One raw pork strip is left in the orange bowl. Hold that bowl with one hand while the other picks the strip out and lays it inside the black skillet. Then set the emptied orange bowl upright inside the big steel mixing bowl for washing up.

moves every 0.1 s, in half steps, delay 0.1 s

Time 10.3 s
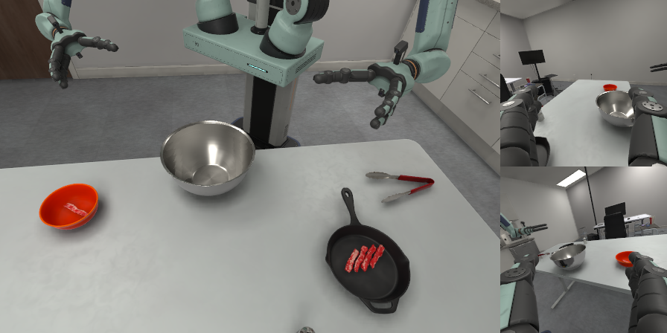C547 R383606448566507425427531439152t500408677i515590678m485590678e373531542 L561585386415507448448503585152t500592677i515409678m485409678e600501458

hold
R500502492501500502500 L491502498502500499500t500496500i500504500m500504500
R501504481503502503500 L475502492508498498500t500493500i500508500m500508500
R504508462506506507500 L450504485513496496500t500490500i500510500m500510500
R504510447509508510500 L428506479521496494500t500489500i500510500m500510500
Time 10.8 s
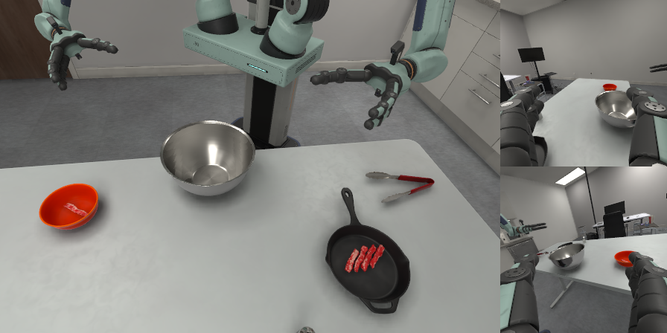C547 R383607445565509424426530440152t500408677i515590678m485590678e373531541 L557586385416510447447501585149t500587677i515415678m485415678e599500458

R506512432512508513500 L411510473527494492500t500490500i500510500m500510500
R507514423515510515500 L403510471529494492500t500492500i500511500m500511500
R506514419515512517500 L398510470531494491500t500494500i500511500m500511500
R508514417516512518500 L398510470531492491500t500495500i500511500m500511500
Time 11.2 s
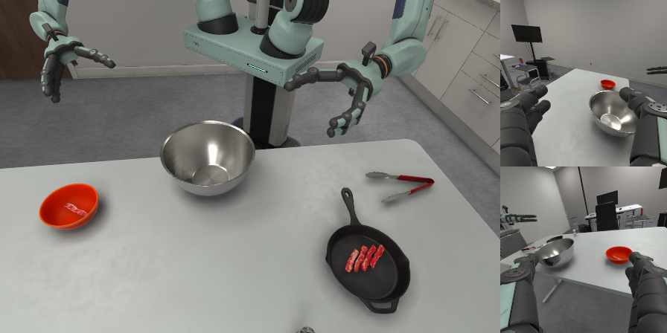C547 R384610430559522422420528448152t500408677i515590678m485590678e378529533 L538588379418524448444487582124t500575677i515428678m485428678e590495459

R507516415516512518500 L398510469531492491500t500494500i500511500m500511500
R507516413516512518500 L398510469531494491500t500493500i500509500m500509500
R507518413516512518500 L398510469531494491500t500492500i500504500m500504500
R509516412516512518500 L398510469531492491500t500492500i500503500m500503500
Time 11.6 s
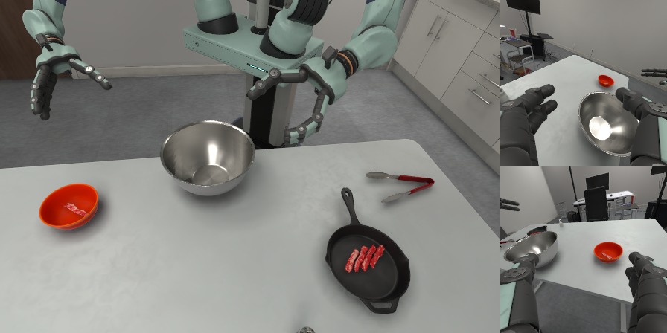C547 R386614412549538421413523457152t500408677i515590678m485590678e387527521 L516591372422540452439472574105t500568677i515440678m485440678e582492458

R506516417515512517500 L402510469528492490500t500502500i500501500m500501500
R507516423513512515500 L409510472526494490500t500496500i500508500m500508500
R505516430513512515500 L416508474523494494500t500501500i500501500m500501500
R505518438510510514500 L425506476521494494500t500495500
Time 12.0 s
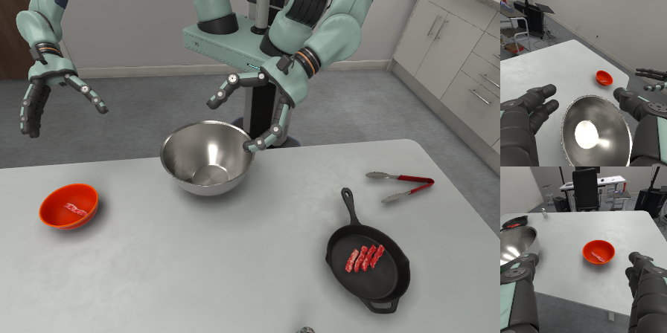C547 R387619393536552423407516467152t500408677i515590678m485590678e399528506 L493594365428555459434460563095t500563677i515445678m485445678e572493451

R507520444510508512500 L431506478521494494500
R504524449510508512500e543520455 L434506479519494495500t500496500
R505528451510508512500 L432508480519496495500
R507532452509508510500 L434508479519496495500
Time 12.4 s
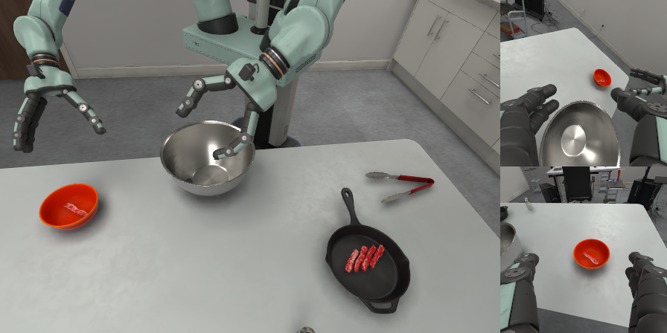C547 R388623383529559425405511472152t500408677i515590678m485590678e405532499 L480595362431563464430455556095t500560677i515443678m485443678e565495446

R506536455507508510500 L429508478522494496500
R506542455507506510500 L423508476524494495500
R506548455509506510500 L418510473525494493500
R507554459509506510500 L413510472525494493500
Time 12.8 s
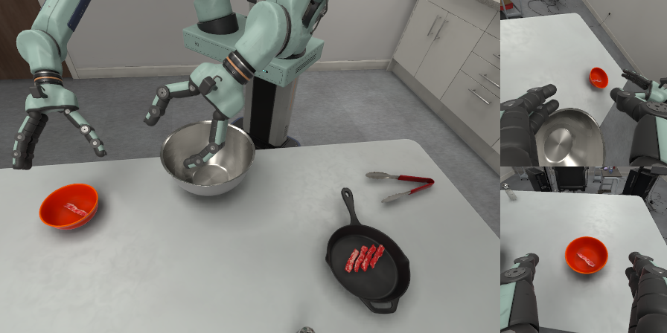C547 R389632373521566428403506477152t500408677i515590678m485590678e412540490 L465597357434570473427449546094t500559677i515443678m485443678e548498441

R505556465507508509500 L413510472525494493500
R505548474504506507500 L427508477519494495500
R503536482504504505500 L448506484513496496500
R502520491501502504500 L473502491508496500500
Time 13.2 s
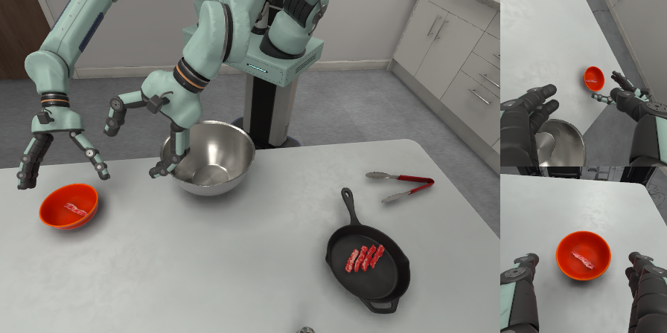C547 R390643366515570430402501481152t500408677i515590678m485590678e419552483 L448600351439577483423446534094t500559677i515443678m485443678e527507436

hold
hold
hold
R504510491500498500500t500501500
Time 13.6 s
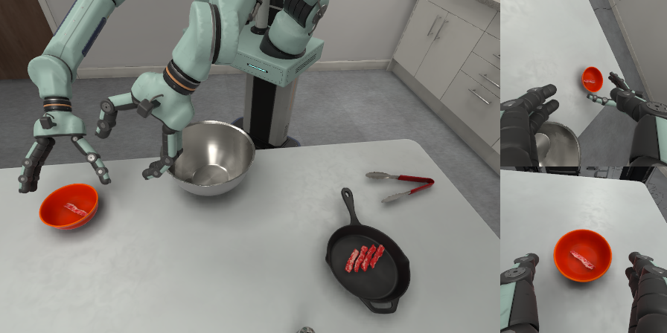C547 R390645365513571430402500481152t500408677i515590678m485590678e419555482 L446600351439578485422445532094t500559677i515443678m485443678e523510435

R507522479500496500500t500504500i500496500m500496500
R506534471500496500500t500505500i500495500m500495500
R505536467500496500500t500505500
R508534469t500504500i500496500m500496500 L500500500
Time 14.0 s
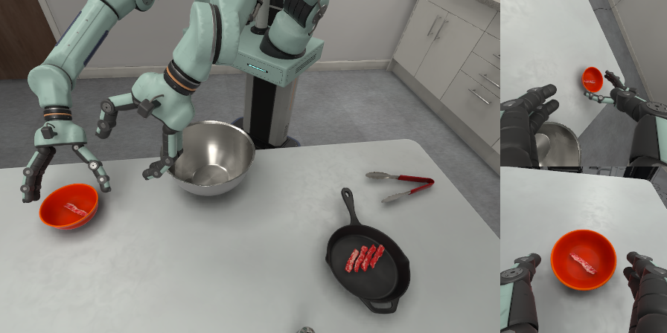C547 R391650360515571431402500479151t500413677i515586678m485586678e420564481 L446600351439578484422445532094t500559677i515443678m485443678e523510435

R507526473t500504500i500496500m500496500
R503516482i500496500m500496500
Rt500503500i500496500m500496500
Rt500502500i500496500m500496500
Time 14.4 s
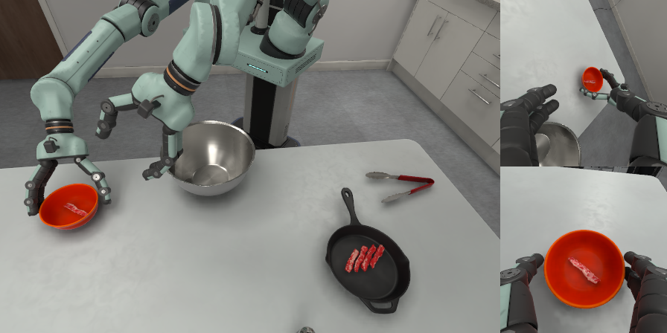C547 R393655356516571431402500478141t500417677i515581679m485581679e420582480 L446600351439578484422445532094t500559677i515443678m485443678e523510435

Rt500503500i500496500m500496500
Ri500497499m500497499
Rt500503499i500497499m500497499 Lt500477500i500503500m500503500
Rt500503500i500496500m500496500 Lt500479501
Rt500503500i500495500m500495500 Lt500480501
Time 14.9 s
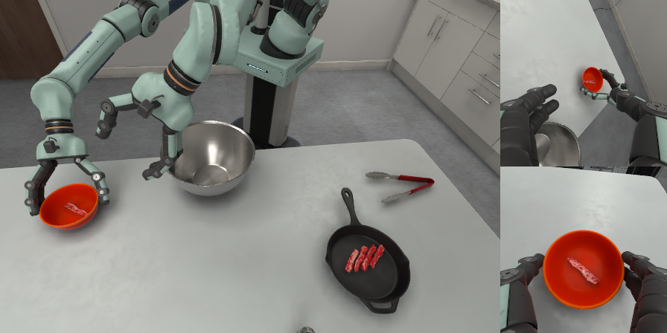C547 R392655356516571431402500478132t500421677i515576678m485576678e419582481 L446600351439578484423445532090t500556677i515443678m485443678e523510435

Rt500504500i500495500m500495500 Lt500482500
Ri500499500m500495500 Lt500482499
Rt500499500i500501500m500495500 Lt500485499
Rm500495500 Lt500491499
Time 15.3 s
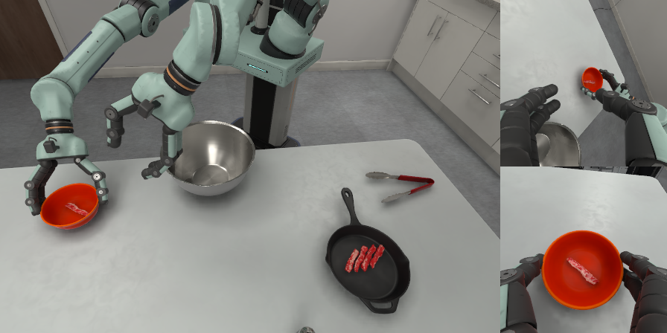C547 R392655356516571431402500478125t500424676i515574678m485570678e420582481 L446600351439578484423445532058t500526678i515445678m485445678e523510435

Rt500503501i500496501m500498501 Lt500496499
Rt500511502i500492502m500496501
Rt500517502i500488502m500492501
Rt500517502i500487502m500489501
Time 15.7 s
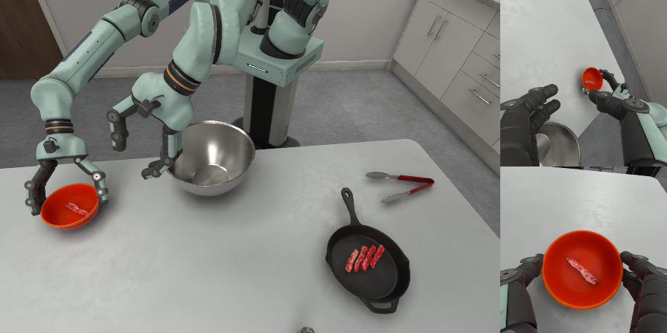C547 R392655356516571431402500478125t500424677i515573678m485569678e420582481 L446600351439578484423445532052t500520677i515445678m485445678e523510435

Ri500486501m500488501
hold
R502492501 L496506501
R504476501 L488518503500502500500
R514458504500496500500 L477536506
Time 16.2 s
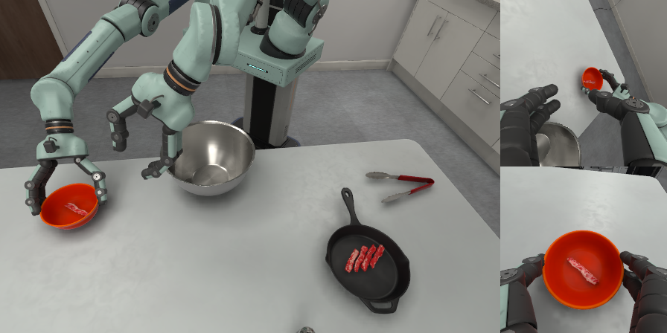C547 R393654356516571431402500478122t500426677i515573678m485568678e420578480 L445601351439578485423445532052t500520677i515445678m485445678e522511434

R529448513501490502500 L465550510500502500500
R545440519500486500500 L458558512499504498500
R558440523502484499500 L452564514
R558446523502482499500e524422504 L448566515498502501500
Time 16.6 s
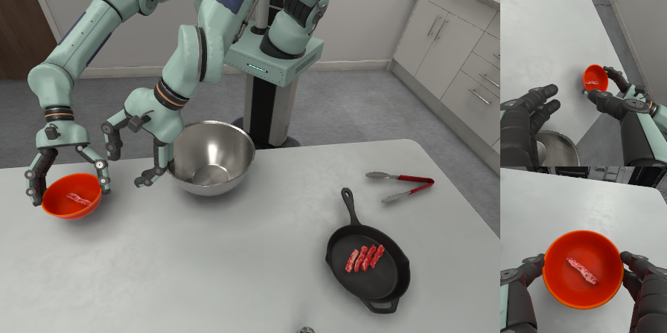C547 R400642359520570432404500471122t500426677i515573678m485568678e423558480 L437612353439578486423446534052t500520677i515445678m485445678e516518431

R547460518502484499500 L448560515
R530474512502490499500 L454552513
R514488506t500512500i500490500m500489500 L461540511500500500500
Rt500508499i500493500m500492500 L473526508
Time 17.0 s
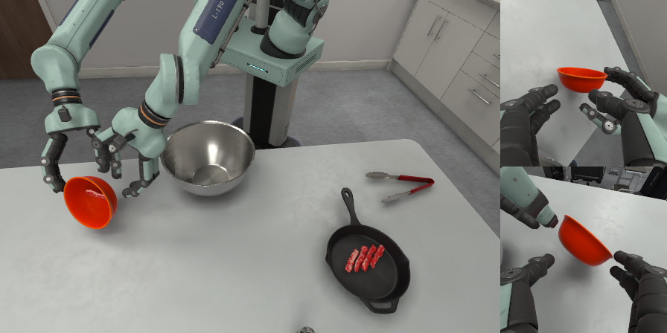C547 R409635362526571434407500462097t500439679i515560679m485558679e426549481 L427625356439578487423446534052t500520677i515445678m485445678e510525429

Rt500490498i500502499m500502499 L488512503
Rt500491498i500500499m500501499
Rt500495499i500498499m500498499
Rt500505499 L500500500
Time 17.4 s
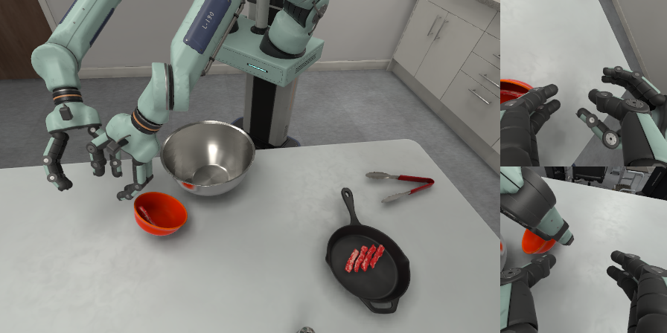C547 R409635362527571435407500462099t500436677i515559679m485556679e426549481 L424627356439578486423446534052t500520677i515445678m485445678e509527429

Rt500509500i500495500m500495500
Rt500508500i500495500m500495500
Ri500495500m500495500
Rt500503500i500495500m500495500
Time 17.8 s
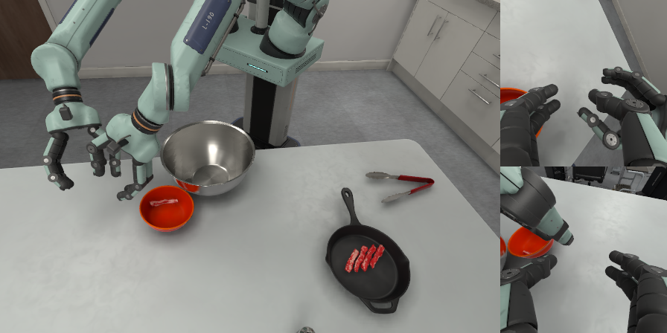C547 R409635362527571435407500462088t500442677i515554678m485551678e426550481 L424627356439578486423446534052t500520677i515445678m485445678e509527429

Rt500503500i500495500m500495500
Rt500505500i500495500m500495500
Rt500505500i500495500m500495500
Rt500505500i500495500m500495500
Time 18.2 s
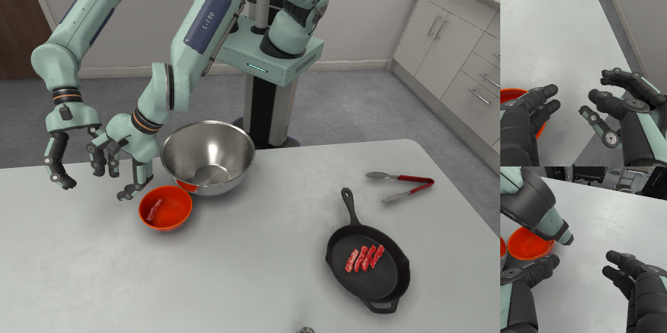C547 R409635362527571435407500462076t500447677i515547678m485545678e426550481 L424627356439578486423446534052t500520677i515445678m485445678e509527429

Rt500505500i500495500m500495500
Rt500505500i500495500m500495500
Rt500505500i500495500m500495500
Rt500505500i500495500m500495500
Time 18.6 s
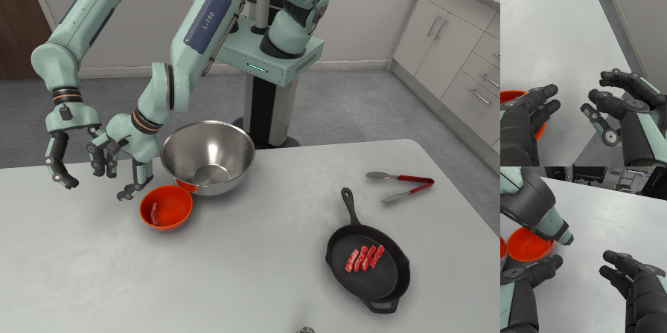C547 R409635362527571435407500462066t500452677i515543678m485540678e426550481 L424627356439578486423446534052t500520677i515445678m485445678e509527429

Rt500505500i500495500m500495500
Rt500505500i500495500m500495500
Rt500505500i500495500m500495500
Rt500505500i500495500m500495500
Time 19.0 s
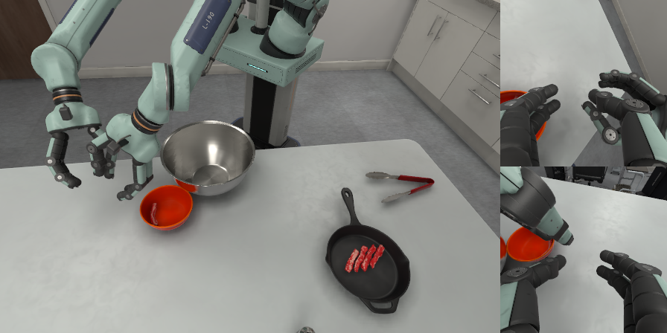C547 R409635362527571435407500462054t500459677i515536678m485534678e426550481 L424627356439578486423446534052t500520677i515445678m485445678e509527429

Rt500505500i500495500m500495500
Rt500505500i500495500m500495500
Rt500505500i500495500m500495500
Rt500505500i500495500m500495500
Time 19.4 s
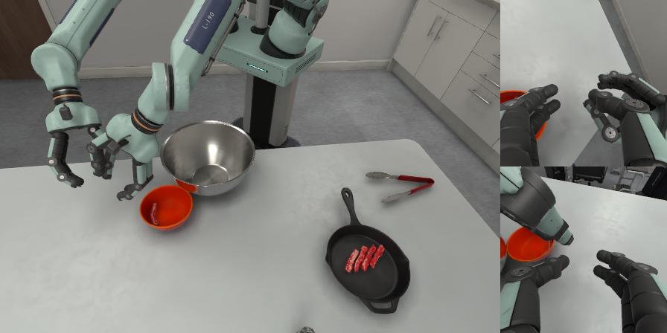C547 R409635362527571435407500462042t500464677i515531678m485528678e426550481 L424627356439578486423446534052t500520677i515445678m485445678e509527429

Rt500505500i500495500m500495500
Rt500499500i500504500m500507500
Rt500494500i500509500m500512500
Rt500490500i500513500m500515500
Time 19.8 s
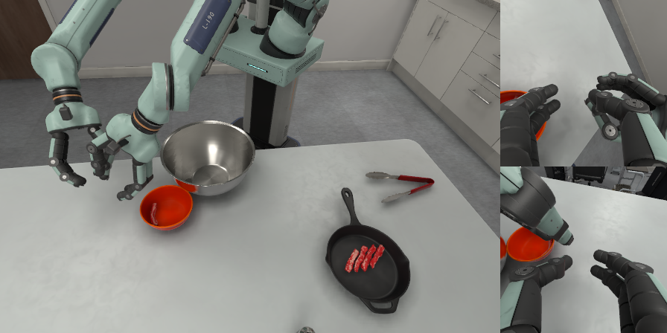C547 R409635362527571435407500462034t500469677i515527678m485524678e426550481 L424627356439578486423446534052t500520677i515445678m485445678e509527429

Rt500489500i500513500m500514500
Rt500489500i500512500m500512500
Rt500488500i500512500m500512500
Rt500488500i500512500m500512500
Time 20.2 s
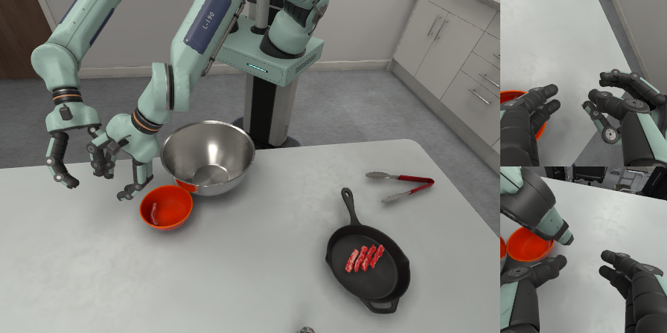C547 R409635362527571435407500462062t500457677i515542678m485541678e426550481 L424627356439578486423446534052t500520677i515445678m485445678e509527429

Rt500488500i500512500m500512500
Rt500488500i500512500m500512500
Rt500488500i500512500m500512500
Rt500488500i500512500m500512500
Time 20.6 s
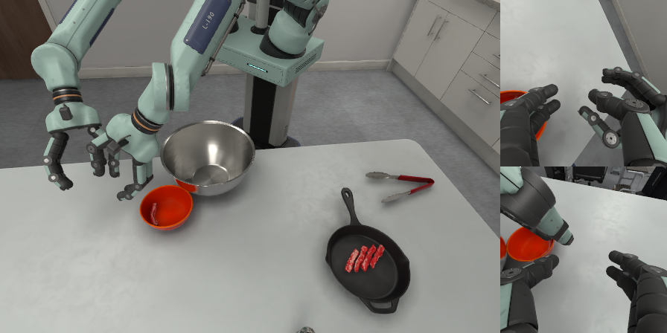C547 R409635362527571435407500462090t500443677i515556678m485555678e426550481 L424627356439578486423446534052t500520677i515445678m485445678e509527429

Rt500490500i500512500m500512500
Rt500489500i500512500m500512500
Rt500488500i500512500m500512500
Rt500490500i500511500m500511500
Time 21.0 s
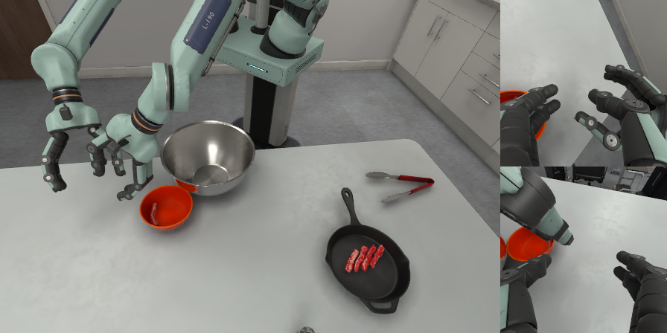C547 R409635362527571435407500462122t500428677i515572679m485571679e426550481 L424627356439578486423446534052t500520677i515445678m485445678e509527429

Rt500490500i500512499m500512499
Rt500488500i500511500m500511500
Ri500510499m500510499
Rt500495500i500505500m500506500
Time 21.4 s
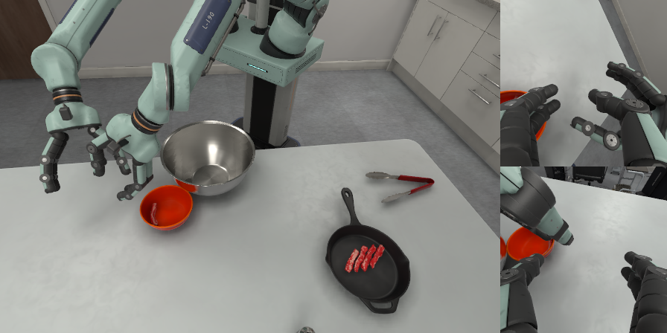C547 R409635362527571435407500462146t500416677i515585678m485584678e426550481 L424627356439578486423446534052t500520677i515445678m485445678e509527429

Rt500499500i500502500
Rt500498499i500501500
R506502498501504502500 L506494498500504500500
R512504497501508504500t500498500 L513486496500506500500
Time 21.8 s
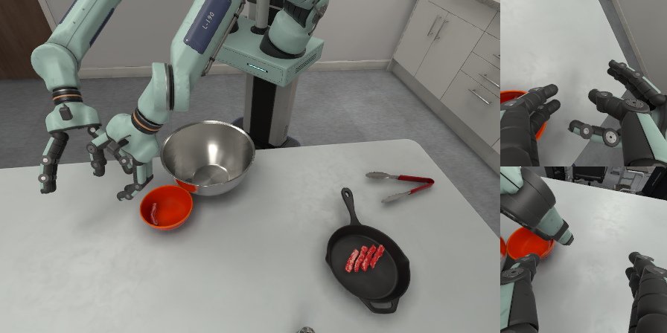C547 R409635362526571435407500463152t500409677i515590678m485591678e427549480 L424627356439578487423446535052t500520677i515445678m485445678e509527429

R522506496502516506500t500499500 L527476494500512500500
R529510494502524508500 L539468491500518500500
R537516492505530509500 L548460486500522500500
R541518491505534511500 L554456485500524500500
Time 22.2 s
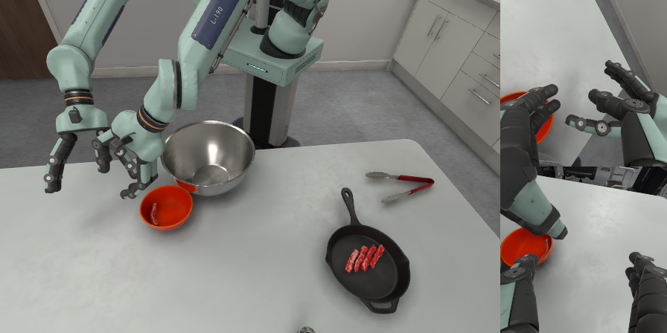C547 R413636361517572433404497473152t500408677i515591678m485590678e433545480 L429623355438578491426446541052t500520677i515445678m485445678e513525428

R541520491505536511500 L556450486500528500500
R539520491504536513500 L558448486502528501500
R533528493503528512500 L558450486502528501500
R523542494502518508500 L556452484500528500500
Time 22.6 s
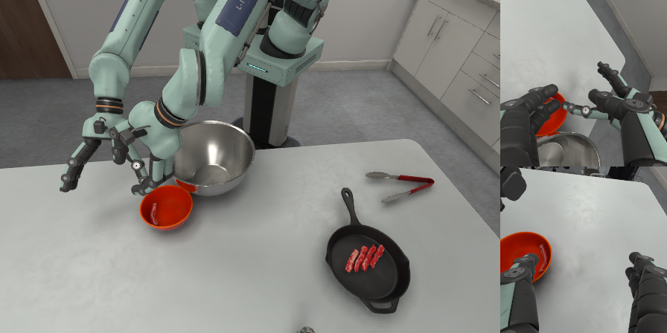C547 R422641359492575435401489500152t500408677i515591678m485590678e459547476 L443611352437578505437446556052t500520677i515445678m485445678e523526423

R508548498501510504500 L550456486500526500500
R499544498 L543462490502522499500
R491528498 L535470492502518499500
R485514500 L525478493500514500500
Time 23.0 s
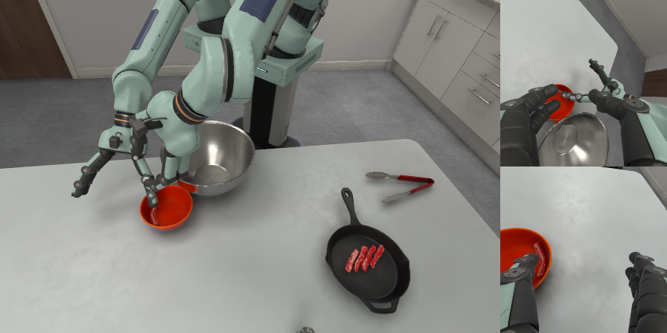C547 R423650358486576436401487506152t500408677i515591678m485590678e463553474 L453603350439578515447446565052t500520677i515445678m485445678e526529421

R477504500 L513486496500508500500
R471500500
R465500500
R458500499
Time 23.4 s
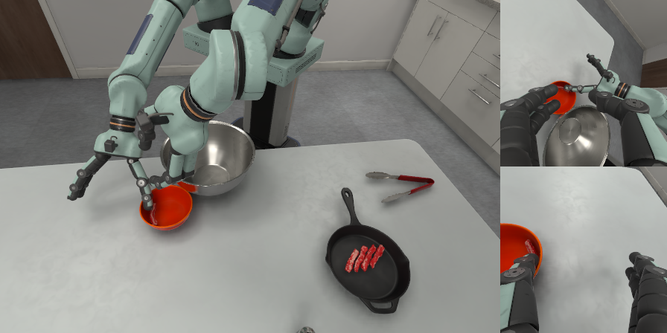C547 R419651358486576436401487506152t500408676i515591678m485590678e459555474 L457599349440578519451446568052t500520677i515445678m485445678e527533419

R452500499
R448500500
R446500499
R444500499
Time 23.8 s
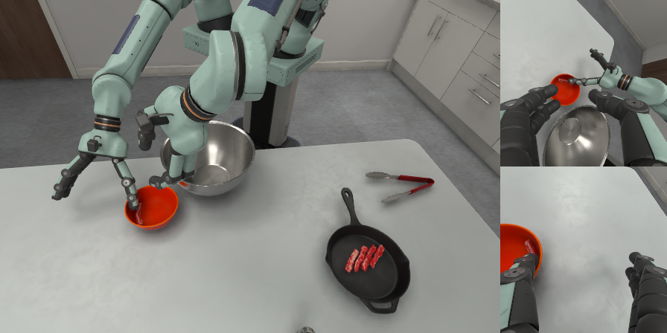C547 R409652358486576436401487506152t500408676i515591678m485590678e452557474 L457600349440578519451446568052t500520677i515445678m485445678e527533419

R446500499
R448498498
R449498498
R456498498
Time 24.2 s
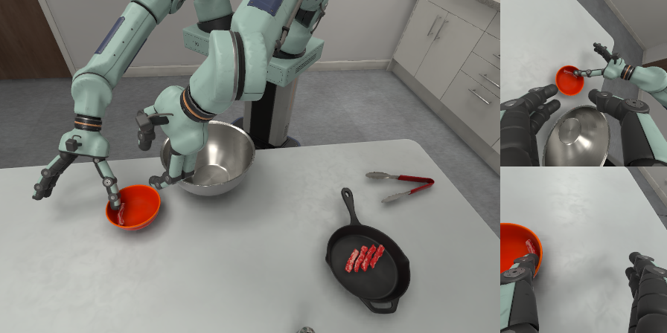C547 R397652358486576436401487506152t500408676i515591678m485590678e444562474 L456600349440578519451446568052t500520677i515445678m485445678e527533419

R479492500
R504480501
R534462501e535460498
R554452506501500498500e552446500
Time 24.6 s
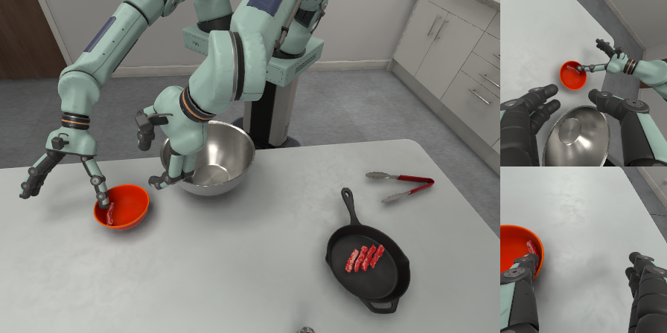C547 R393649357486575436401487506152t500408676i515591678m485590678e442560474 L456600349440578519451446568052t500520677i515445678m485445678e527533419

R572458511505496495500
R586480519507494490500
R594496523511492487500
R592500524511490487500 L500500500
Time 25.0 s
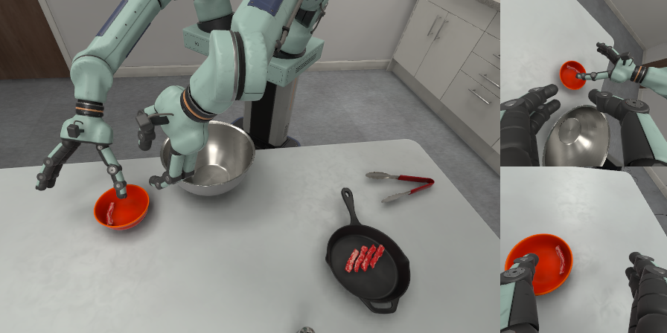C547 R407642360491578438400491503152t500408676i515591678m485590678e450551475 L457600349440578519451446568052t500520677i515445678m485445678e527533419

R574502521509492489500
R550502515506494492500
R527502507505496495500
hold
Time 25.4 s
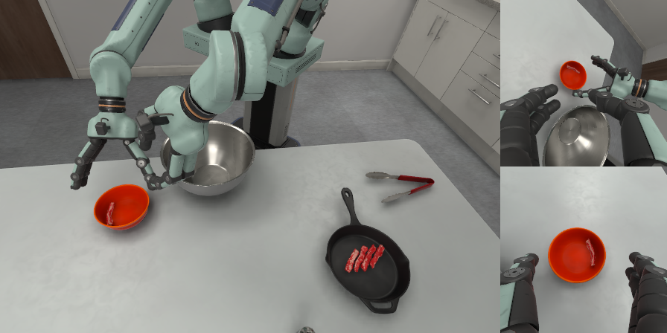C547 R424642364501582442400499497152t500408676i515591678m485590678e456545476 L457600349440578519451446568052t500520677i515445678m485445678e527533419

hold
hold
R504512493t500503500i500497500m500498500
R510526485t500505500i500494500m500495500
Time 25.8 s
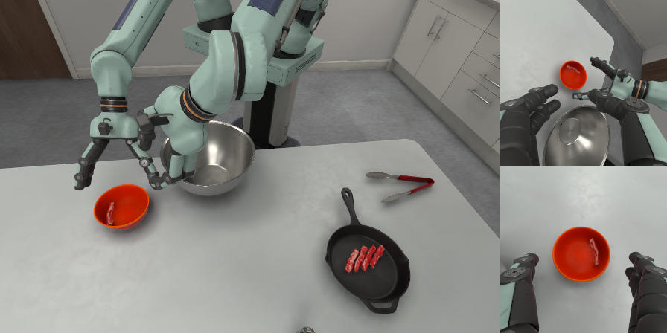C547 R424643364502582443400500497152t500408676i515591678m485590678e456546476 L457600349440578519451446568052t500520677i515445678m485445678e527533419

R512540476t500505500
R508544471498502499500t500505500i500495500m500496500
R505542472t500504500i500495500m500496500
R502532477t500503500i500495500m500496500
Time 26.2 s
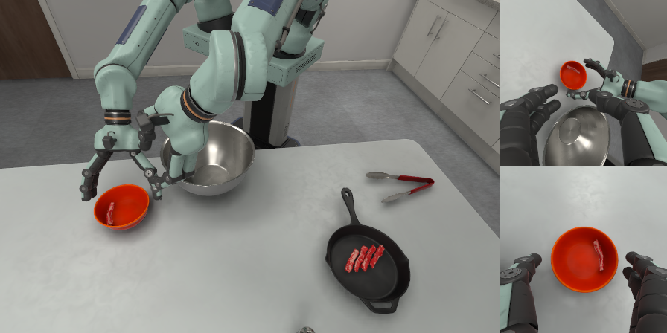C547 R426650360502582443400500497148t500414677i515584678m485585678e456555474 L457600349440578519451446568052t500520677i515445678m485445678e527533419

R501516487t500503500i500495500m500496500
R501504496t500503500i500495500m500496500
Rt500503500i500495500m500496500
Rt500503500i500495500m500496500
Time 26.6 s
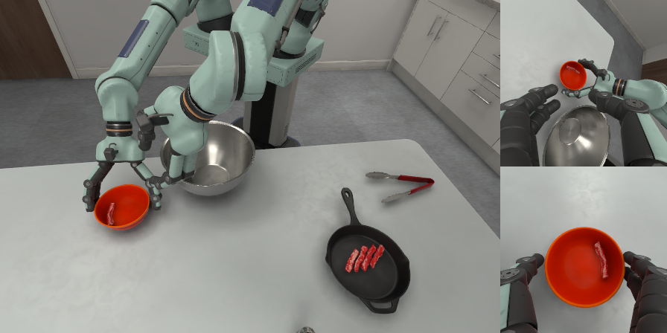C547 R427654356502582442400500497137t500419677i515577678m485579679e455562473 L457600349440578519451446568052t500520677i515445678m485445678e527533419

Rt500503500i500495500m500497500 Li500502500m500502500
Rt500503500i500495500m500497500
Rt500503500i500495500m500497500
Rt500499500i500501500m500497499
Ri500501500m500497499
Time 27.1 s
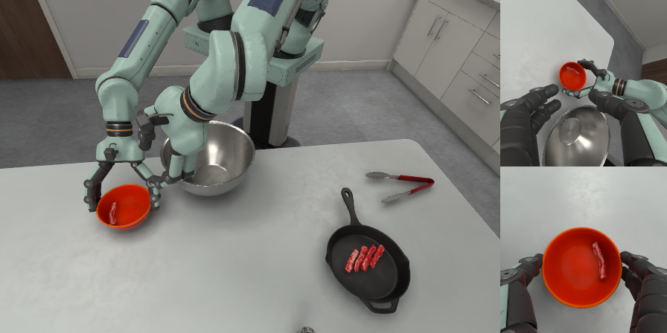C547 R427654356502582442400500497129t500422677i515572678m485573679e455562473 L457600349440578519451446568050t500520677i515447678m485447678e527533419

Rm500496499
Rm500495500
Rm500494500
Rm500494500
Rt500502500i500499500m500499500
Rt500509501i500495501m500496501
Rt500516502i500490501m500492501
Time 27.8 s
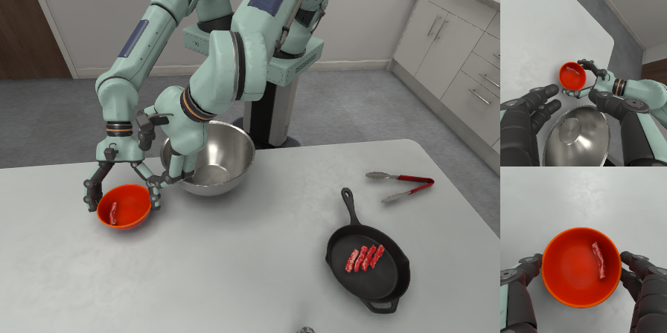C547 R427654356502582442400500497127t500420677i515573678m485567678e455562473 L457600349440578519451446568050t500520677i515447678m485447678e527533419

Rt500518502i500487502m500487501
Rm500486501
R501490502t500516502i500486502m500485501
R499478502500498500500
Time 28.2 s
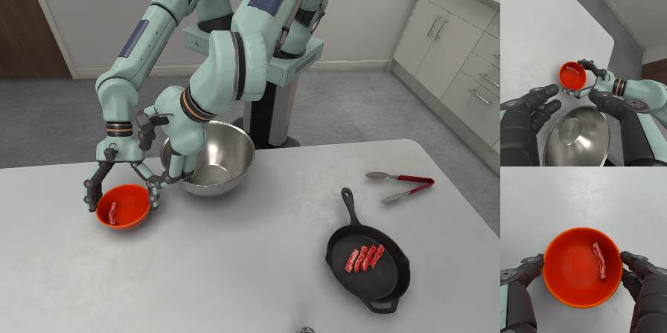C547 R427654357502582442400500497123t500425677i515572678m485568678e455562473 L457600349440578519451446568050t500520677i515447678m485447678e527533419

R496462507500490500500 L494506502
R492452515500482500500 L484514502
R486452523500474500500 L470526504
R483460530502470499500e462460513 L458538508
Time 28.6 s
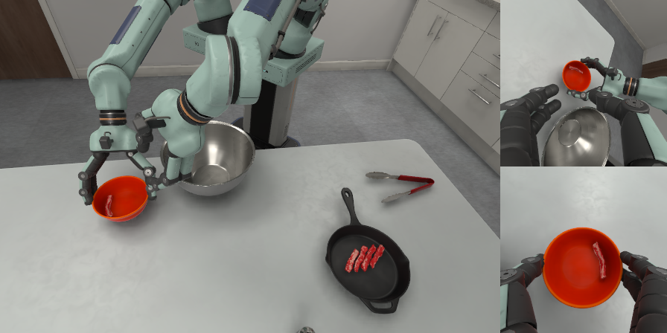C547 R426646359507581442401500488123t500424677i515572678m485568678e453555474 L454602349440578519451446568050t500520677i515447678m485447678e526534419

R482464532502466499500e456468512 L451548512500498500500
R486464531502466499500e454472513 L450552514
R483464530500468500500e453478511 L451552518
R485468527499470498500e459488509 L453552519
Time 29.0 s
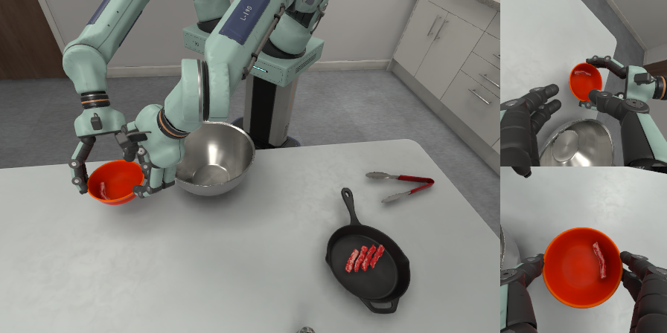C547 R423638365520582446406500465123t500424677i515572678m485568678e444547477 L444612352440578519451445568050t500520677i515447678m485447678e521538418

R488476522501474498500 L458550522
R492484515502482499500 L461546523
R496490507500490500500 L469538521500498500500
L478528517
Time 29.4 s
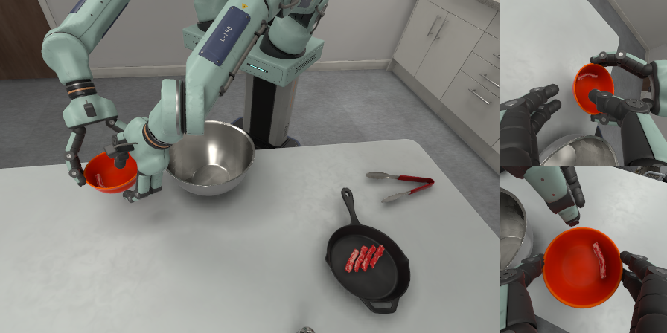C547 R420633369529582450414500449123t500424677i515572678m485568678e436545479 L434624357440578519450446567050t500520677i515447678m485447678e515542419

R499498502 L487516512
hold
hold
hold
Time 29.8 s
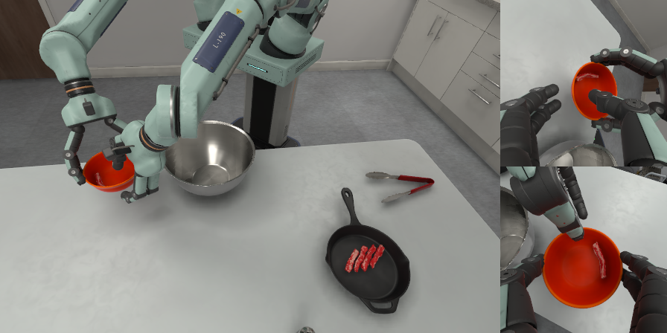C547 R420633370530582450414500449123t500424677i515572678m485568678e436545479 L433626358440578518450446567050t500520677i515447678m485447678e514542420

R500500500 L498502501
L490510501
L478520502501498502500
L468530503499496502500
L464534504498496501500
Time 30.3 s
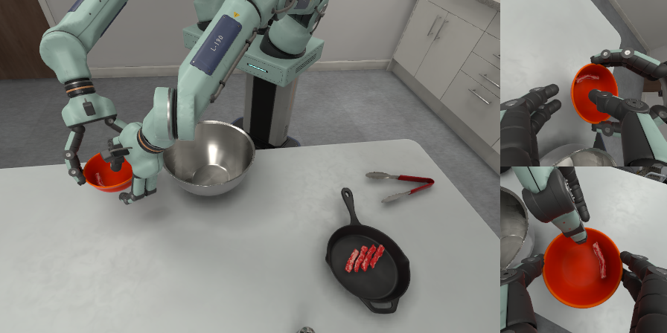C547 R420633370530582450414500449123t500424677i515572678m485568678e436545479 L430628358440578518450445567050t500520677i515447678m485447678e513544419

L464532504498496501500
L465530502
L471526500500498500500
L475522499
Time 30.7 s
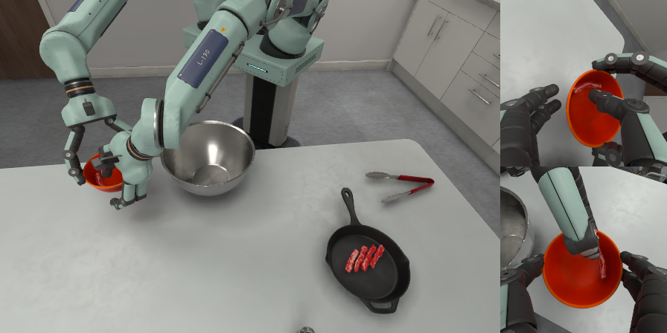C547 R420633370530582450414500449123t500424677i515572678m485568678e436545479 L423635359439577516449446566050t500520677i515447678m485447678e508551420

L481518497
L489514497
L497510497
L500506500
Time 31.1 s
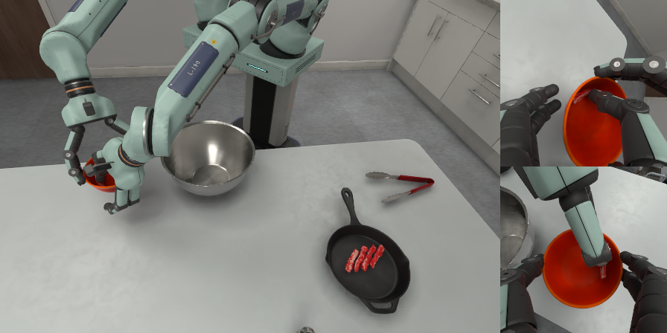C547 R420633370530582450414500449123t500424677i515572678m485568678e436545479 L418639359439578516448446566050t500520677i515447678m485447678e505558420

L504504505
L507504509
L509504510
L511504511
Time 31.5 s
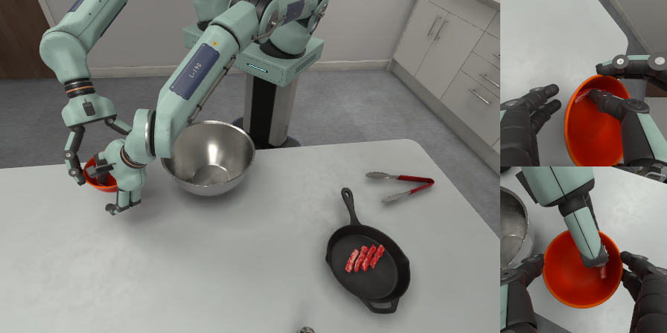C547 R420633370530582450414500449123t500424677i515572678m485568678e436545479 L419641359439577516448446566050t500520677i515447678m485447678e505556420

L515502515
L517500516
L516498518
L516498518
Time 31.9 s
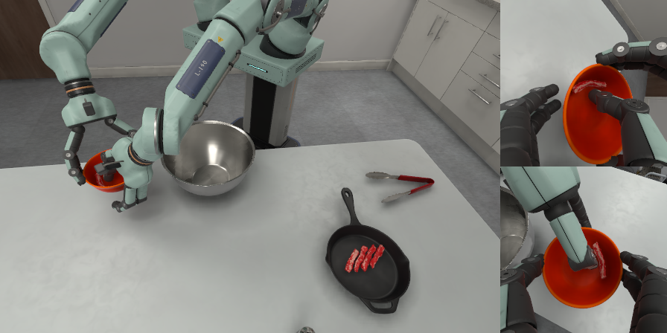C547 R420633370530582450414500449123t500424677i515572678m485568678e436545479 L422641362439577516448446566050t500520677i515447678m485447678e508551420

L515500515
L512500513
L507500509
L503500503
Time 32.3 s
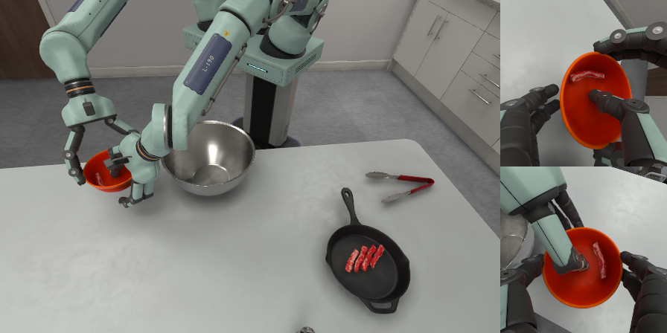C547 R420633370530582450414500449123t500424677i515572678m485568678e436545479 L425641365439577516448446566050t500520677i515447678m485447678e511545420

hold
hold
L493496491
L484492482
L474490474
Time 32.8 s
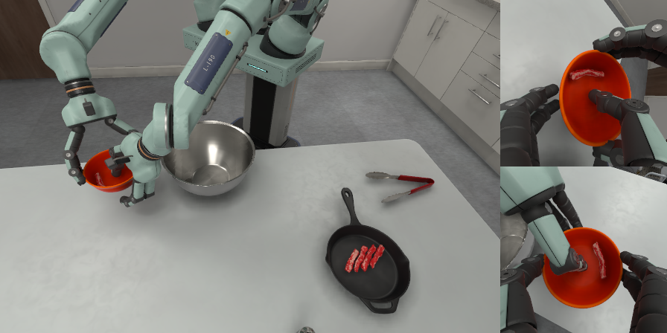C547 R420633370530582450414500449123t500424677i515572678m485568678e436545479 L424641365439577516448446566050t500520677i515447678m485447678e509547420

L471492471
L474496474
L482500482
L491504490
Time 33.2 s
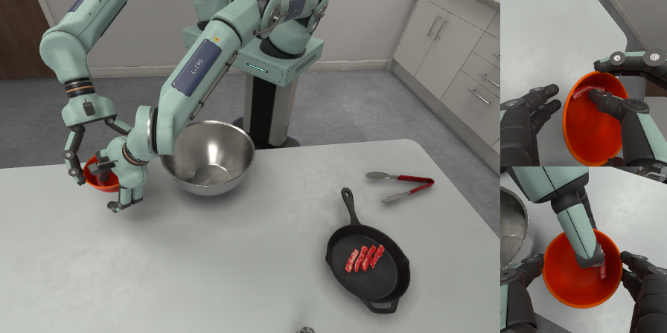C547 R420633370530582450414500449123t500424677i515572678m485568678e436545479 L419639359439578516448446566050t500520677i515447678m485447678e505558420

L497506497
L499506498500500500500
L500504500
hold
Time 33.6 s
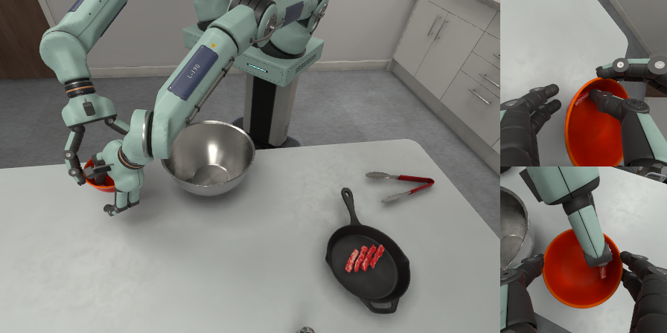C547 R420633370530582450414500449123t500424677i515572678m485568678e436545479 L418640358439578516448446566051t500520677i515447678m485447678e504560420

hold
hold
L501502502
L504504505
L507504509
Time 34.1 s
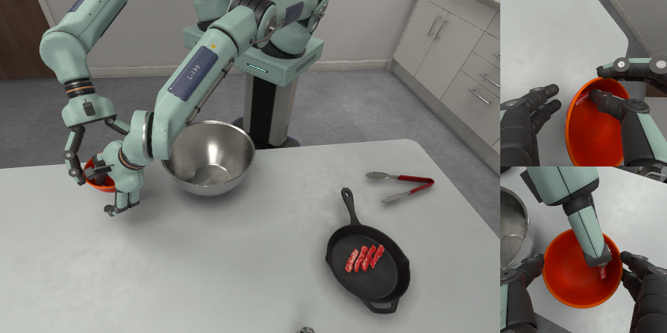C547 R420633370530582451414500449123t500424677i515572678m485568678e436545479 L418641358439578516448446566051t500520677i515447678m485447678e504560420

L510504512
L512502513
L513500515
L515498515
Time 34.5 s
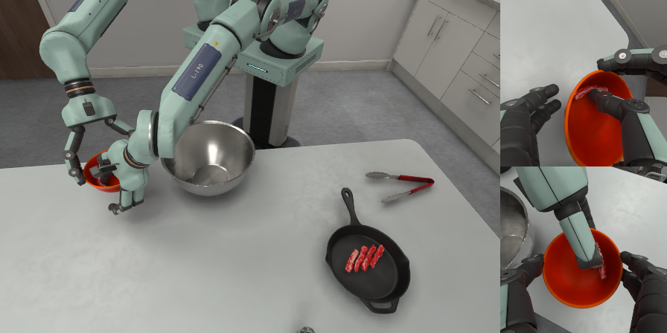C547 R420633370530582451414500449123t500424677i515572678m485568678e436545479 L420642361439578516448446566051t500520677i515447678m485447678e507553420

L515500517
L515500515
L515500515
L512498513
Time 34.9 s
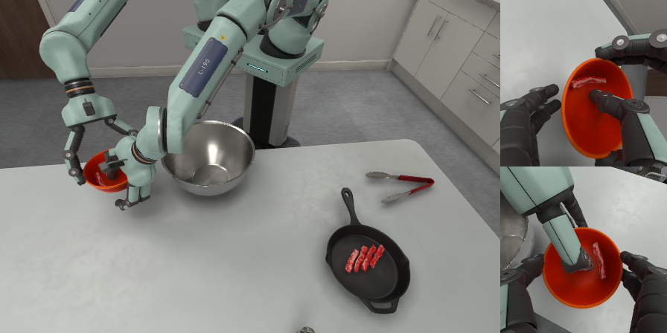C547 R420633370530582450414500449123t500424677i515572678m485568678e436545479 L424642364439578516448446566051t500520677i515447678m485447678e510547420

L509498510
L505498505
hold
L500500500
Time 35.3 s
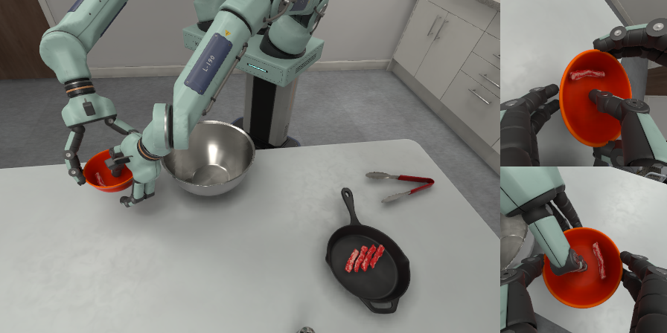C547 R420633370530582450414500449123t500424677i515572678m485568678e436545479 L425641366439578516448446566051t500520677i515447678m485447678e511545420

hold
L498500501
L492496492498500501500
L484490482
L475486472
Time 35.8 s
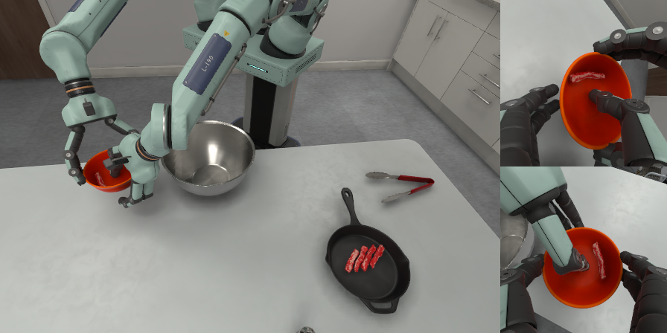C547 R420633370530582450414500449123t500424677i515572678m485568678e436545479 L424641364439578515448446566051t500520677i515447678m485447678e510546420

L472486466
L473492472
L479500479
L490506488
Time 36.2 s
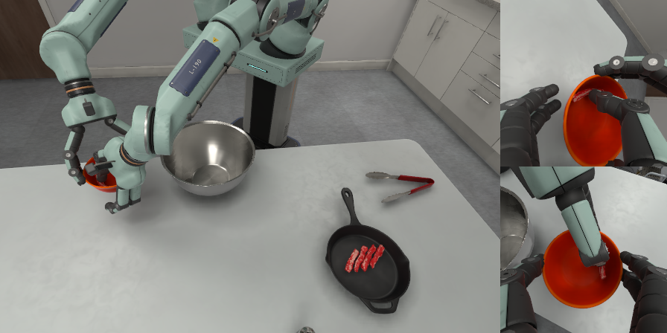C547 R420633370530582450414500449123t500424677i515572678m485568678e436545479 L418639358439578516448446566051t500520677i515447678m485447678e504558420

L499510496
L503510503
L504510505
L506510507
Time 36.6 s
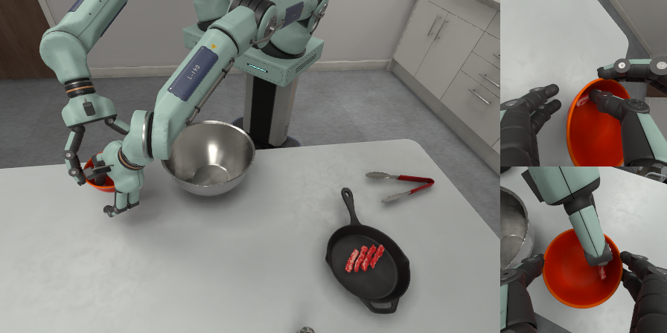C547 R420633370530582451414500449123t500424677i515572678m485568678e436545479 L418641358439578516448446566051t500520677i515447678m485447678e505559420

L508508508
L511506511
L512504513
L515504517
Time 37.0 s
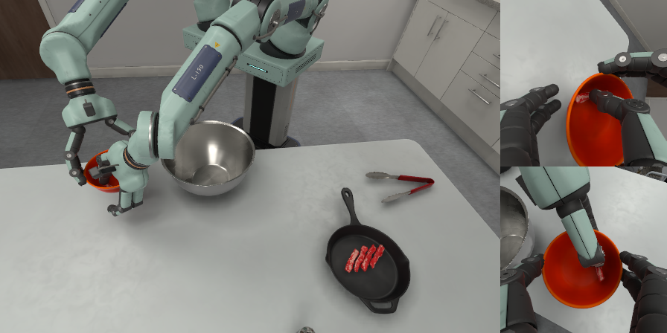C547 R420634370530582451414501449123t500424677i515572678m485567678e436545479 L420642360438577515448446566051t500521677i515447678m485447678e507555419

L518504518
L516504518
L513502515
L509500510t500499500
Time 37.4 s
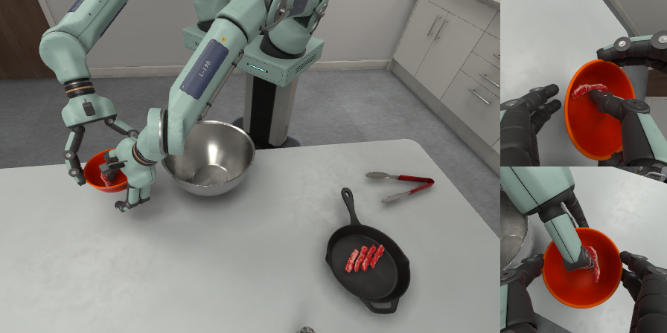C547 R420633370530582451414501449123t500424677i515572678m485567678e436545479 L423642363439577515448446566051t500521677i515447678m485447678e509549420

Lt500498500
hold
Lt500497500
Lt500497499
L500494500
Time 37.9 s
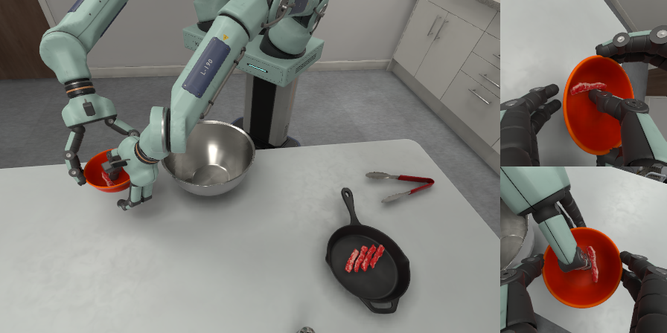C547 R420633370530582450414500449123t500424677i515572678m485567678e436545479 L424642364439577516448446566050t500520677i515447678m485447678e510548420

L498488499t500498498
L488484487t500500499
L476486475t500502500
L473496472t500502501
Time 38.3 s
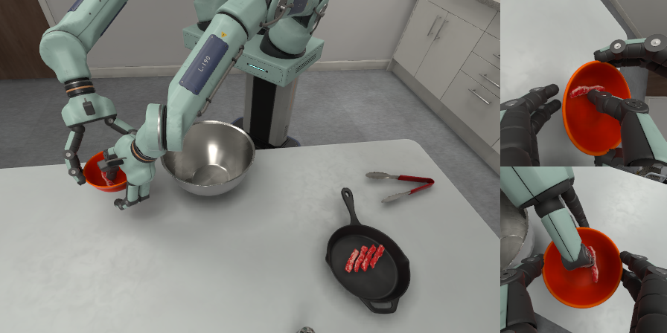C547 R420633370530582450414500449123t500424677i515572678m485567678e436545479 L422640362439578515448446566049t500518676i515447678m485447678e509548420

L476500474
L485504485500500500500
L496508495
L502508501
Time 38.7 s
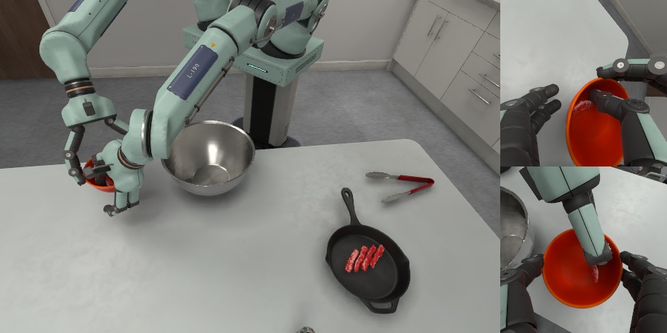C547 R420633370530582450414500449123t500424677i515572678m485567678e436545479 L418640358439578516448446566050t500520676i515447678m485447678e504560420

L503508503
L504506505
L506504507
Rt500517502i500487501 L509502510
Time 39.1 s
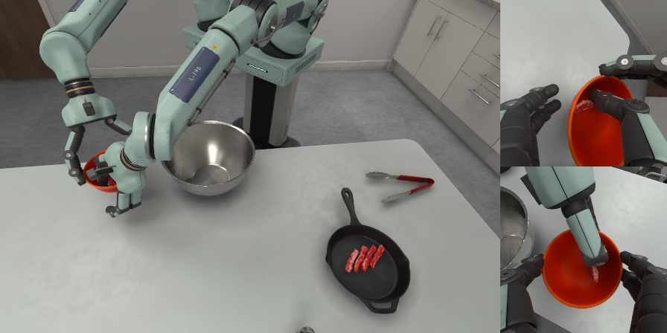C547 R420633370530582451414500449123t500424677i515572678m485567678e436545479 L419642359439578516448446566050t500520676i515447678m485447678e505558419

L511500511
L512500513
L512500513
L512500513
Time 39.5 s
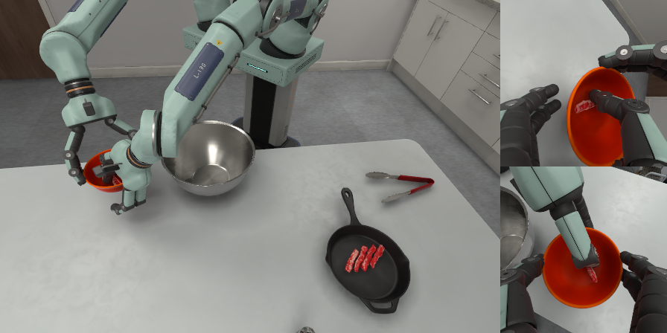C547 R420633370530582451414500449123t500424677i515572678m485567678e436545479 L422642361439578516448446566050t500520676i515447678m485447678e508552419

L509500510
L505500505
hold
Lt500501501
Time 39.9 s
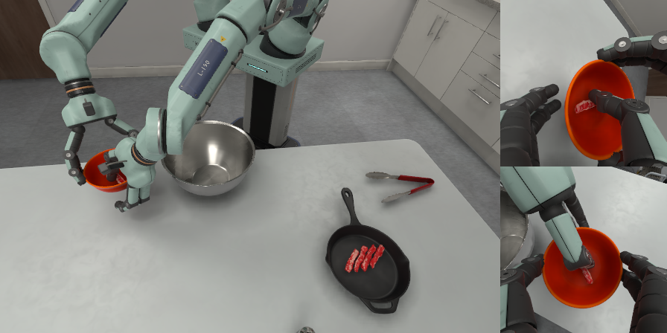C547 R420633370530582451414500449123t500424677i515572678m485567678e436545479 L423642362439578516448446566050t500520677i515447678m485447678e509550419

hold
hold
L499494502t500499500
L499490502t500499499
L502486508
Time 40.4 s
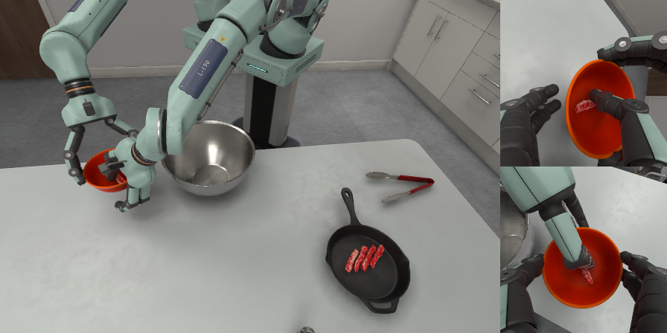C547 R420633370530582450414500449123t500424677i515572678m485567678e436545479 L423642363439578516448446566051t500521677i515447678m485447678e509550420

L508488512
L510494514
L508502514
L505506509
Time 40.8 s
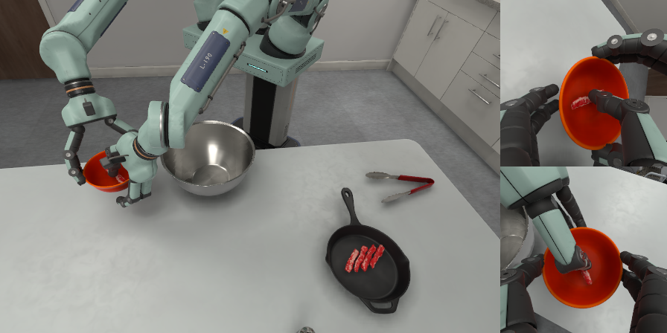C547 R420633370530582450414500449123t500424677i515572678m485567678e436545479 L424640365439578515448446566050t500520676i515447678m485447678e510545420

L501506504
L500506500
L502506499
L507504494
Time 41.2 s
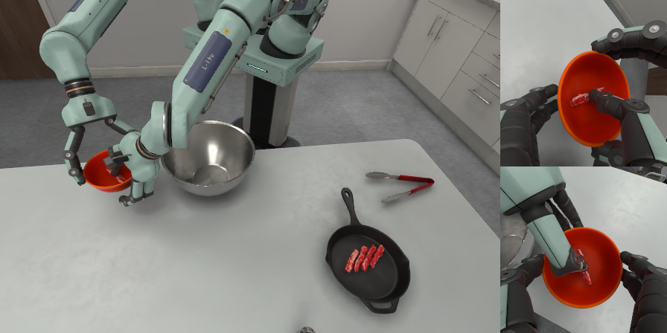C547 R420633370530582450414500449123t500424677i515572678m485567678e436545479 L425641366439578516448446566050t500520676i515447678m485447678e511545420

L511502489
L515500485
L517500485t500499500
L517502485
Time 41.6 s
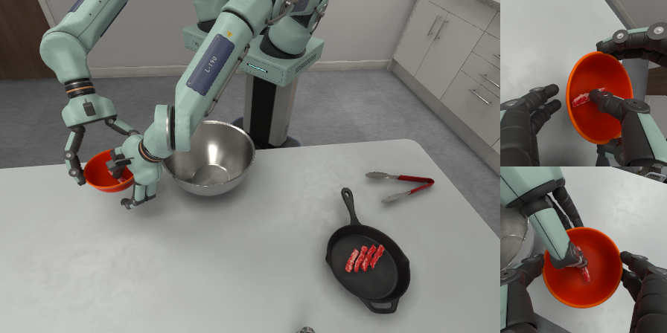C547 R420633370530582450414500449123t500424677i515572678m485567678e436545479 L427641364439578516448446566051t500521677i515447678m485447678e512546419

L517500485
L517498485497500497500
L517494485492500494500
L513490488487500491500
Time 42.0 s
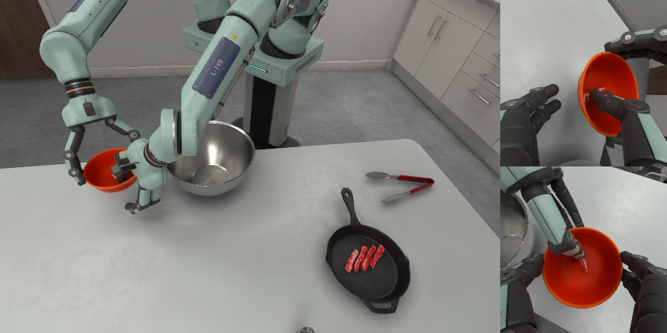C547 R420633370530582450414500449123t500424677i515572678m485567678e436545479 L430641360440578515448447567052t500521677i515447678m485447678e513547418

L510488493484500488500
L505484495484500486500
L503484497484498486500
L503484497482500486500
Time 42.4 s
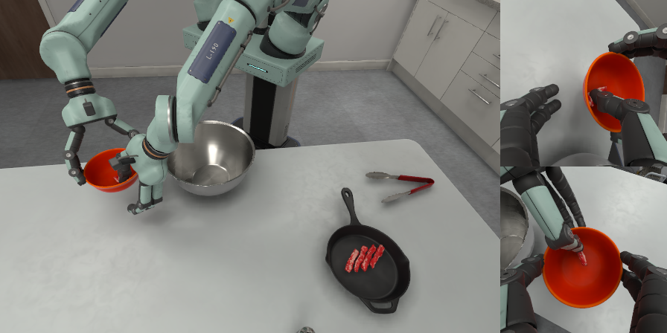C547 R420633370530582450414500449123t500424677i515572678m485567678e436545479 L433639358446584507444458572052t500521677i515447678m485447678e511540421

L504484499481500485500
L502482499481500485500
L502482499484500486500
L502484499484500486500
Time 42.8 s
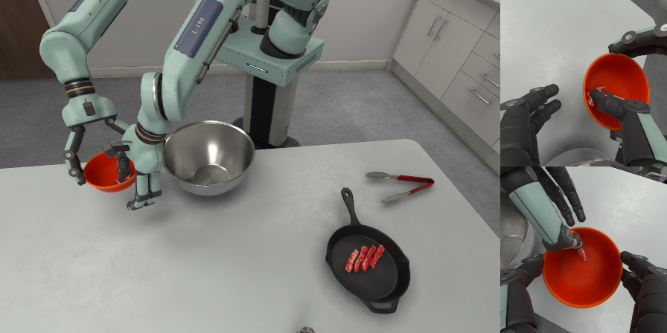C547 R420633370530582450414500449123t500424677i515572678m485567678e436545479 L433636357455589495440474576052t500522677i515447678m485447678e507532428

L502484499484498486500
L500484500482498486500
L501486502484500486500
L502488499486500487500
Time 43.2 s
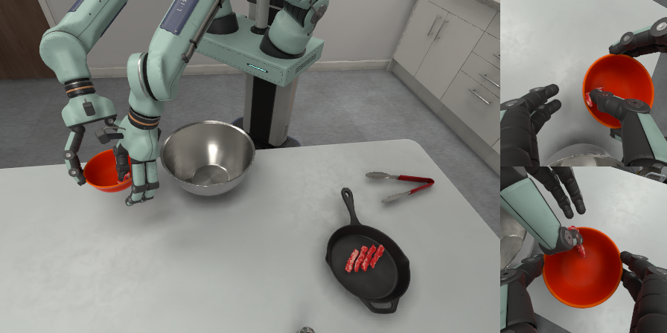C547 R420633370530582450414500449123t500424677i515572678m485567678e436545479 L434632357464592483438490578052t500522677i515447678m485447678e501526434

L502492499489500491500
L500496500
L500498500497500497500
hold
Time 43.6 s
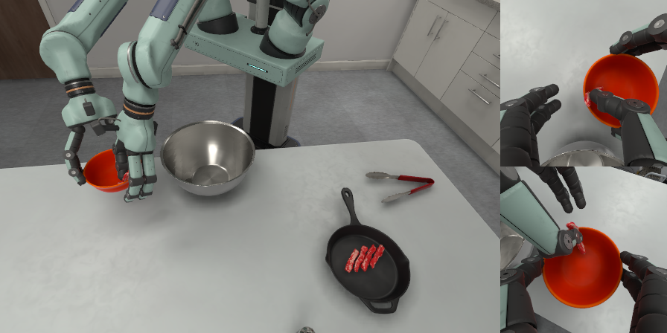C547 R420633370530582450414500449123t500424677i515572678m485567678e436545479 L434630357470592476438500579052t500522677i515447678m485447678e497523439

L500500500500500500500
Li500507500m500507500
L502500499i500505501m500505501
Li500507500m500507500
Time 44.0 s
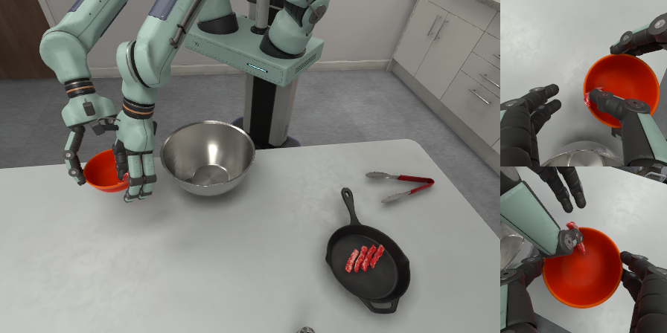C547 R420633370530582450414500449123t500424677i515572678m485567678e436545479 L434630357470592476438501578052t500522677i515448678m485448678e496523440

Li500507499m500507499
Li500507499m500507499
Li500507499m500507499
Li500507499m500507499
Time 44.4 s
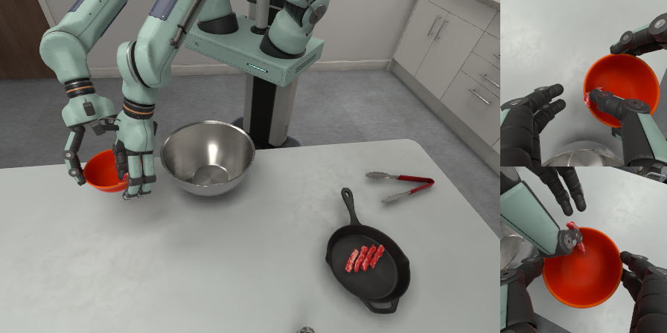C547 R420633370530582450414500449123t500424677i515572678m485567678e436545479 L434631357470592476438501578043t500522677i515457678m485457678e497523439

Li500507499m500507499
Li500507499m500507499
Li500507499m500507499
Li500507499m500507499
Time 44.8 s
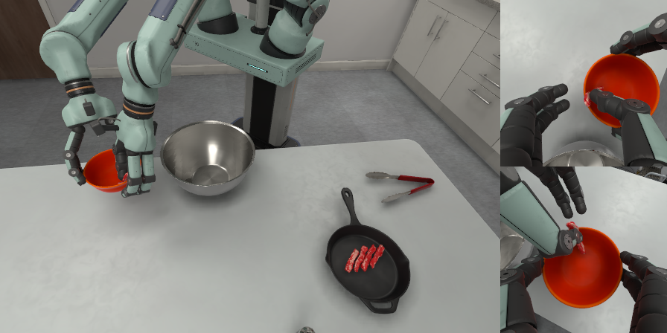C547 R420633370530582450414500449123t500424677i515572678m485567678e436545479 L434631357470592476438501578035t500522677i515464677m485464677e497523439

Li500506498m500506498
Li500506498m500506498
Li500506498m500506498
Li500506498m500506498
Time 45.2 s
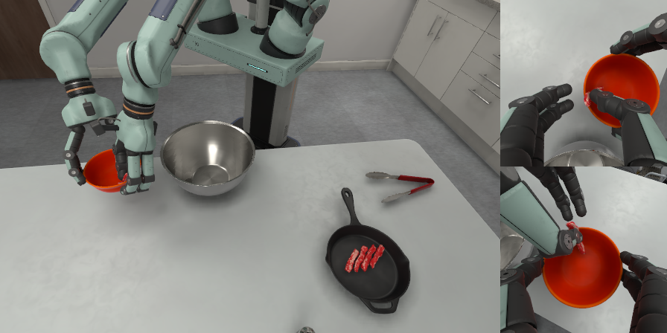C547 R420633370530582450414500449123t500424677i515572678m485567678e436545479 L434631357470592476438501578027t500522677i515472675m485472675e497523439

L500498500i500506498m500506498
L500498500499500498500i500506498m500506498
Li500506498m500506498
Li500506498m500506498
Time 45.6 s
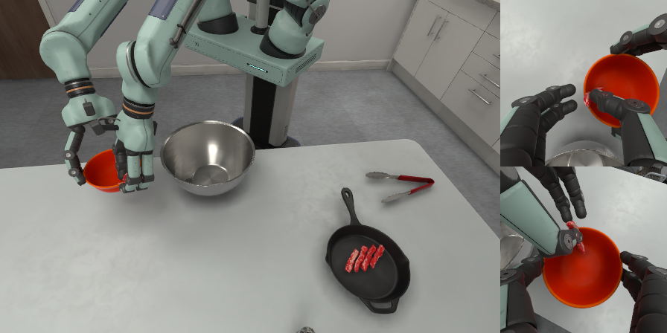C547 R420633370530582450414500449123t500424677i515572678m485567678e436545479 L434630357471593476438501578021t500522677i515478673m485478673e496523440

Li500506498m500506498
Li500506497m500506497
Li500506497m500506497
Li500505498m500505498
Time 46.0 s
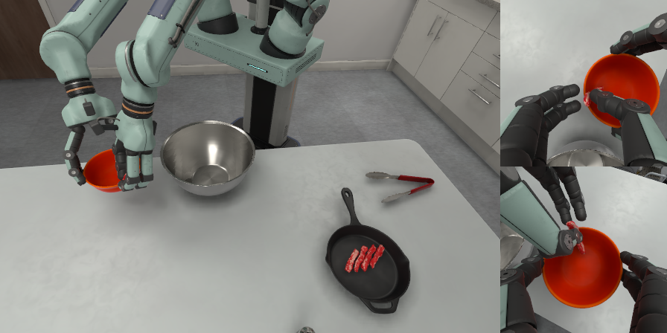C547 R420633370530582450414500449123t500424677i515572678m485567678e436545479 L434630357471593476438501578014t500522677i515485670m485485670e496523440

Li500504499m500504499
Li500504499m500504499
L502498499i500504499m500504499
L502496499i500504499m500504499
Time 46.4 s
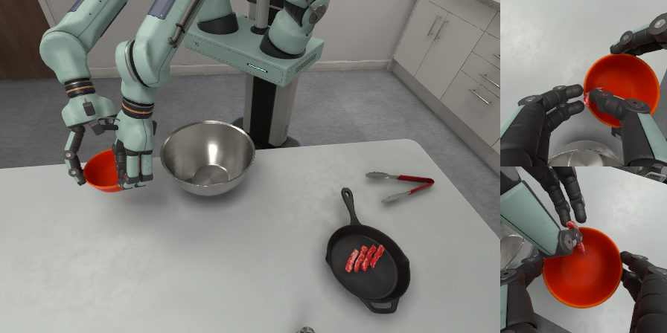C547 R420633370530582450414500449123t500424677i515572678m485567678e436545479 L434630357471593476438501578008t500522677i515491668m485491668e496523440

L502494499i500504499m500504499
Li500504499m500504499
L500496500i500504499m500504499
Li500504499m500504499
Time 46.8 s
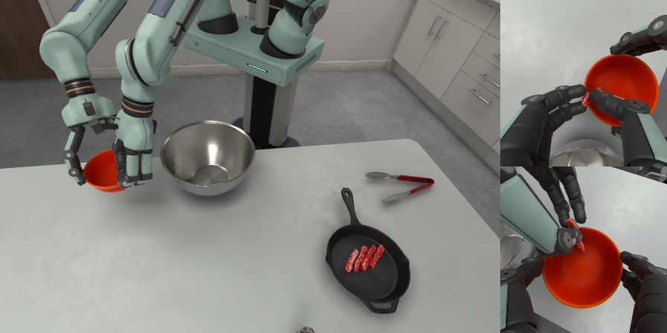C547 R420633370530582450414500449123t500424677i515572678m485567678e436545479 L434630357471593476438501578004t500522677i515495667m485495667e496523440

Li500504498m500504498
Li500504498m500504498
Li500504498m500504498
Li500504499m500504499
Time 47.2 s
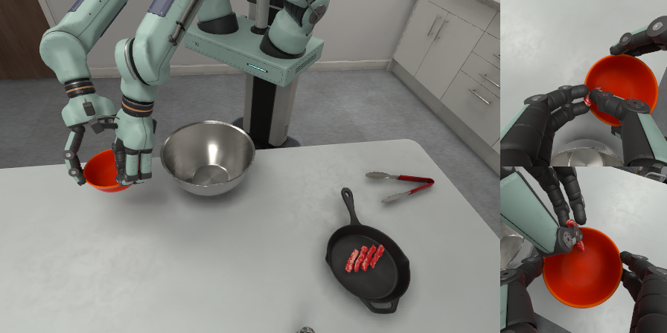C547 R420633370530582450414500449123t500424677i515572678m485567678e436545479 L434629357471593476438501578000t500522677i515500665m485500665e496523440

L500498500i500504499m500504499
L502492499i500504499m500504499
L502484499i500504498m500504498
L502470499i500504498m500504498
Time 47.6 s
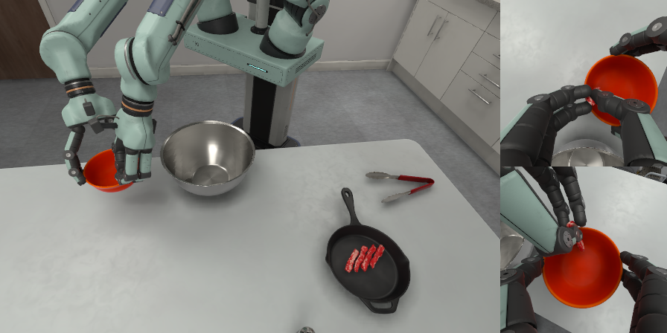C547 R420633370530582450414500449123t500424677i515572678m485567678e436545479 L434628357471593476438501578000t500522677i515505664m485504664e497522440

L500458500i500504498m500504498
L498450501t500498499
L499448502t500497499m500503499
L498456501
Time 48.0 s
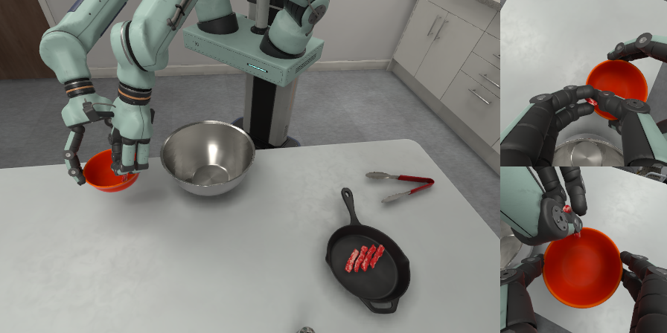C547 R420633370530582450414500449123t500424677i515572678m485567678e436545479 L435621357471593476438501578000t500521677i515508662m485507663e498519442

L500470500t500497499
L500486500t500498499
hold
Lt500499499
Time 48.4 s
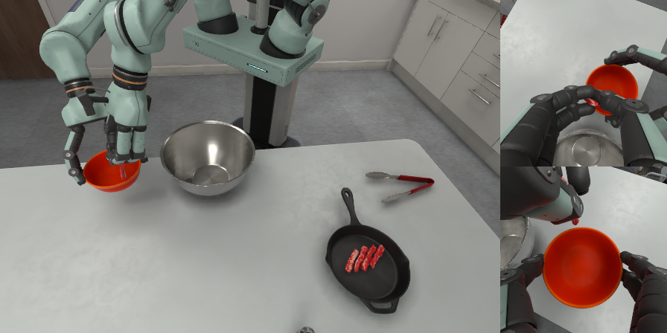C547 R420633370530582450414500449123t500424677i515572678m485567678e436545479 L434614357471593476438501578000t500521677i515509662m485508662e498516444

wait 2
Lt500499499
hold
Lt500499499
hold
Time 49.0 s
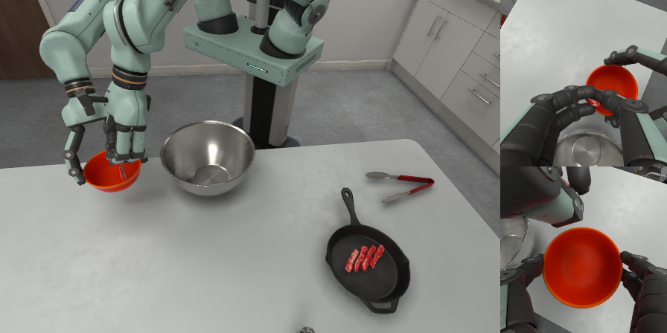C547 R420633370530582450414500449123t500424677i515572678m485567678e436545479 L434614357471593476438501578000t500522676i515509661m485509662e498516444

hold
L514490498
L529480494
L556472486500498500500
L578470482498494501500
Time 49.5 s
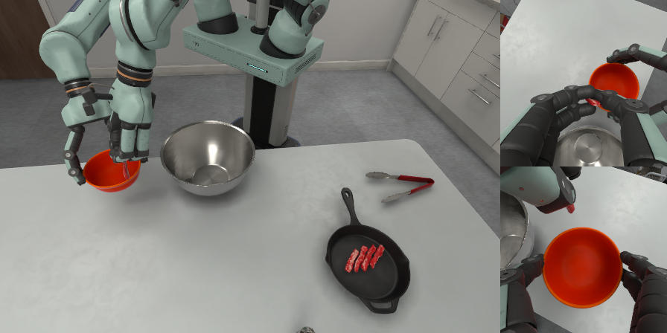C547 R420633370530582450414500449123t500424677i515572678m485567678e436545479 L439611356471593476438501578000t500522676i515509661m485509662e501514444

R502490501 L594478480499490502500
R504478501 L600490478499486502500
R504466501 L606500477496484501500
R507460502502500499500 L606504477496482501500
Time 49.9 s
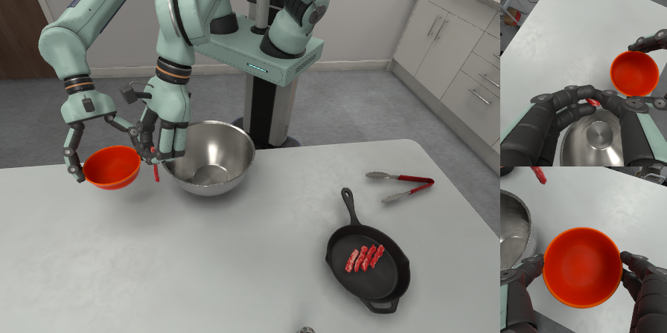C547 R421630370530582450414500449123t500424677i515572678m485567678e437543479 L459607351472592472431502573000t500522676i515509661m485509662e512507443

R510450506 L606506477496480501500
R516444506 L606506477496480501500
R532454512 L606506477496482501500
R549468518 L606506477496482501500
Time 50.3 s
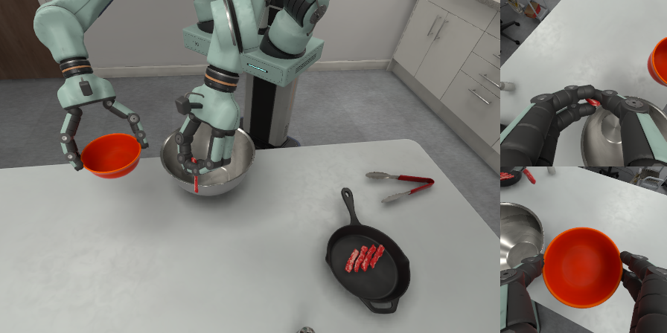C547 R423620371530582451414501449123t500424677i515572678m485567678e439537481 L482609346475590465422503562000t500522676i515509661m485509662e522502443

R562480520 L606506477496480501500
R564488521 L606504477496480501500
R565494523 L604506477496482501500
R567498523502498499500e547468514 L605506475496482501500
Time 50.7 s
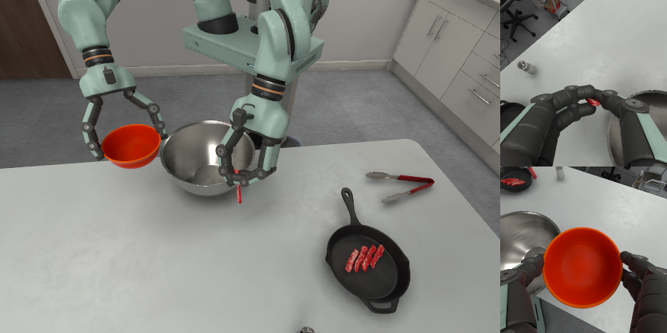C547 R436616375530582451414501449123t500424677i515572678m485567678e447526485 L505610340479589459414503551000t500522676i515509661m485509662e532499442

R569502522 L606506477496480501500
R567502523 L606506477496480501500
R565500525502500499500 L604506477496480501500
R567500525 L604506477496482501500
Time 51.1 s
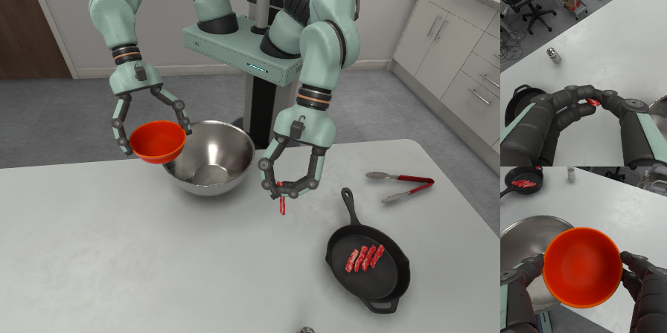C547 R451616380530582451414501449123t500424677i515572678m485567678e456519488 L528612335485588455407503538000t500522676i515509661m485509662e542499440

R569500522 L605506475496482501500
R567502523 L605508475496480501500
R562502522 L604514477494480502500
R558500521 L602522478494478502500
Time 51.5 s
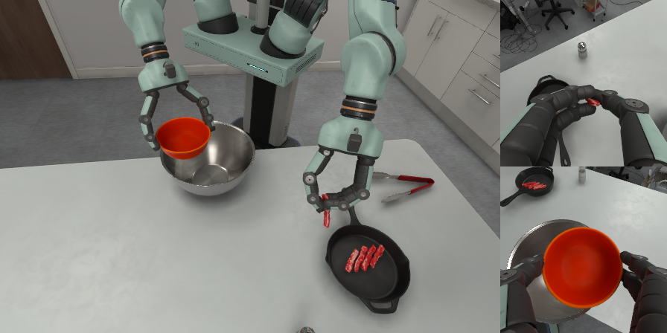C547 R465617385530582452414502449123t500424677i515572678m485567678e464514492 L551613329490586450403503524000t500522676i515509661m485509662e551502437

R550500517 L600532478494476502500
R544502515 L593542478494476502500
R532502512e527496507 L588552479494476502500
R526500509 L582562481494474502500
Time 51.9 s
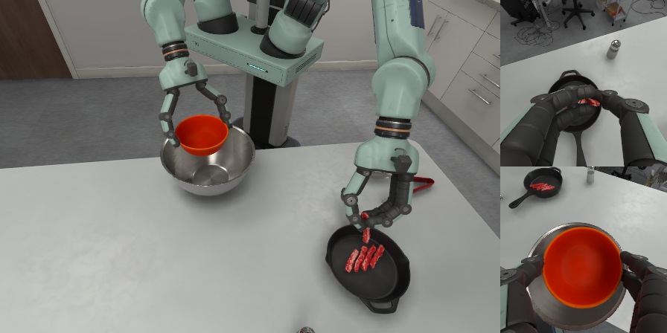C547 R476617389530582452414502449123t500424677i515572678m485567678e470511494 L572621325498584446400502507000t500522676i515509661m485509662e559507432

R514500506 L572570484494474502500
L559570488494476502500
L541554491494482502500
L524536495496488501500
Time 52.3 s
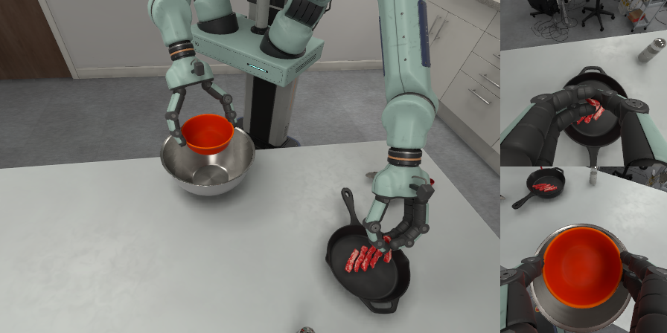C547 R478617390530582452414502449123t500424677i515572678m485567678e473510495 L587635321507582444401500489000t500522676i515509661m485509662e565518425

L512518499
hold
hold
R500500500
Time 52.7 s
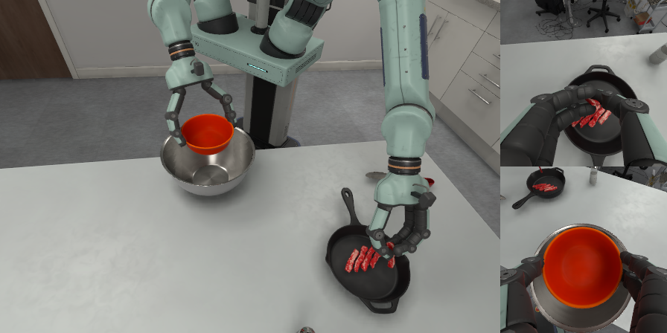C547 R478617390530582452414502449123t500424677i515572678m485567678e473510495 L589639321508582443401500485000t500522676i515509661m485509662e567521423

hold
hold
hold
L498498501
hold
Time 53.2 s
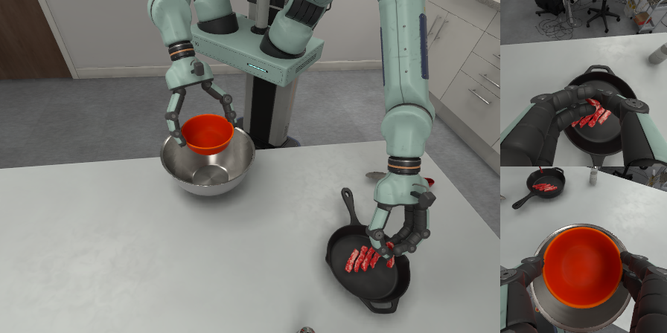C547 R478617390530582452414502449123t500424677i515572678m485567678e473510495 L589639321508582443401500485000t500522676i515509661m485509662e567521423

hold
hold
L502516499
L503532497
L505548496
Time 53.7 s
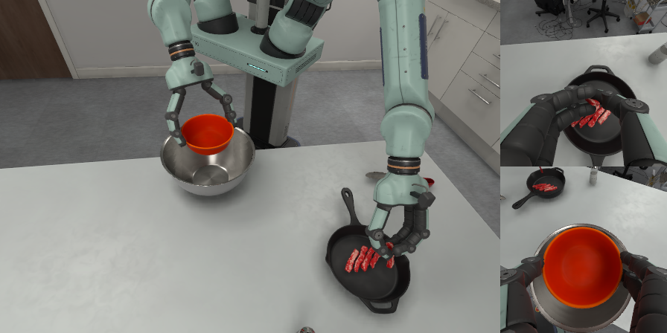C547 R478617390530582452414502449123t500424677i515572678m485567678e473510495 L589640321508582443401500485000t500522676i515509661m485509662e567522423

L505552496500498500500
L499546496
L493532491
L490522488
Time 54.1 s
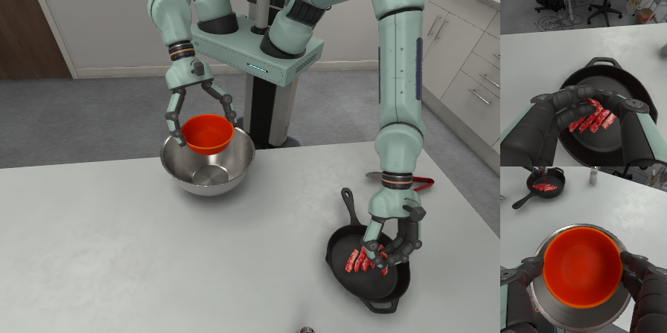C547 R478617390530582452414502449123t500424677i515572678m485567678e473510495 L590651319509582443401500484000t500522676i515509661m485509662e570531419

L485516485
L484512482
L484510482
L485510483
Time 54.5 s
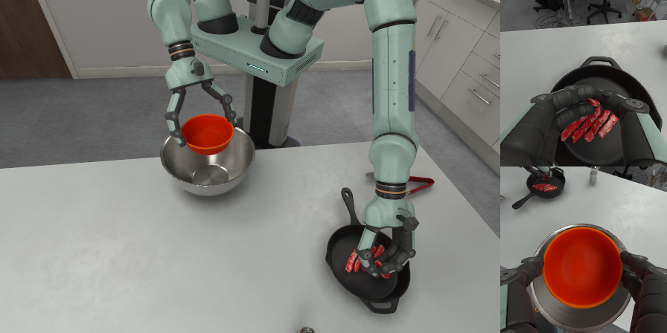C547 R478617390530582452414502449123t500424677i515572678m485567678e473510495 L587654316509582443401500484000t500522676i515509661m485509662e567534417

L487510483
L487512483
L485510485
L492506492
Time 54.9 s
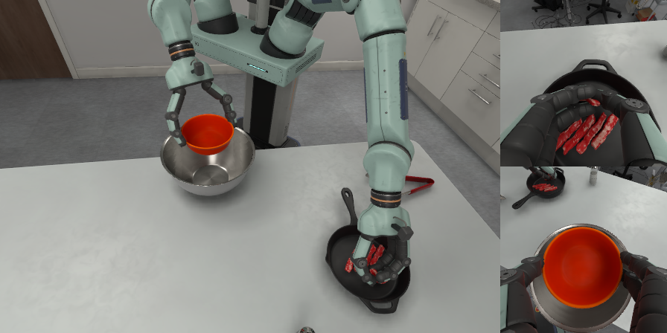C547 R478617390530582452414502449123t500424677i515572678m485567678e473510495 L584657312509582443401500484000t500522676i515509661m485509662e562539414

hold
hold
hold
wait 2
Rt500517502i500488501 L502500501
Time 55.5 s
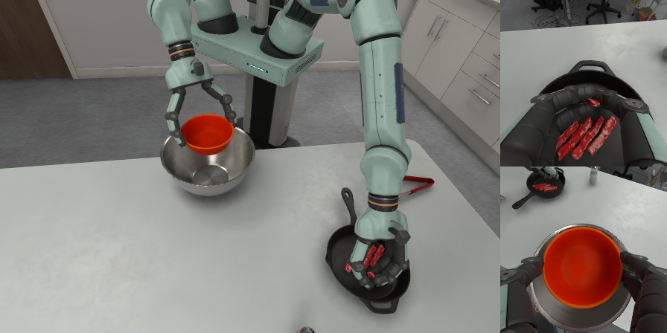C547 R478617390530582452414502449123t500424677i515572678m485567678e473510495 L583658312509582443401500484000t500522676i515509661m485509662e562539414

hold
hold
hold
Lt500504500i500496503m500496503
hold
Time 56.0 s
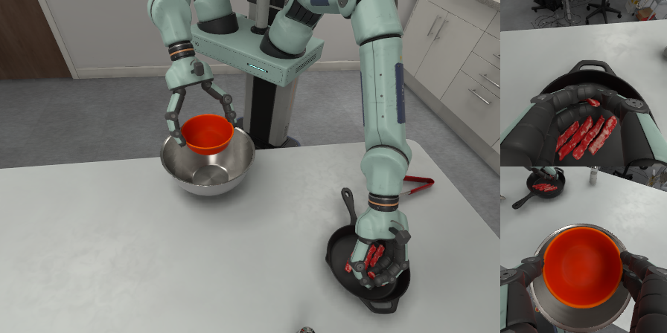C547 R478617390530582452414502449123t500424677i515572678m485567678e473510495 L583658312509582443401500484000t500522676i515509661m485509662e562539414

hold
Lt500504499i500498502m500497502
Lt500504500m500498502
Li500499502
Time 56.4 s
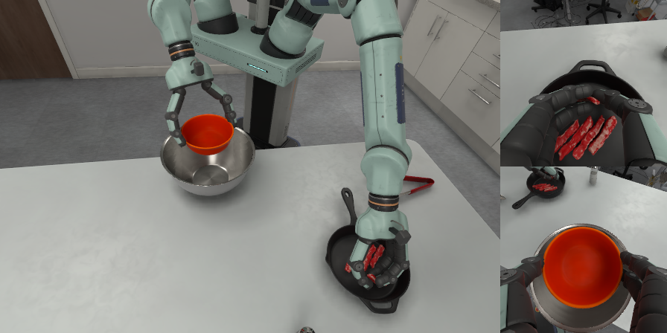C547 R478617390530582452414502449123t500424677i515572678m485567678e473510495 L583658312509582443401500484000t500528676i515505665m485505665e562539414

Lt500504500i500499502m500499502
Lt500504500i500499502m500499502
Lt500504499i500498502m500499502
Lt500504499i500498502m500498502
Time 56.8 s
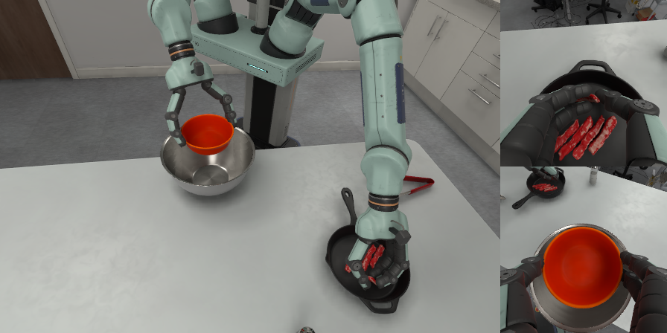C547 R478617390530582452414502449123t500424677i515572678m485567678e473510495 L583658312509582443401500484005t500532676i515504667m485504667e562539414

Lt500505500
hold
Lt500503501
R500506500 L498498501
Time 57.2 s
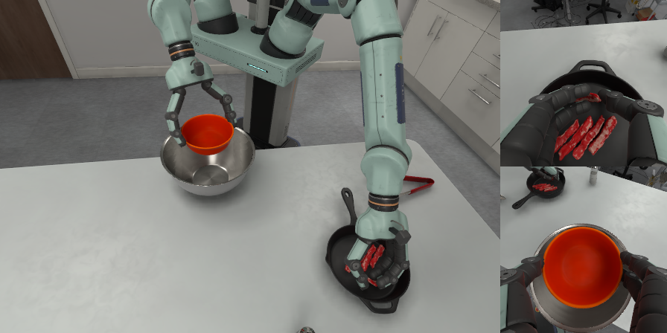C547 R478617390530582452414502449123t500424677i515572678m485567678e473510495 L583658312509582443401500484012t500537676i515502669m485502669e562539414

R500520500502500501500 L496494499
R500542500505500503500 L491488498
R501564498505500505500 L489478499
R501570498505500505500 L491474498
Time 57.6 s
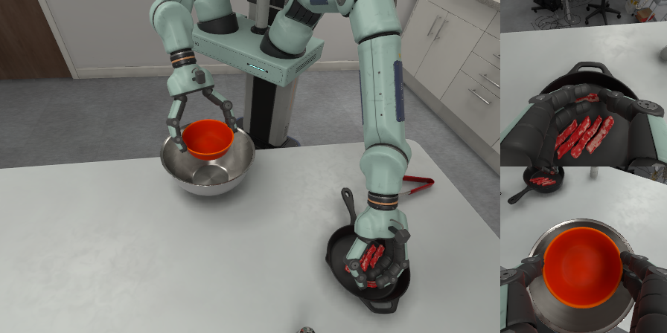C547 R478624390529584454414502449123t500424677i515572678m485567678e473513493 L582656311509582443401500484013t500538676i515502669m485502669e561539414

R500542500 L498484499
hold
hold
hold
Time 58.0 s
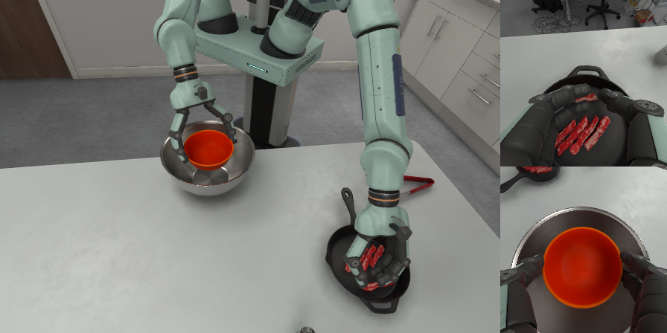C547 R478631389528585456414501449123t500424677i515572678m485567678e474518490 L582653311509582443401500484013t500538676i515502669m485502669e559536414

R500514500 L500486500
R500530500502500501500 L501470502
R500548500505500503500 L499450504
R502558499 L498436509
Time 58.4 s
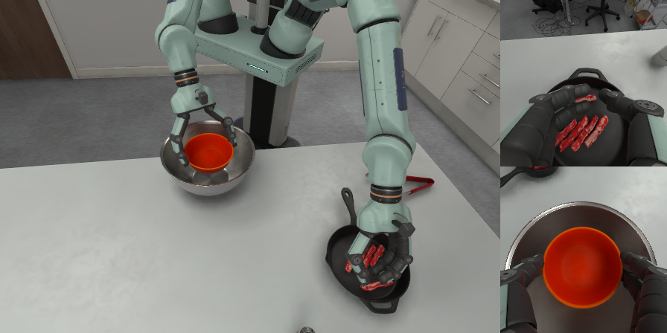C547 R478636389527586457414501449123t500424677i515572678m485567678e474520488 L582649312509582443401500484013t500538676i515502669m485502669e559534415

R502558501502500501500 L495424520
R498550501 L494420531
R498540501 L495420535
R500534500 L495430533
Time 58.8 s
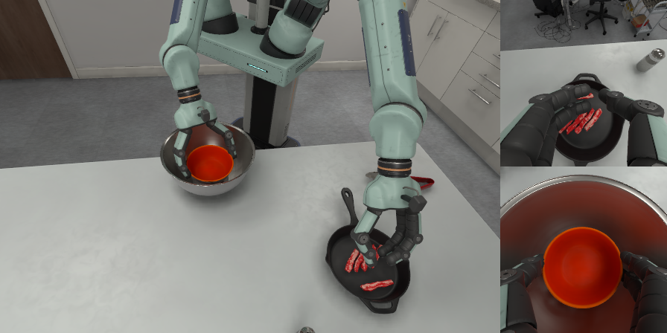C547 R478648389526587459414502449123t500424677i515572678m485567678e474528484 L581633316509581443401500484013t500538676i515502669m485502669e556522421

R500524500 L497448526
R500516500 L499466517
L500484508
hold
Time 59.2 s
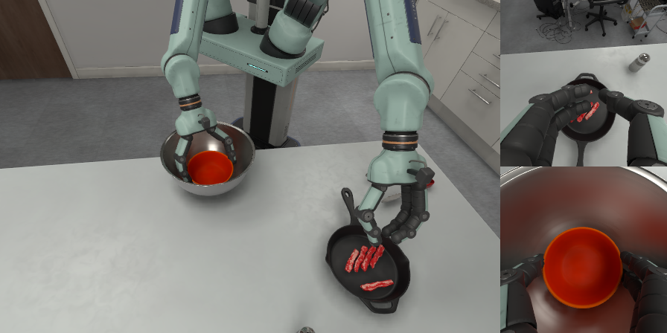C547 R479652389526587458414501449123t500424677i515572678m485567678e472531482 L580623321509582443401500484013t500538676i515502669m485502669e554512428

hold
hold
Rt500513502i500491501m500489501 Lt500491500i500473509m500473509
R499496502t500504501i500497501m500496501 Lt500495500i500471509m500467509
R499494502t500499500i500501500m500501500 Lt500499500i500471507m500467507
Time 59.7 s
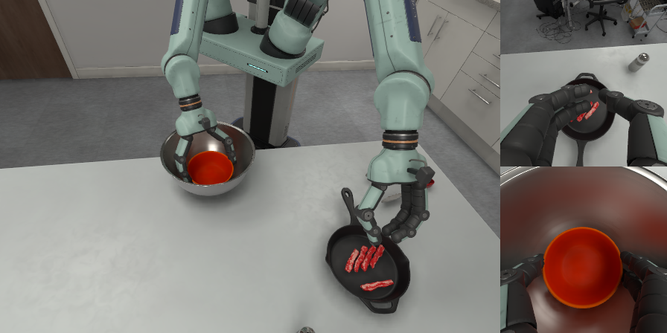C547 R479652389526587458414501449123t500424677i515572678m485568678e472531482 L580623321509582443401500484015t500536676i515499670m485498670e554512428

R499490502 Lt500507501i500477503m500478503
R499486502t500499500 Lt500510500i500482501m500484501
R497480503i500501500m500501500 Lt500512500i500484500m500487500
R497476505t500497500i500503500m500503500e509484510 Lt500512500i500486500m500488500
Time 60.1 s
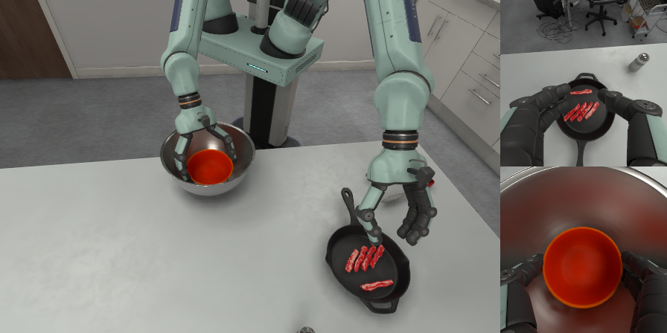C547 R478651390526587458414501449127t500422676i515574678m485569678e472530483 L580623321509582443401500484051t500538677i515465678m485464678e554512428

R496468507t500494500i500507500m500509500 Lt500512500i500487500m500488500
R495452512t500494500i500507500m500511500 Lt500512500i500487500m500488500
R492436515t500498500i500504500m500508500 Li500491500
R487426520t500501500
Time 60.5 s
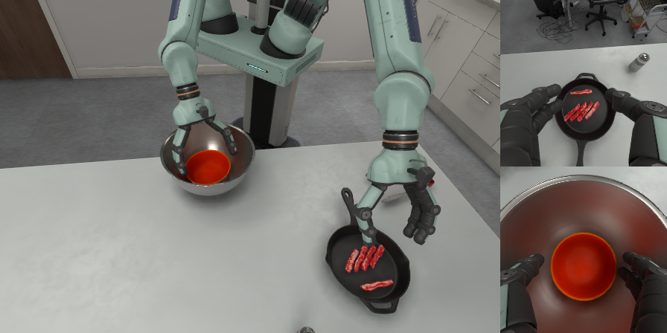C547 R477641392526587458414501449141t500416676i515581678m485579678e473521488 L580623321509582443401500484083t500554677i515448678m485448678e554512428

R484420525t500502500i500499500
R481418530
R481418535e504444545
R479424535
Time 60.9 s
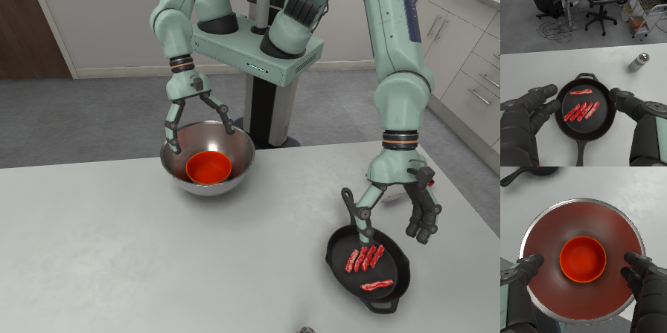C547 R474626397526587458414501449140t500418676i515581678m485580678e472512494 L580623321509582443401500484089t500557677i515445678m485445678e554512428

R480432533
R484450525
R490466517
R496484507
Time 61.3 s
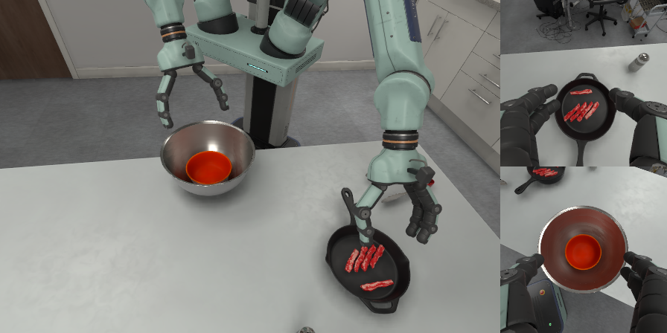C547 R470611404526587458414501449140t500418676i515580678m485580678e472501504 L580623321509582443401500484089t500557677i515445678m485445678e554512428

hold
hold
hold
hold
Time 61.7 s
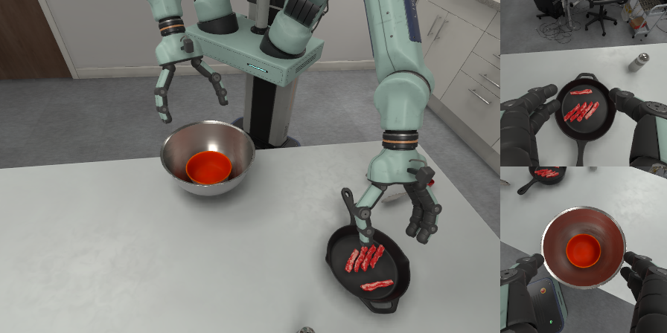C547 R470610404526587458414501449140t500418676i515580678m485580678e472500505 L580623321509582443401500484089t500557677i515445678m485445678e554512428

hold
hold
hold
hold
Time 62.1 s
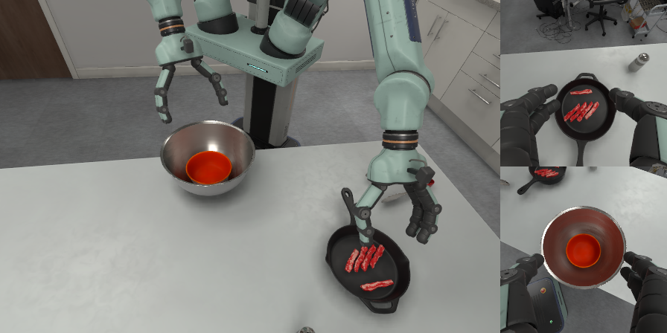C547 R470610404526587458414501449140t500418676i515580678m485580678e472500504 L580623321509582443401500484089t500557677i515445678m485445678e554512428

hold
hold
hold
hold
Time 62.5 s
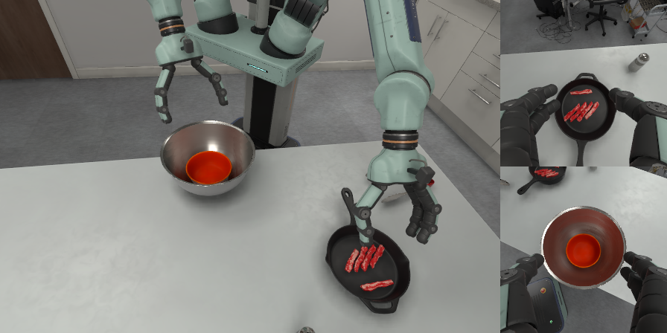C547 R470610404526587458414501449140t500418676i515580678m485580678e472500504 L580623321509582443401500484089t500557677i515445678m485445678e554512428

done
